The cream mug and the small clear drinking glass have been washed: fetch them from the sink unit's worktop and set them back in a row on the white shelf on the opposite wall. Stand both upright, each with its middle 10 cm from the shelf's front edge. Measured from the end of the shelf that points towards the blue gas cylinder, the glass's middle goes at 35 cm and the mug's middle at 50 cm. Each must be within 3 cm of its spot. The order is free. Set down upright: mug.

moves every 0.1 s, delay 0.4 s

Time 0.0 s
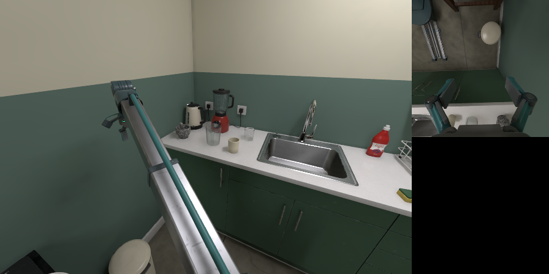C526 R422583412500600500411500546096e435537393

hold
B505500494
B518500480
B534500463
B546501450
B550503446
B545504451
B533504463
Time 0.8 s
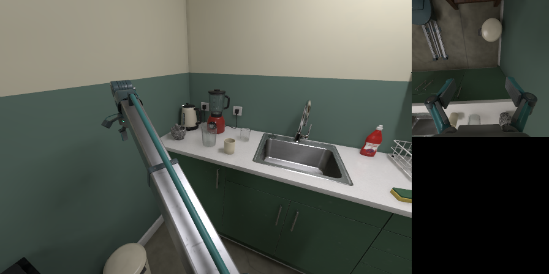C526 R422583412500600501411500546096e432537390

B516503481
hold
hold
hold
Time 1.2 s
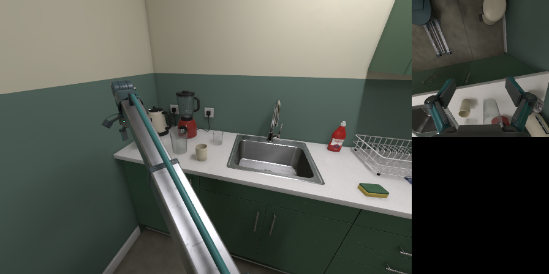C526 R422583412500600500411500546096e435537392

hold
hold
hold
R506503506501498500500
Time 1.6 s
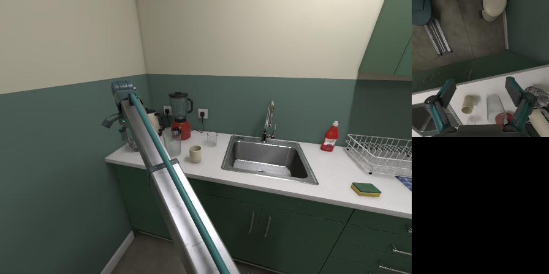C526 R422583412500600500411500546096e435537393

R514506512502496499500
R526511522503493498500
R536515531504490498500
R543519538505488498500
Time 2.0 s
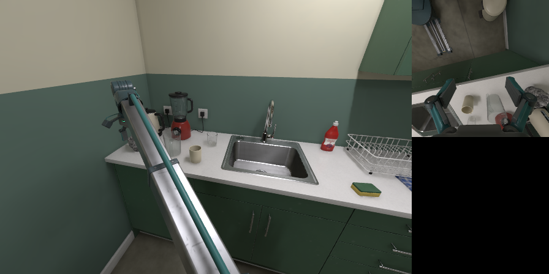C526 R422583412500600500411500546096e435537393

R547520542506486498500
R549520543507486498500
R550520543508486498500
R549521543508486498500
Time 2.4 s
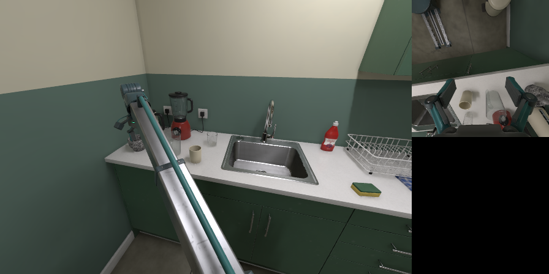C526 R431587419501600504408500539096e441540397

R549522543507486498500
R549521544507486498500
R549521543507486499500
R550521543507486499500
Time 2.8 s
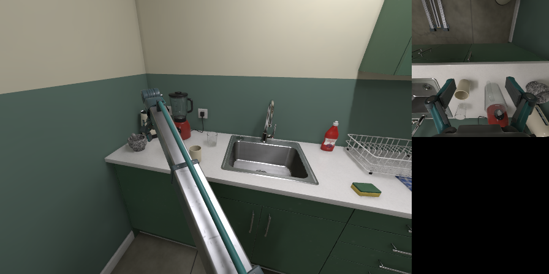C526 R447594434502599512403499523096e455546405

R550521543507486500500
R549521543508486500500
R549521543508486500500
R547524543508486501500
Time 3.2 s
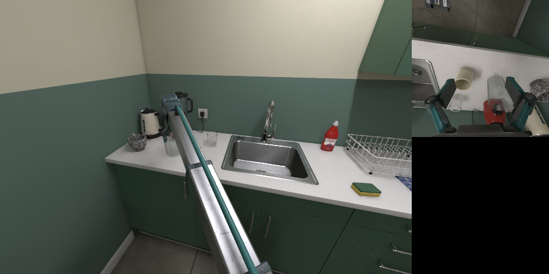C526 R464601448501598520400500507096e470553414

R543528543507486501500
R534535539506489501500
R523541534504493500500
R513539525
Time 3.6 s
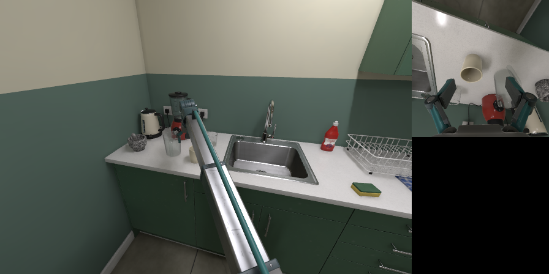C526 R480608462497596528400500490096e487560423

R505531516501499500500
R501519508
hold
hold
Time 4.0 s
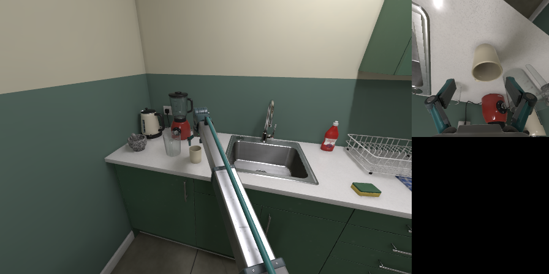C526 R491618474493594533402500479096e500571432

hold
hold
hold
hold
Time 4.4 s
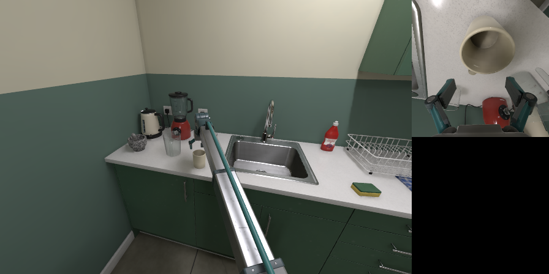C526 R492626478492594533402500478096e502579435

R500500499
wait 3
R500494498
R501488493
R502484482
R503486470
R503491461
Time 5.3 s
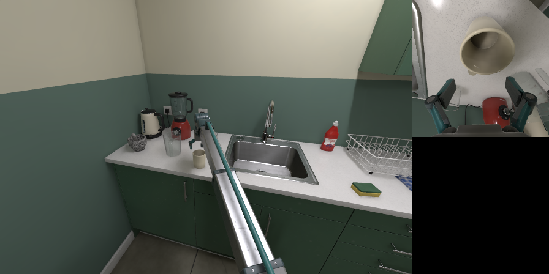C526 R492626478492594533402500478096e501579435

R503495457
R502498463
R501500472
R500501484
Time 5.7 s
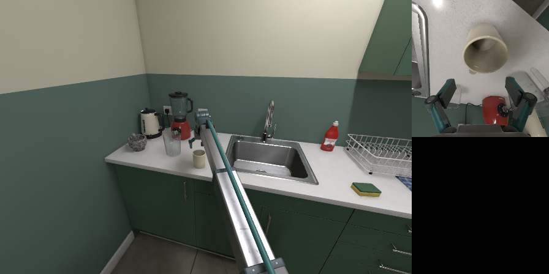C526 R492622473492594533402500478096e502575430

hold
R500500498
hold
hold
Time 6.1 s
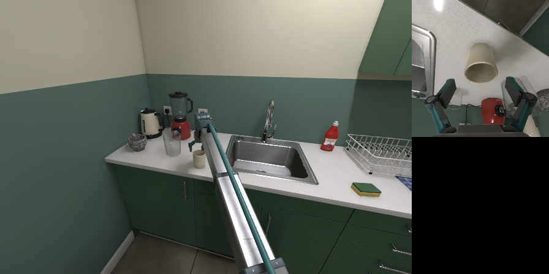C526 R493621460492594534402500478096e503574418

R500507502
R499515505
R498525509
R497532511
R497535512
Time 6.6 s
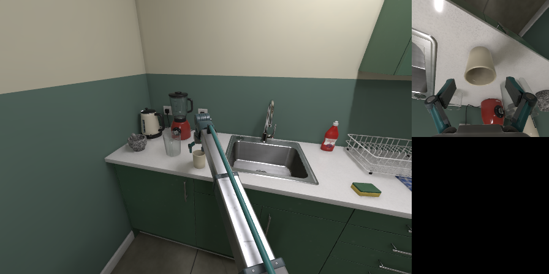C526 R493621459492594533402500478096e503574416

R497535512
R498531511
R498525509
R499516506
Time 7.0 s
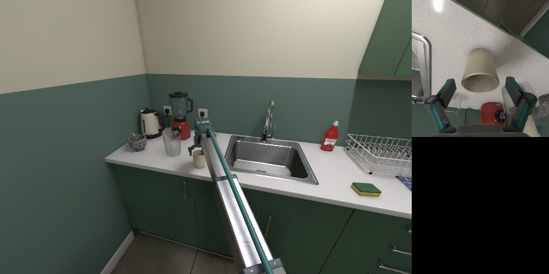C526 R493628461492594533402500478096e502580418

hold
R500502501
hold
hold
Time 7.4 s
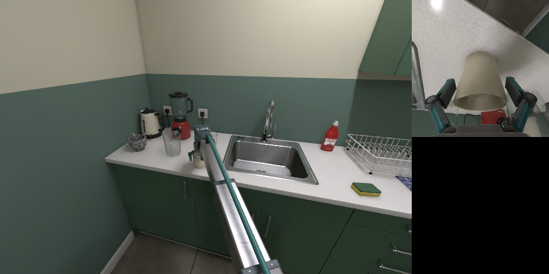C526 R492639465492594533402500478096e502590422

R500500500500500500460
R500500500500500500460
R500500500500500500460
R500500500500500500460
R500500500500500500460
R500500500500500500490
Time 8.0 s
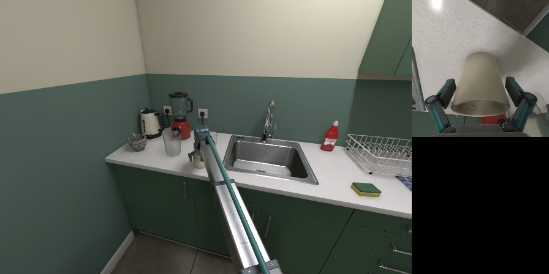C526 R492640465492594533402500478096e502592422

R500500500500500500490
R500500500500500500490
R500495500
R500487500
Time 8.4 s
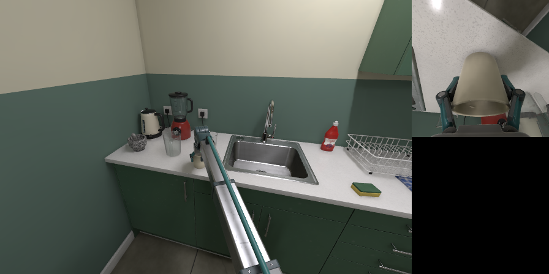C526 R492640465492594533402500478077e502592422

R500471500
R500454499
R500441498
R501434497
R503431493
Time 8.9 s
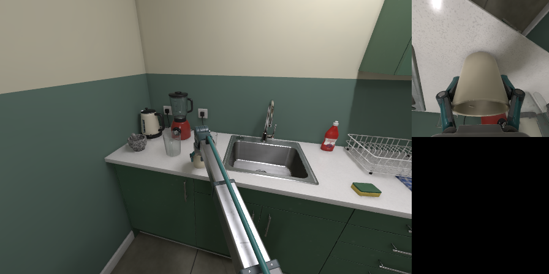C526 R492639465492594533402500478077e502591422

R506430488
R509432482
R512434476
R515438470500501500500
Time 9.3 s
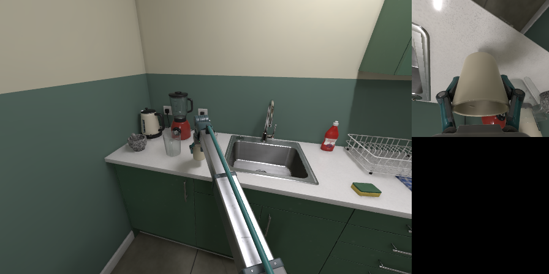C526 R492625465492594533402500478077e502576422

R517441465
R519444461500502500500
R520447458
R522449456
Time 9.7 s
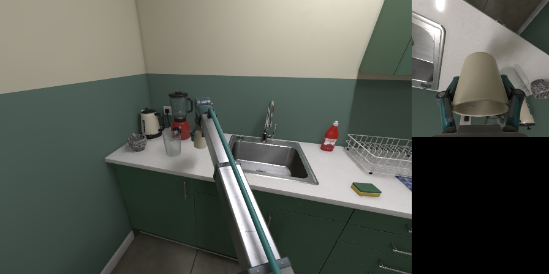C526 R494600460492594533402500478077e504555418

R522450455500501500500
R522450455500501500500
R522450455500502500500
R522450455
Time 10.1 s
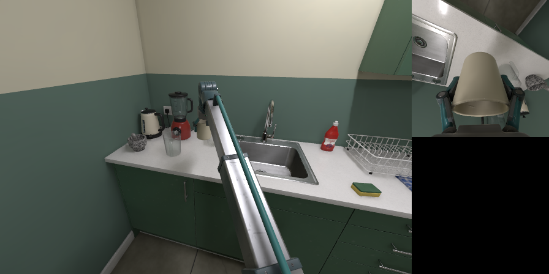C526 R499583449493594534402500479077e509539406

R522450455
R521450456500501500500
R521452458
R518458463500501500500
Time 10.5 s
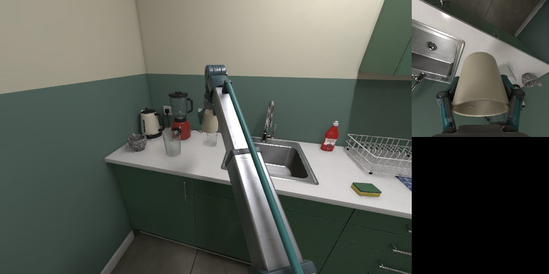C526 R507564432493594534402500481077e515524392

R514467471
R509479481499501500500
R504488490
hold
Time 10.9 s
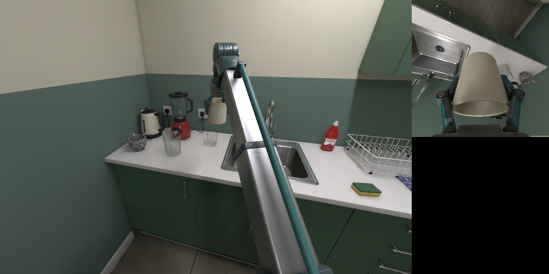C526 R514548418494594534402500482077e521510379

hold
hold
B499500501
B497499503
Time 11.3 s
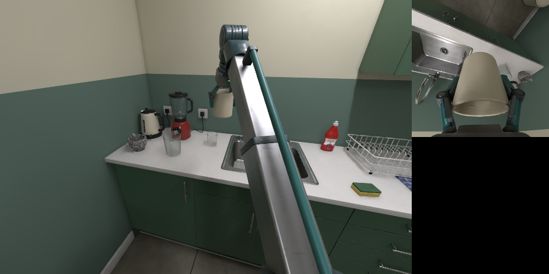C526 R518539410494594534401499483077e525502372

B494498507
R501499499 B489498513
B484498519
R499499499501500499500 B480496525
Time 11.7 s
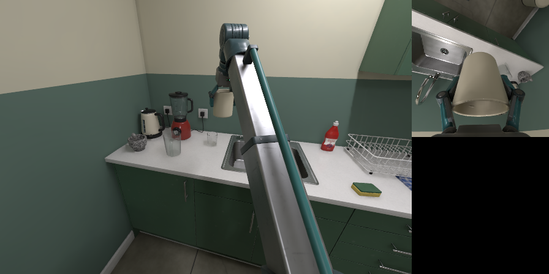C526 R518539410494594533401499483077e525502372

B475495531
B470496536
R498499499500500500500 B465496540
B460496545
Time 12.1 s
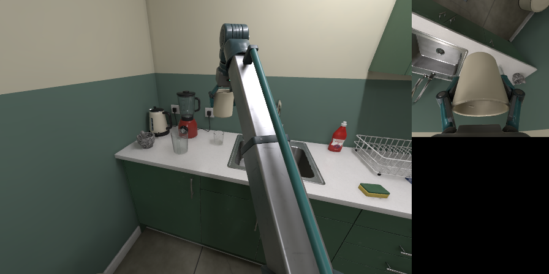C526 R518539410494594533401499483077e527502373

B456497549
B451499553
B446501557
B442502561
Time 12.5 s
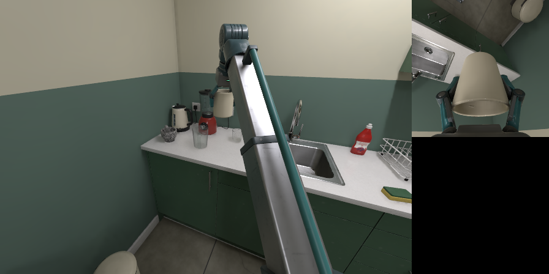C526 R518539410495594534401500484077e528502374

B438505564
B435510567
B432513569
B431516571
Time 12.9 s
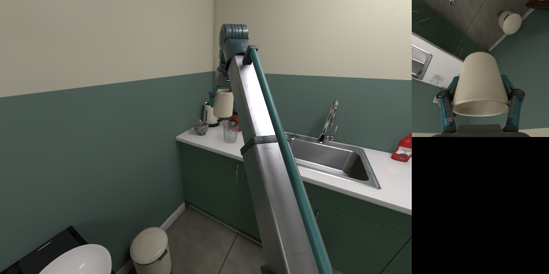C526 R518539410494594533401500484077e530502375

B430521572
B430525573
B430529573
B432533573
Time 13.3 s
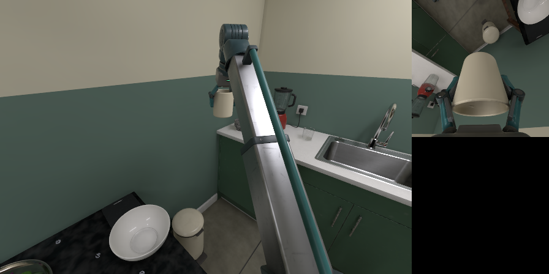C526 R518539410495594533401500484077e531502375

B435537573
R500499500 B438539572
B441541571
B446543569
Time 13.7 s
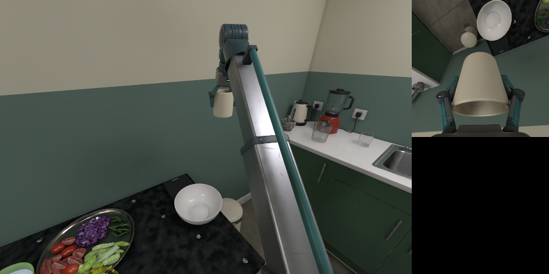C526 R518539410495594534401500484077e532502375

B451543567
B456543565
B461543562
B465541558
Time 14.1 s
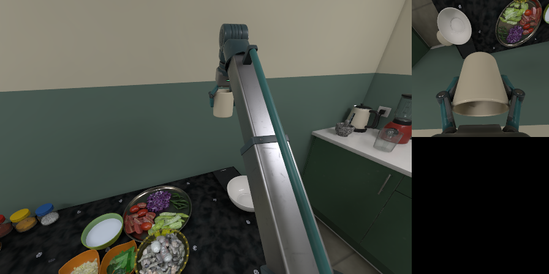C526 R518539410495594534401500484077e532502374

B469539554
B474537551
B479534546
B482530541
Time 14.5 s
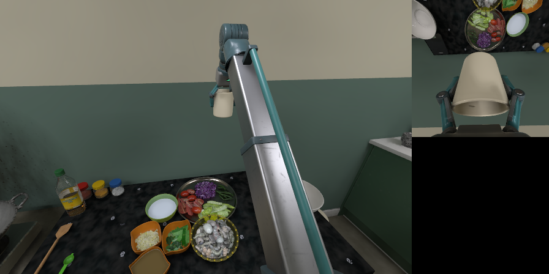C526 R518539410495594534401500484077e531502372

B485526537
B488523532
B491519526
B494515520
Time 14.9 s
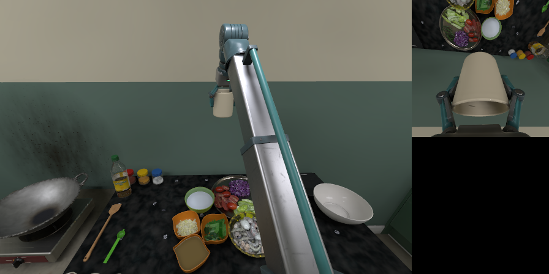C526 R518539410495594534401500484077e529502372

B496511515
B497506510
B498503505
B499503503
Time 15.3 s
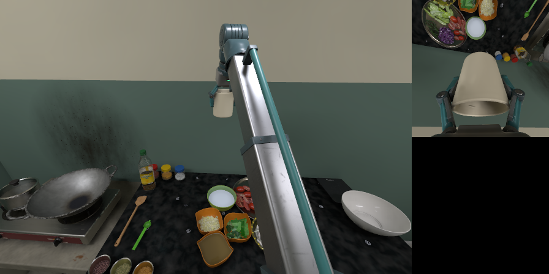C526 R518539410495594534401500484077e527502372

B498506507
B496511514
B494516520
B492520525
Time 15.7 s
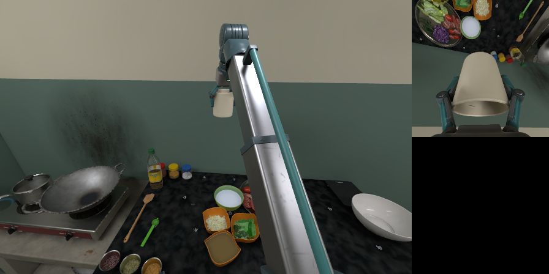C526 R518539410494594534401500484077e524502372

B491525531
B490530537
B489535541
B489540546
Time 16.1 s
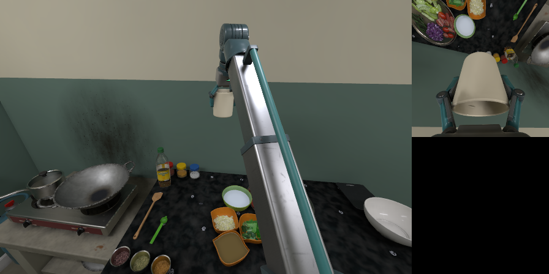C526 R518539410494594534401500484077e527502372

B490546550
B490550555
B491555558
B493559562
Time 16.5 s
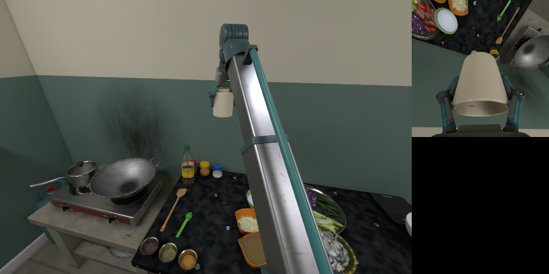C526 R518539410494594534401500484077e529502372

B495564565
B499567568
B502570569
B505572571
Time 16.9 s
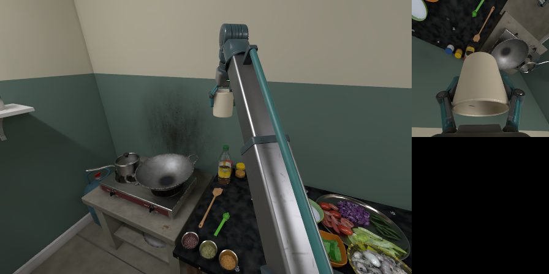C526 R518539410494594534401500484077e531502371

B509573573
B513574574
B518573574
B522572573
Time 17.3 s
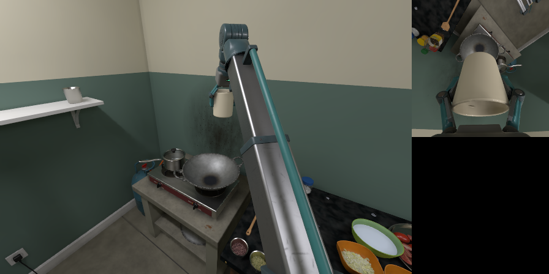C526 R518539410494594534401500484077e524502372

B525569573
B528566572
B530563571
B532558568
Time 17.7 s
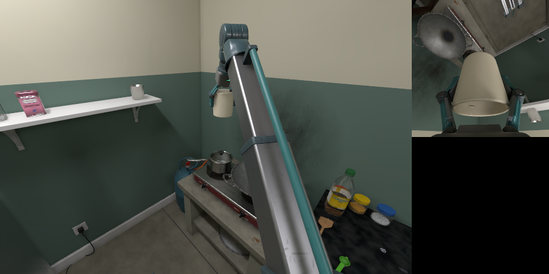C526 R518539410495594534401500484077e525502372

B534553566
B534548563
B534544560
B533539556
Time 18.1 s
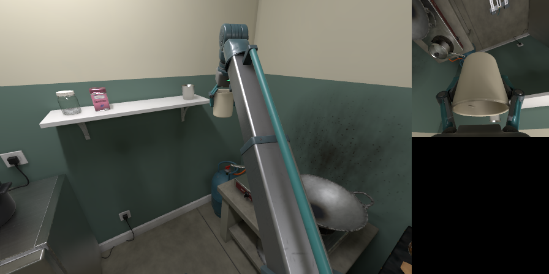C526 R518539410495594534401500484077e530502369

B531534552
B529529548
B527524544
B524520539
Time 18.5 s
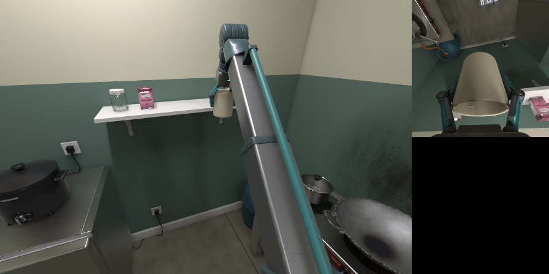C526 R518539410495594534401500484077e529502370

B521517533
B518513528
B514510522
B510508516
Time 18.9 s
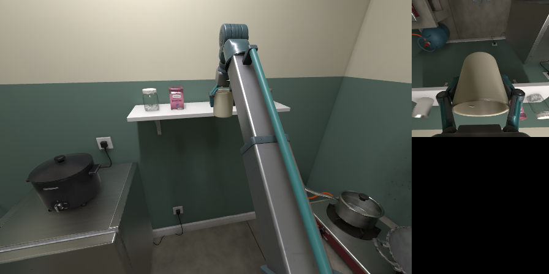C526 R518539410495594534401500484076e527502370

B507505511
hold
hold
hold
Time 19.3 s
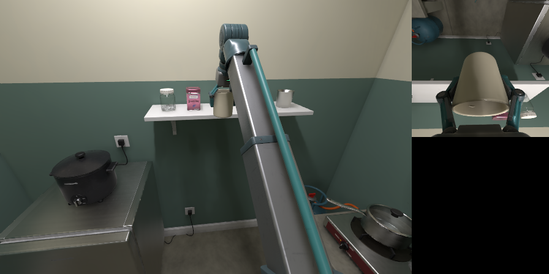C526 R518539410494594534401500484077e524502372

hold
hold
B503501499
B512507493
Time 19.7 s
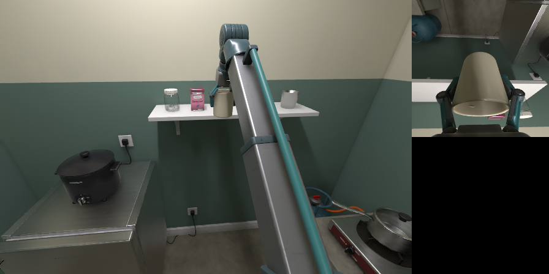C526 R518539410494594534401500484077e525502372

B524516485
B534523479
B535524478
B527518483
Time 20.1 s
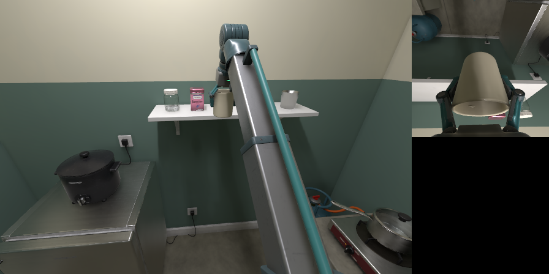C526 R518539410494594534401500484077e524502372

hold
hold
hold
hold
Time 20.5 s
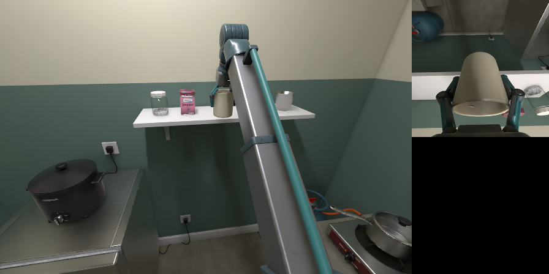C526 R518539410494594533401500484077e524502369

hold
hold
hold
hold
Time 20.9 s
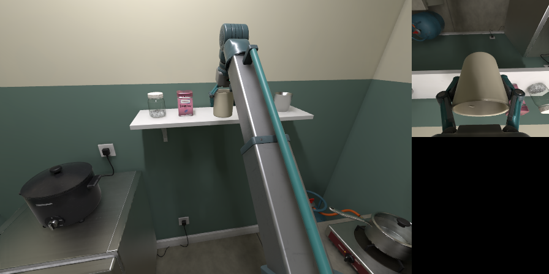C526 R518539410494594534401500484077e525502372

R499500509
R497502520
R494504538
R492507552
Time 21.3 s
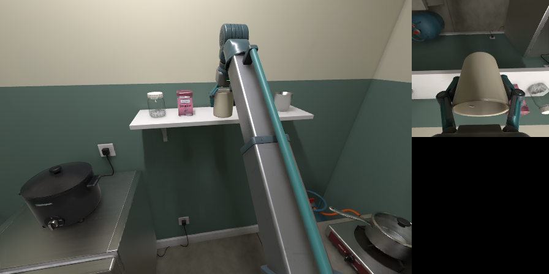C526 R518539410494594534401500484077e524502372

R490507563
R489508568
R489508570
R490509567501501500500
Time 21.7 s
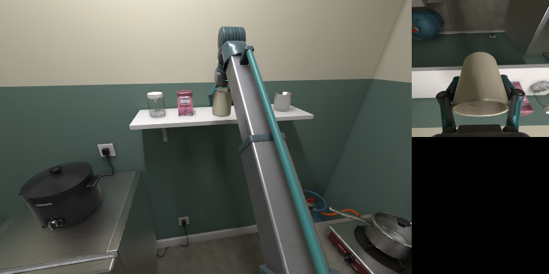C526 R517540417494594534401500484076e524502377

R492511557
R493514544
R495515528
R497517516500500500500
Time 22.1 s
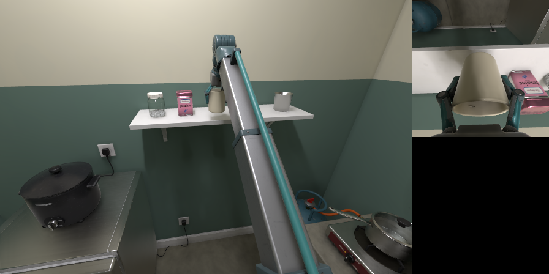C526 R514543440494594533401500484076e521504398

R499517507
R500516503
R500511501
hold
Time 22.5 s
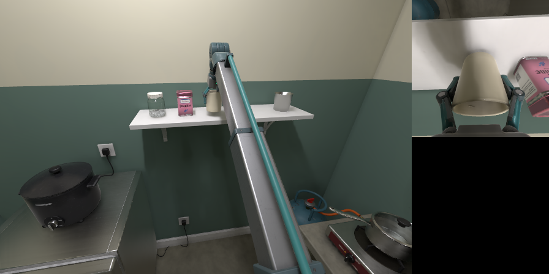C526 R512547454495594534401500484076e518507414

hold
R500502500500500500519
hold
hold
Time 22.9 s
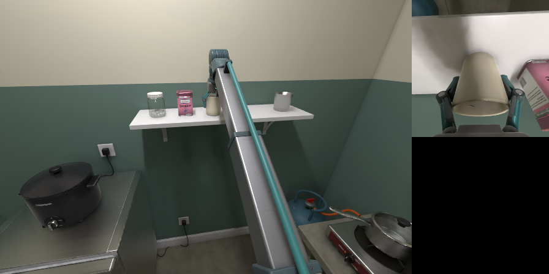C526 R512553456495594534401500484076e518513416

hold
hold
hold
R500498499
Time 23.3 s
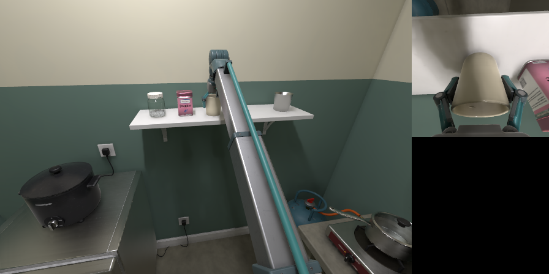C526 R512553456494594534401500484086e518513416

R501491496
R501481492
R503469484
R504462475
R507467459
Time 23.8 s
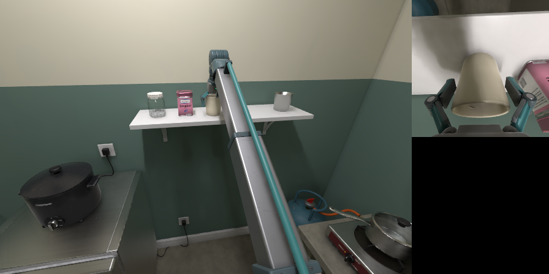C526 R512553456494594534401500484096e518513415

R509478445
R510490435
R510497431
R510500431
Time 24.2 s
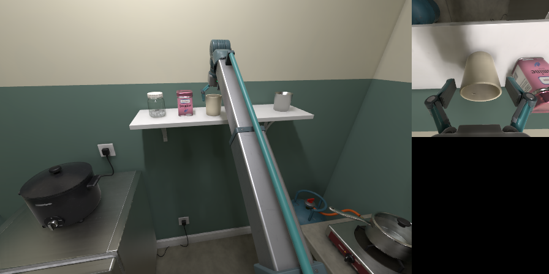C526 R512545451494594534401500484096e519505411

R510502434499499500500
R509502446
R506502460
R504501478
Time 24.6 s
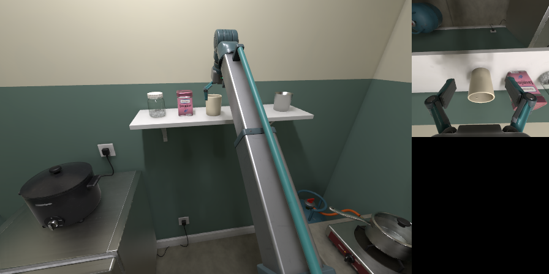C526 R515539432494594534401500484096e521501393

hold
R500500497
hold
hold
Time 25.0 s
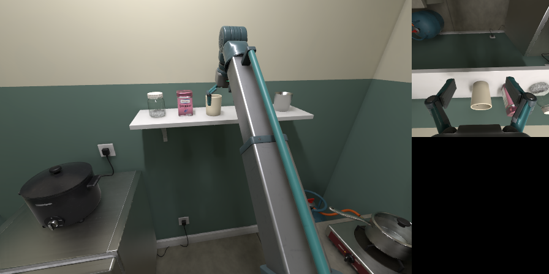C526 R518540411494594534401500483096e524503375

R500500500 B499499499
B497498496
B494496492
B490493488
B487490484
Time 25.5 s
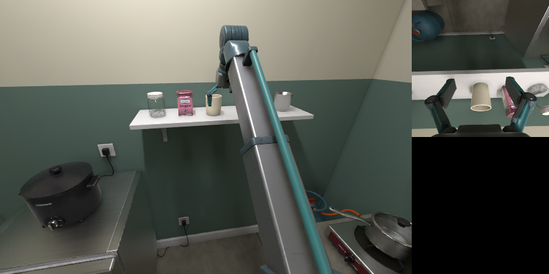C526 R518540410494594533401500483096e525503372

B484487480
B481485475
B477482471
B474478468
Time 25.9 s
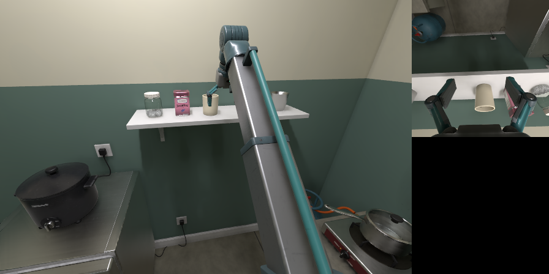C526 R518540410494594533401500483096e525503372

B472475464
B470472461
B468468457
B465464454
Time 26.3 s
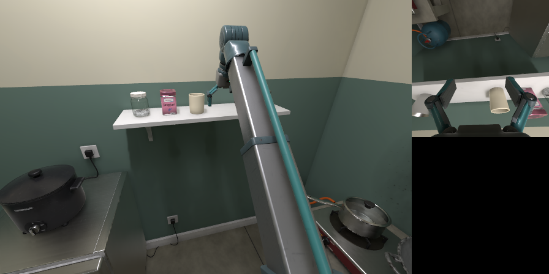C526 R518540410494594533401500483096e525503372

B464460452
B463455449
B463451447
B463447444
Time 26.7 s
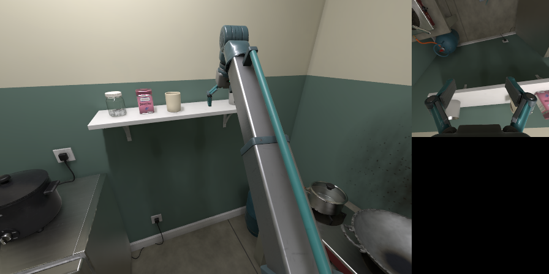C526 R518540410494594533401500483096e525503372

B463443443
B464440441
B465436440
B468433439
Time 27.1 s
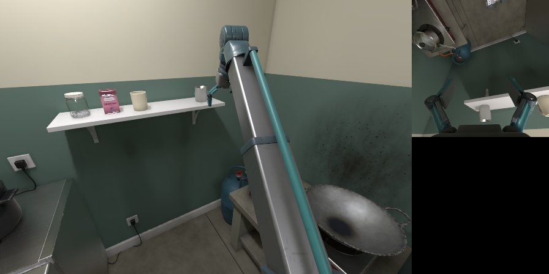C526 R518540410494594533401500483096e525503372

B471430438
B473429437
B476427437
B480427438
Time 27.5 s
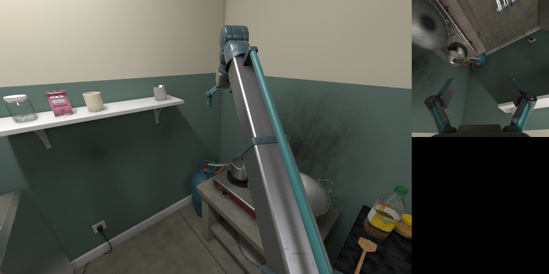C526 R518540410494594533401500483096e525503372

B484427439
B488427439
B491428440
B494430441
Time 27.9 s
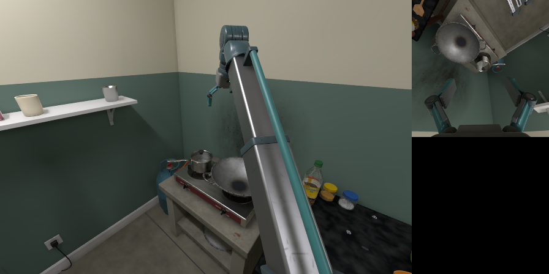C526 R518540410494594533401500483096e525503373

B498433443
B501436445
B503439447
B505443449
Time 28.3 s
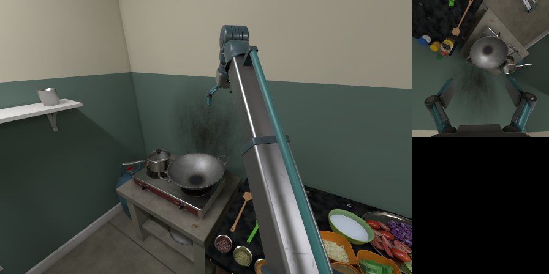C526 R518540410494594533401499483096e524503372

B507447452
B508452455
B509456458
B510460461
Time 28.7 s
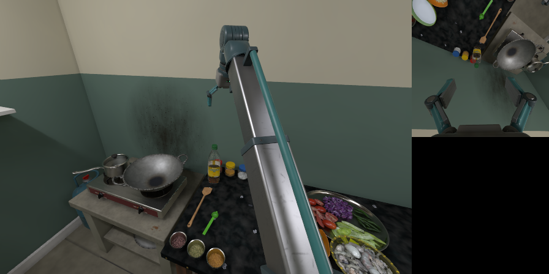C526 R518540410494594533401499483096e525503372

B510464464
B509469468
B509474472
B508478476
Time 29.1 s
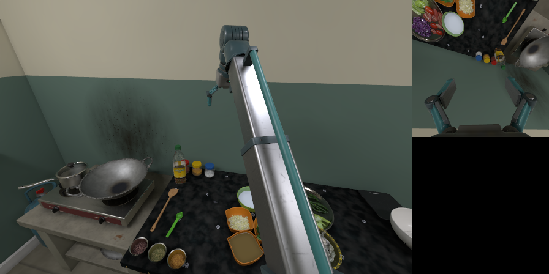C526 R518540410494594533401499483096e525503372

B507482480
B506486484
B504489489
B503493493
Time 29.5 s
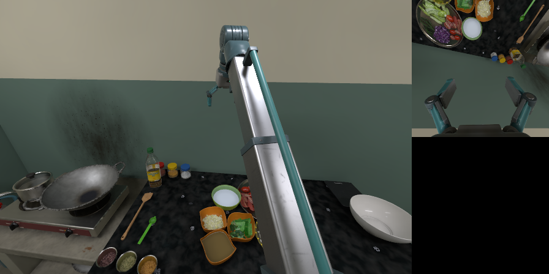C526 R518540410494594533401499483096e525503372

hold
B501498497
B501495495
B503491491
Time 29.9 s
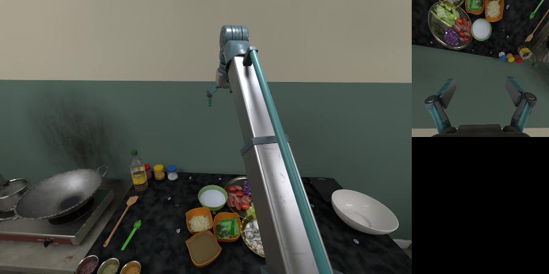C526 R518540410494594533401499483096e525503372

B506488486
B508484482
B510479478
B512476475
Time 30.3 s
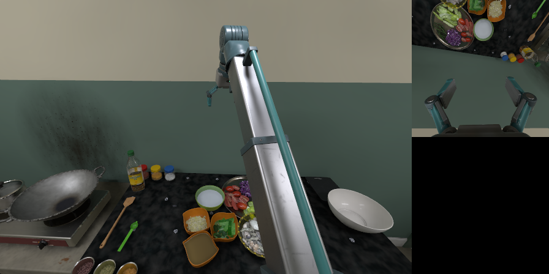C526 R518540410494594533401500483096e525503372

B514473471
B516469467
B520466463
B523463460
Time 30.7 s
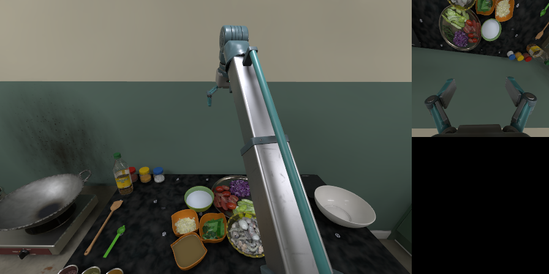C526 R518540410494594533401500483096e528503372

B525460457
B529457455
B533455452
B537453449
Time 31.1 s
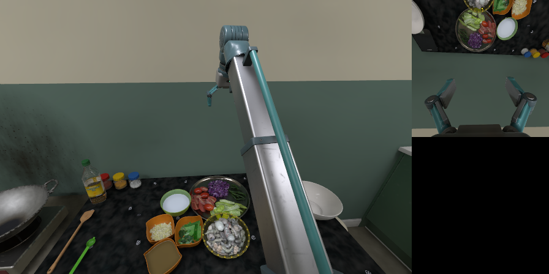C526 R518539410494594533401500483096e525503373

B541453447
B545452445
B548451443
B552452442
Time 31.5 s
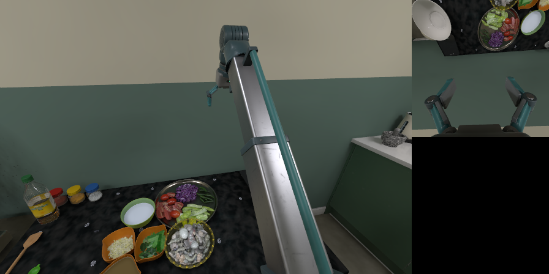C526 R518540410494594533401500483096e525503372

B556453441
B559454440
B562456439
B564459439
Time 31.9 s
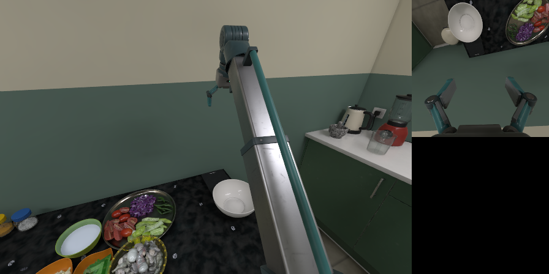C526 R518540410494594533401500483096e525503372

B566462439
B568466440
B568469440
B568472441
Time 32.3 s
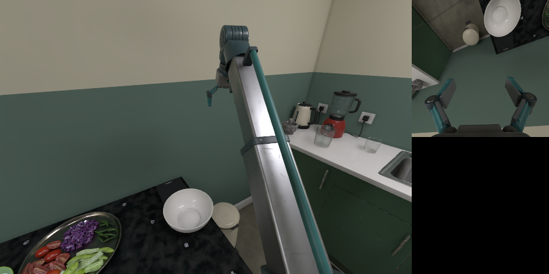C526 R518540410494594533401499483096e525503372

B567476441
B566479443
B564483445
B562487447
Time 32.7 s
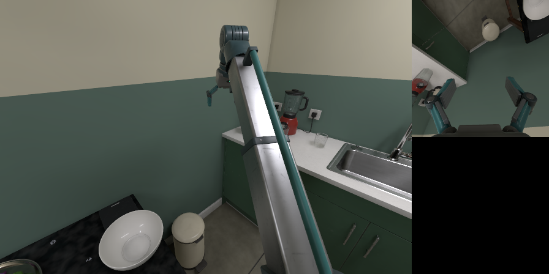C526 R518540410494594533401499483096e525503372

B559490449
B555493451
B551495454
B548497457
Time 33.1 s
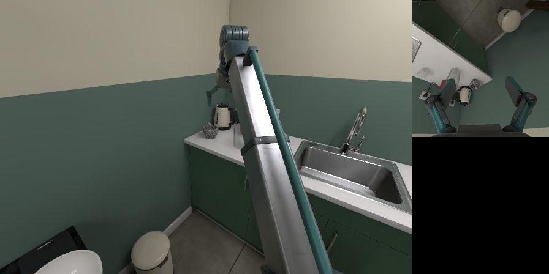C526 R518540410494594533401499483096e524503372

B544499460
B540500463
B536501466
B531502470
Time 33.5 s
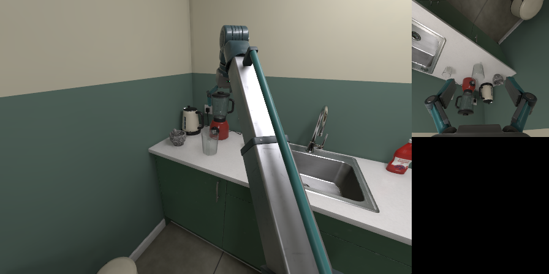C526 R518540410494594533401499483096e528503375

B527503474
B522503478
B518502482
B514501486
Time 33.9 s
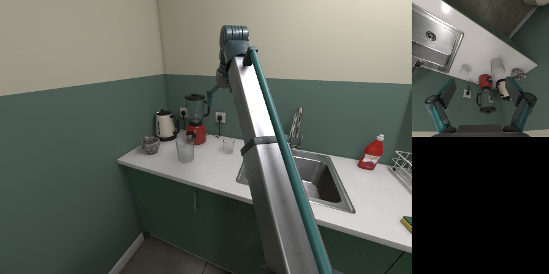C526 R518540410494594533401499483096e525503372

B510501490
B506502494
hold
hold
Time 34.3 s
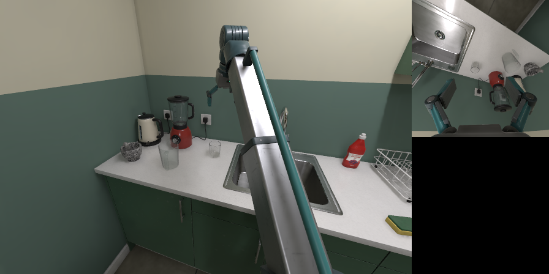C526 R518540410494594533401500483096e525503372

hold
hold
hold
hold
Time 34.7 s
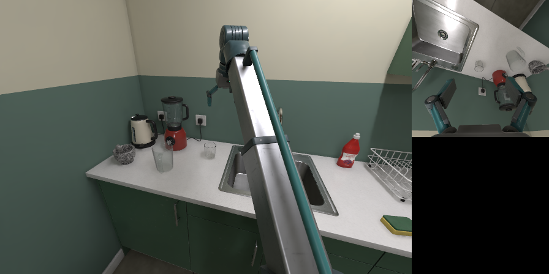C526 R518540410494594533401500483096e525503372

hold
hold
R499506506
R499514514
R497526527
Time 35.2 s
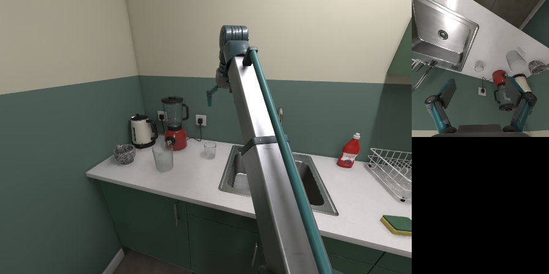C526 R518540410494594533401500483096e525503372

R496535536
R495542543
R495546547
R495548550
R494548550500501500500
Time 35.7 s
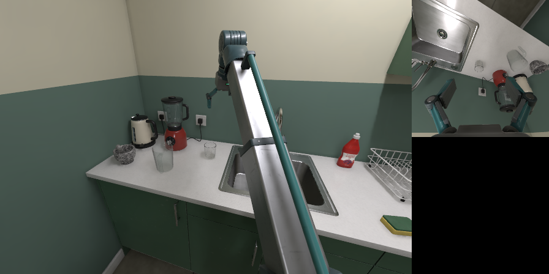C526 R518544414494594533401500483096e524506376

R494548550
R494548550
R495549550
R495549550
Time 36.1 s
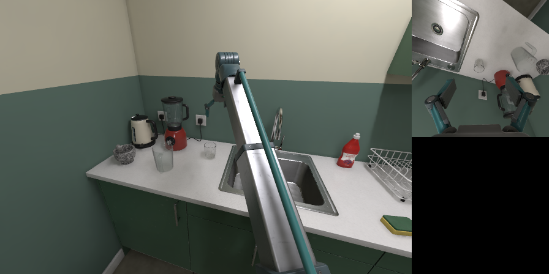C526 R516558429494594533401500483096e523519390

R494549549
R494548549
R494548550501501500500
R495548550
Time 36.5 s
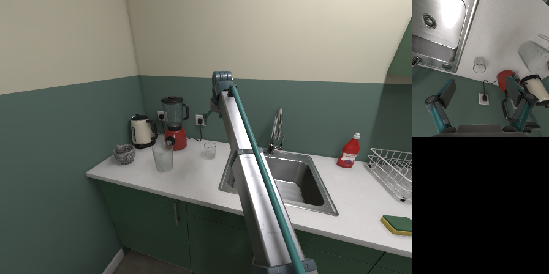C526 R515574446494594533401500484096e521533405

R495550548
R495551546
R495553540
R495552534
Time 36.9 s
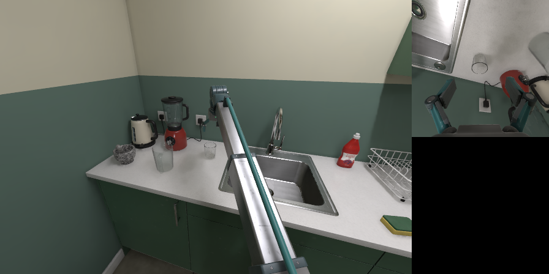C526 R513591462495594533401500484096e519547421

R496544524
R497534516
R498520508
hold
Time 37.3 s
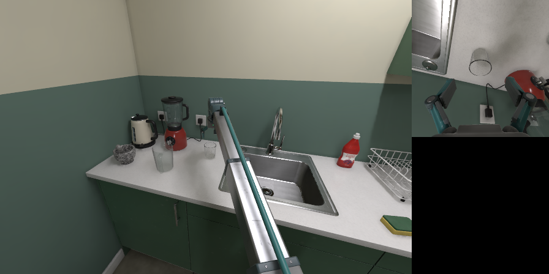C526 R511608478495594533401500485096e518562435

hold
hold
R500507502
R500515505
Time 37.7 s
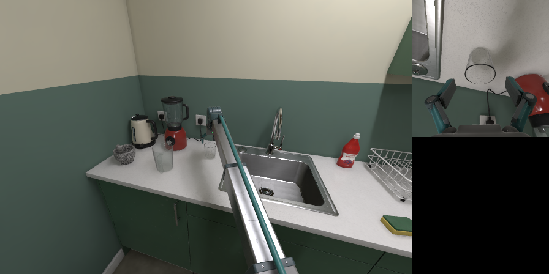C526 R510621485495594533401500485096e517574442

R499525508
R499531510
R498535510
R498535511
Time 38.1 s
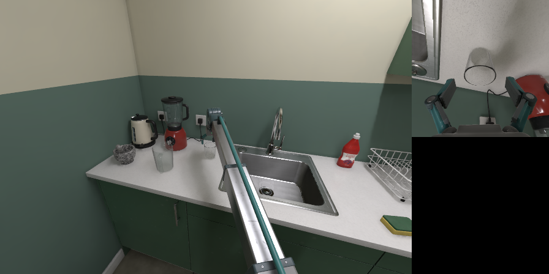C526 R510622485495594534401500485096e516574442

R498531509
R499525508
R499515504
R500508502
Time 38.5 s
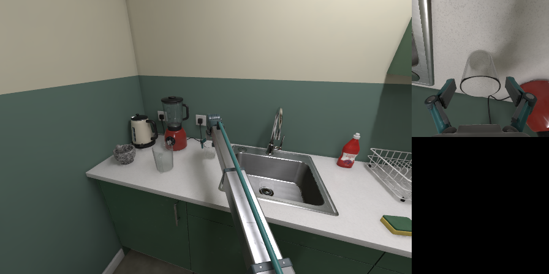C526 R510632488495594534401500485096e516583444

hold
hold
hold
hold
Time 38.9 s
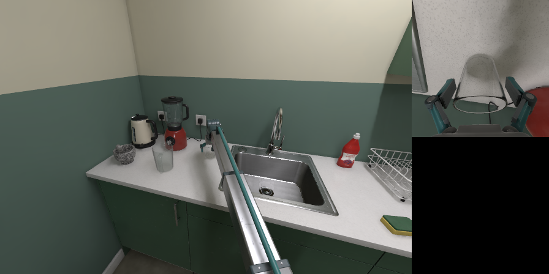C526 R509640491495594534401500485096e516591447

R500500500500500500460
R500500500500500500460
R500500500500500500460
R500500500500500500460
R500500500500500500460
R500500500500500500460
R500498500500500500490
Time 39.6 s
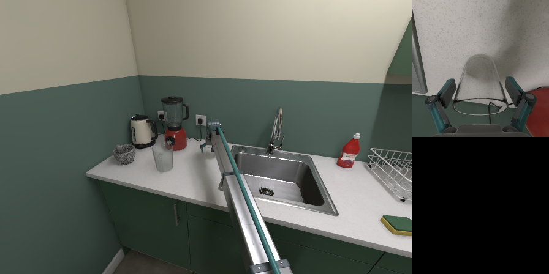C526 R509640491495594534401500485093e516591447

R500491500500500500490
R500479500500500500490
R500461500
R500446499
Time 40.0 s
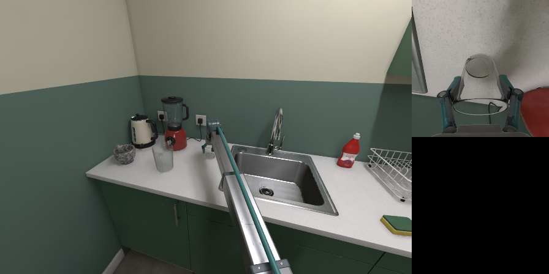C526 R509640491495594534401500485074e516591447

R500436498
R501431494
R502430487
R503432480
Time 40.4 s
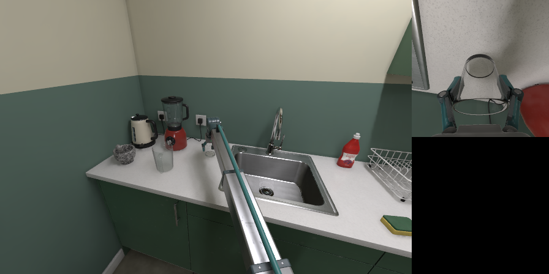C526 R509635491495594533401500485074e516587447

R505435472
R506439464
R507444457
R508449451
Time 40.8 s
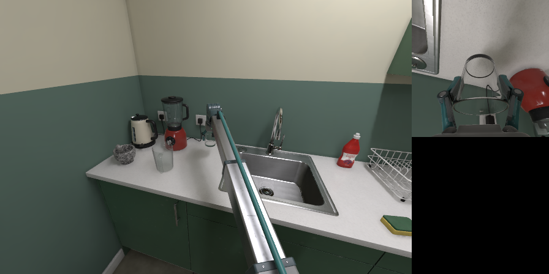C526 R510613489495594534401500485074e516567446

R509453447
R509455445
R509456444
R509456443
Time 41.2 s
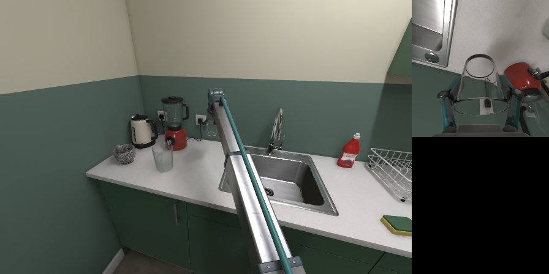C526 R511593478495594534401500485074e518548436

R509457443
R509457444
R509457444
R509457444
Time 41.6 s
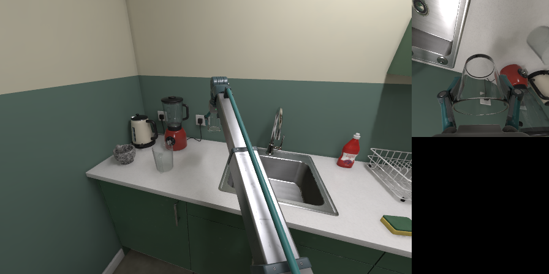C526 R514577460495594534401500485074e520535419

R509457443
R509457444
R508459445
R508461449
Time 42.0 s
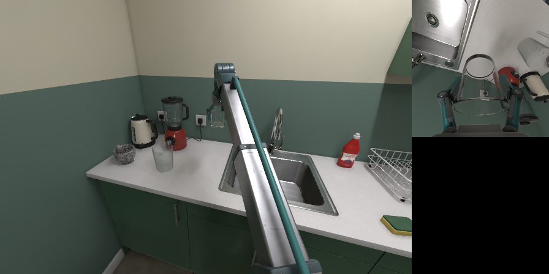C526 R517563441495594534401500485074e523523401

R506468458
R505476469
R503486482
hold
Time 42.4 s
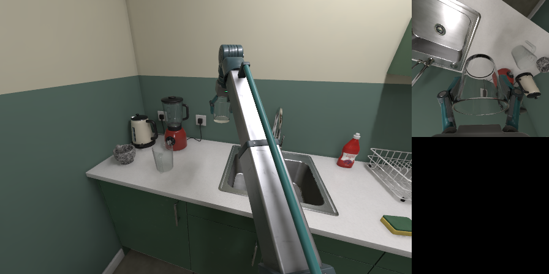C526 R520549423495594534401500485074e525511384

hold
hold
hold
hold
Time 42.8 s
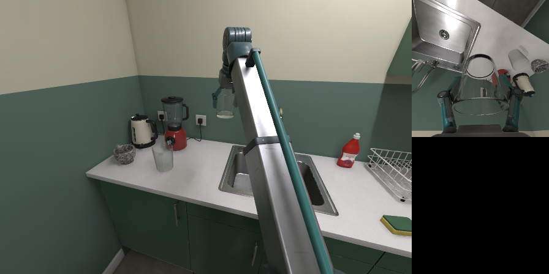C526 R521540411495594534401500485074e527503373

B499499501
B496499503
B492499507
B488498511
B484497515
B480497518
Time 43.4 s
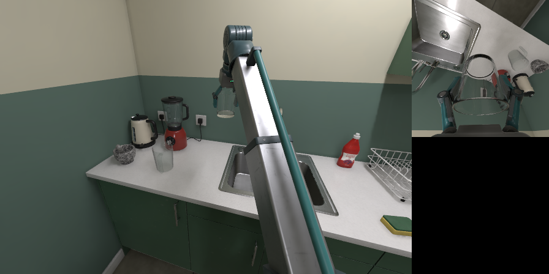C526 R521540410495594534401500485074e527503372

B475497522
B471496526
B467496529
B463496532
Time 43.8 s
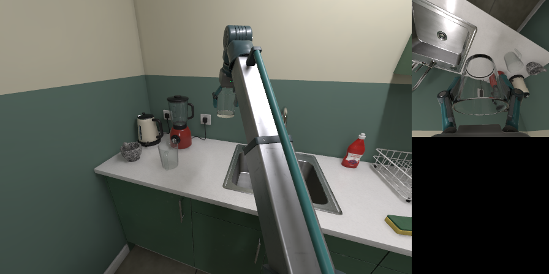C526 R521540410495594533401500485074e527503372

B458497535
B454498539
B450499541
B446501544
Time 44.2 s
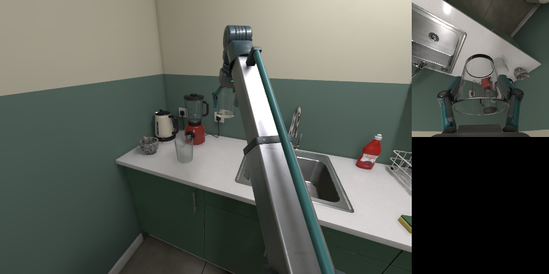C526 R521540410495594534401500485074e527503373

B442503546
B439504548
B436507550
B434510552
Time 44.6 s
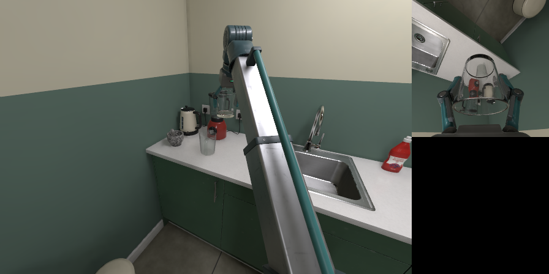C526 R521540410495594533401500485074e527503372

B432512553
B430516554
B429520555
B428522556
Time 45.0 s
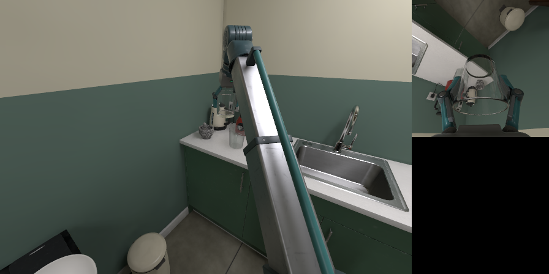C526 R521540410495594534401500485074e527503373

B428525557
B429529557
B431532557
B433535556
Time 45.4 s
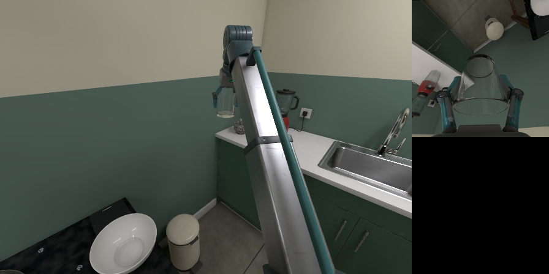C526 R521540410495594533401500485074e527503372

B435537555
B437538555
B441540554
B445541553
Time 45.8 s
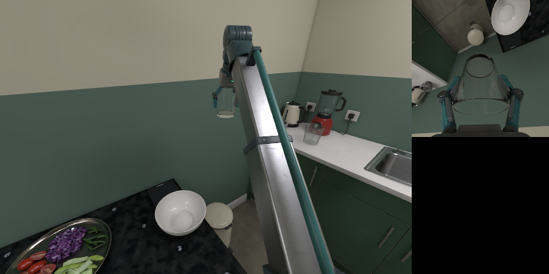C526 R521540410495594533401500485074e527503372

B449541551
B453542549
B457541547
B460540544
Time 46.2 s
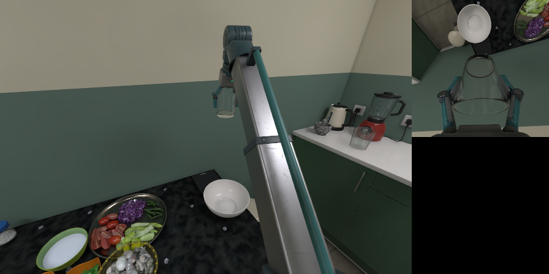C526 R521539410495594534401500485074e527503373

B464538542
B468536539
B473534537
B476532534
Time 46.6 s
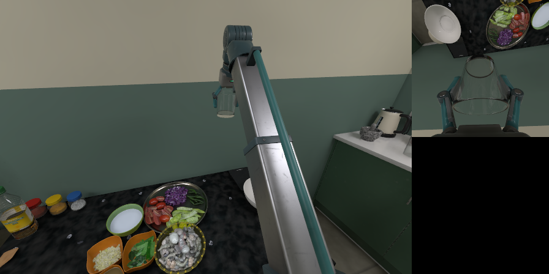C526 R521540410495594534401500485074e527503372

B479529531
B482526527
B485523523
B488519520
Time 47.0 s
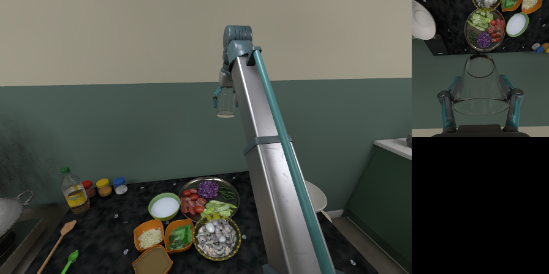C526 R521540410495594534401500485074e523503372

B491516517
B493512513
B495508509
B497505505
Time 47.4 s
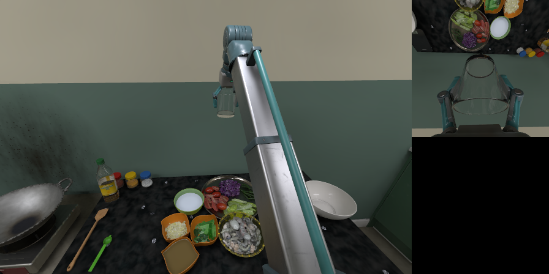C526 R521540410495594534401500485074e527503372

hold
B499503503
B497506507
B494510511
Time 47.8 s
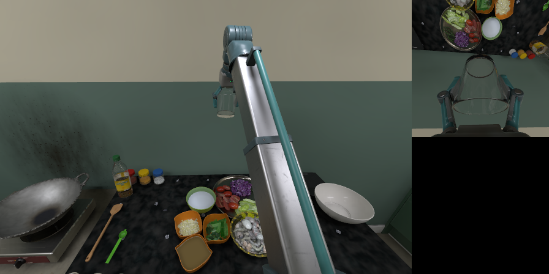C526 R521540410495594533401500485074e527503372

B493514514
B491518518
B489521523
B488525527
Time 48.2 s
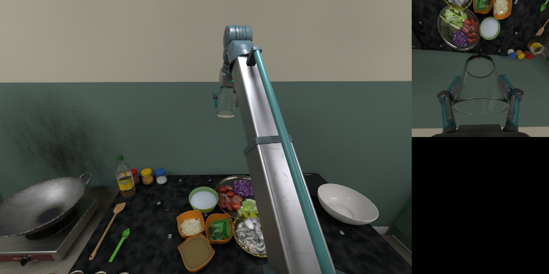C526 R521540410494594533401499485074e527503372

B486529530
B485534533
B485538536
B484542539
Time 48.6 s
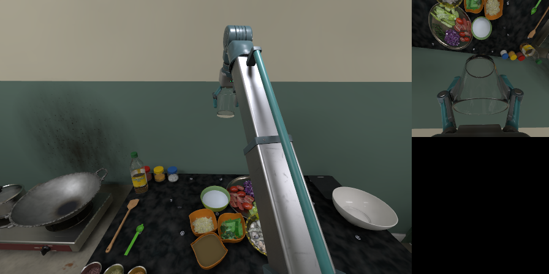C526 R521540410494594533401499485074e524503372

B483546542
B483550545
B485554548
B486559550
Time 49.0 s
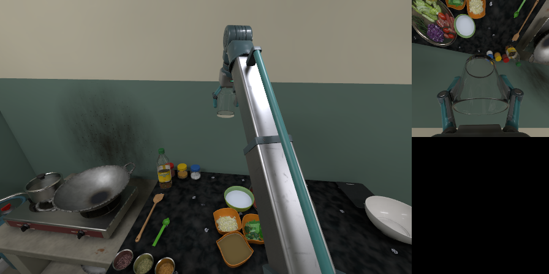C526 R521539410495594534401500485074e523503373

B487562552
B488566554
B491569555
B494572556
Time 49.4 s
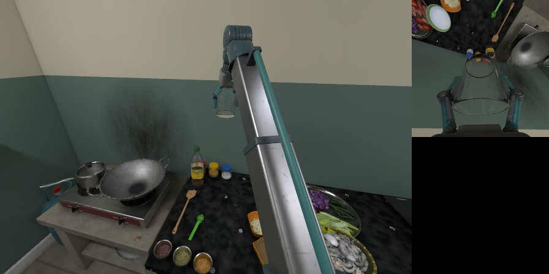C526 R521540410495594534401500485074e527503373

B496573558
B499575559
B503576559
B506576559
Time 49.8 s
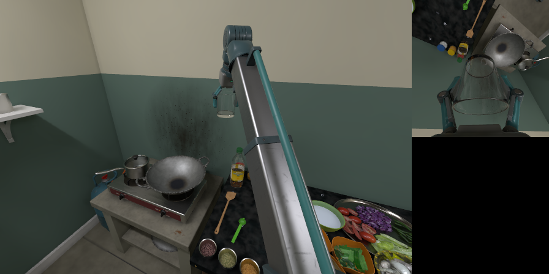C526 R521540410495594534401500485074e527503373

B509576560
B513575559
B516573558
B519571558
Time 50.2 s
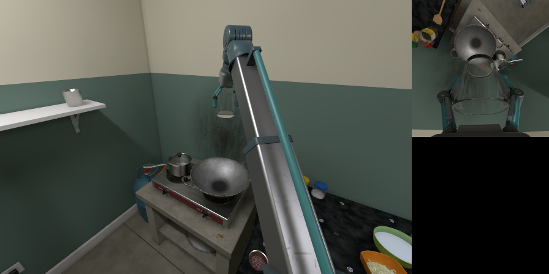C526 R521540410495594534401500485074e520503375

B521568557
B523565555
B525561553
B526557552
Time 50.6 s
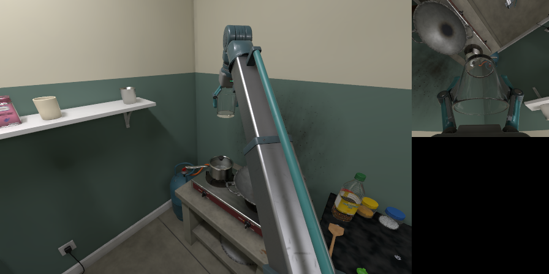C526 R521540410495594534401500485074e521503375

B527553550
B527549547
B527545545
B527541542
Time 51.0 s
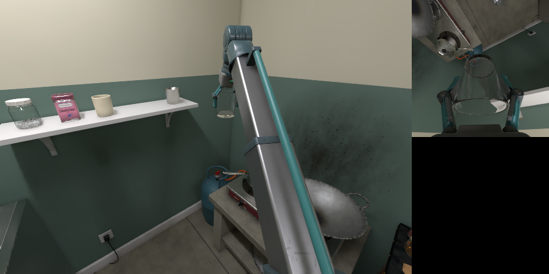C526 R521540410495594534401500485074e527503372

B525537539
B524532536
B523528533
B520525529
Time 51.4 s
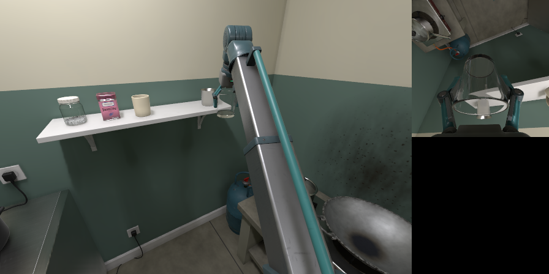C526 R521540410495594533401500485074e527503372

B518521525
B516516522
B513513518
B510511514
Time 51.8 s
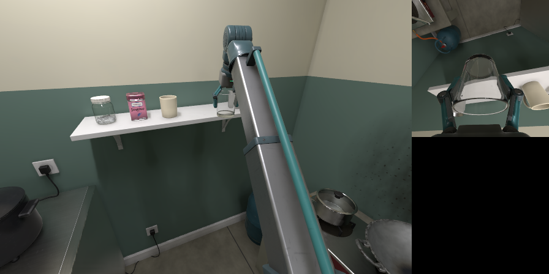C526 R521540410495594534401500485074e527503372

B507508510
B504504506
B502501502
hold
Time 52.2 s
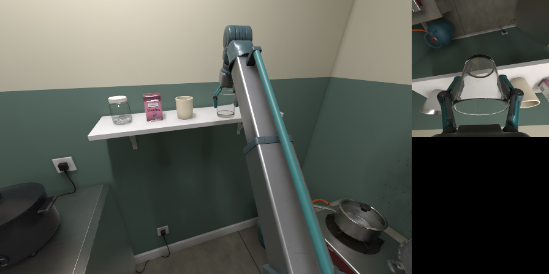C526 R521540410495594533401500485074e527503372

hold
hold
hold
R500499501
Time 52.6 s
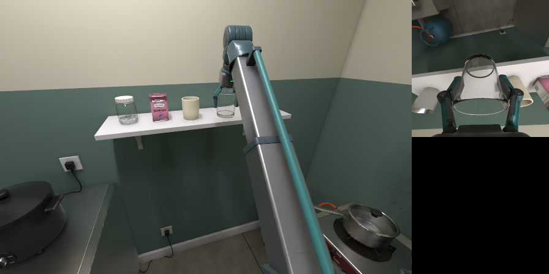C526 R521540410495594534401500485074e527503373

R500500508
R499502519
R499504535
R498506549500501500500
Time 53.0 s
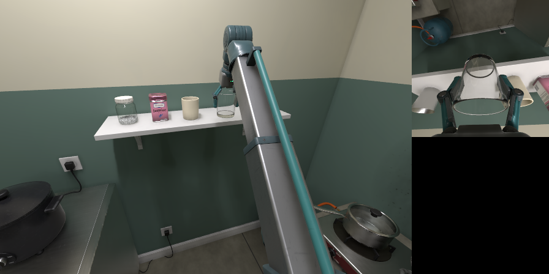C526 R521540410495594534401500485074e527503372

R498507560
R497508565
R497509567500501500500
R498509564
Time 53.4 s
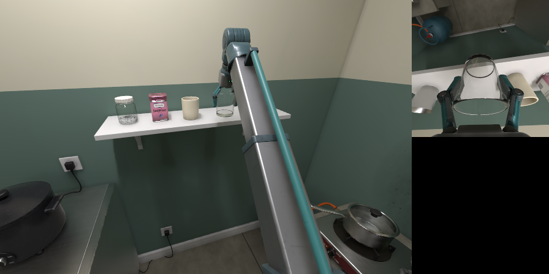C526 R521541418495594533401500485074e527503378

R499511552
R499514539501501500500
R499515524
R499516514
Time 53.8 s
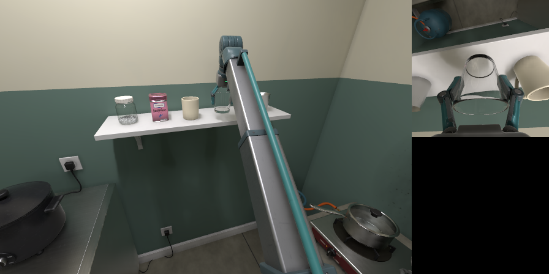C526 R520544439495594533401500486074e526505397

R500517507
R500516502
R500511500
hold
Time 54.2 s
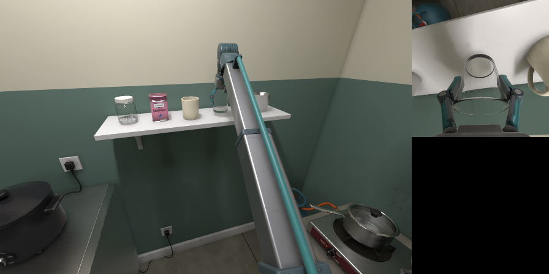C526 R520548451495594534401500487074e525508411

hold
hold
R500503500500500500521
hold
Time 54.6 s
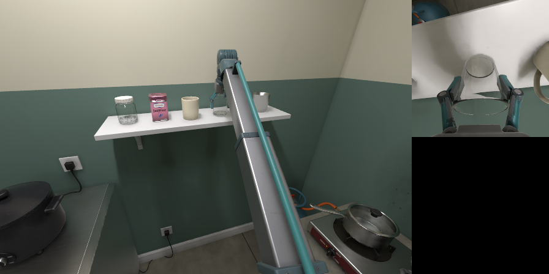C526 R520553453495594534401500487074e525513413

hold
hold
hold
R500500500
R500496499
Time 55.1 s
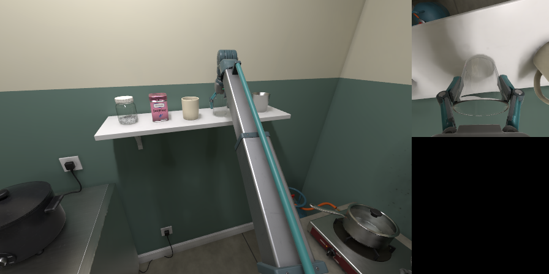C526 R520553453495594534401500487080e525513413

R501488496
R502476490
R503465483
R504460472
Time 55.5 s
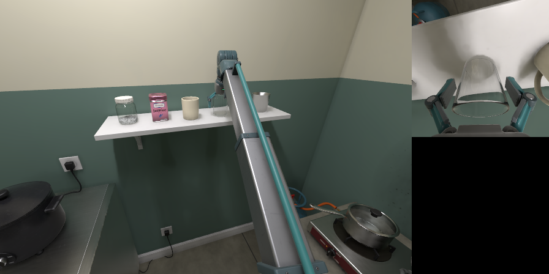C526 R520554453495594534401500487096e525514413

R505463459
R507471449
R508479444
R507485448
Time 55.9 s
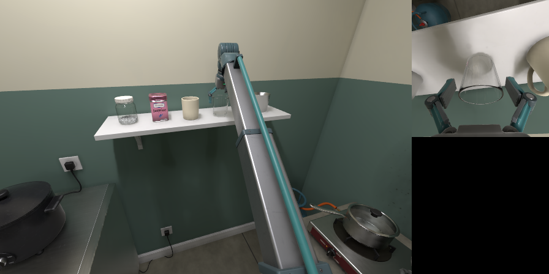C526 R521546449495594534401500487096e526508410

R506490458
R504494472
R502497486
R501499495
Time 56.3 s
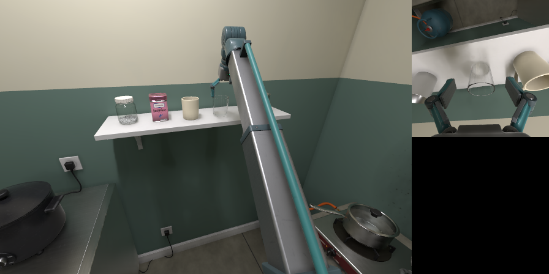C526 R523536433495594534401500487096e528499396

hold
hold
hold
hold
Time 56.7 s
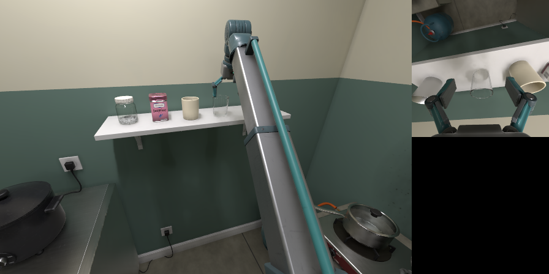C526 R524534424495594534401500487096e529497386

hold
hold
hold
hold
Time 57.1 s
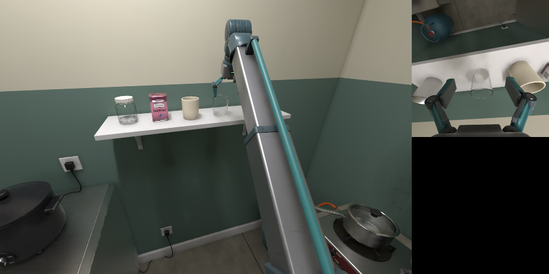C526 R524534424495594534401500487096e529497385

hold
hold
hold
hold
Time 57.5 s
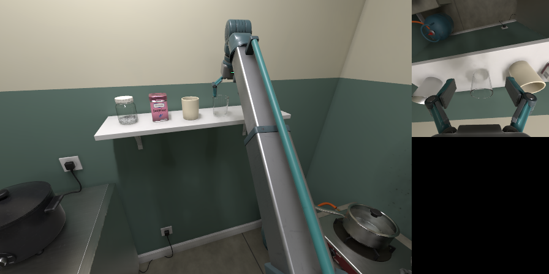C526 R524534424495594534401500487096e529497386

done
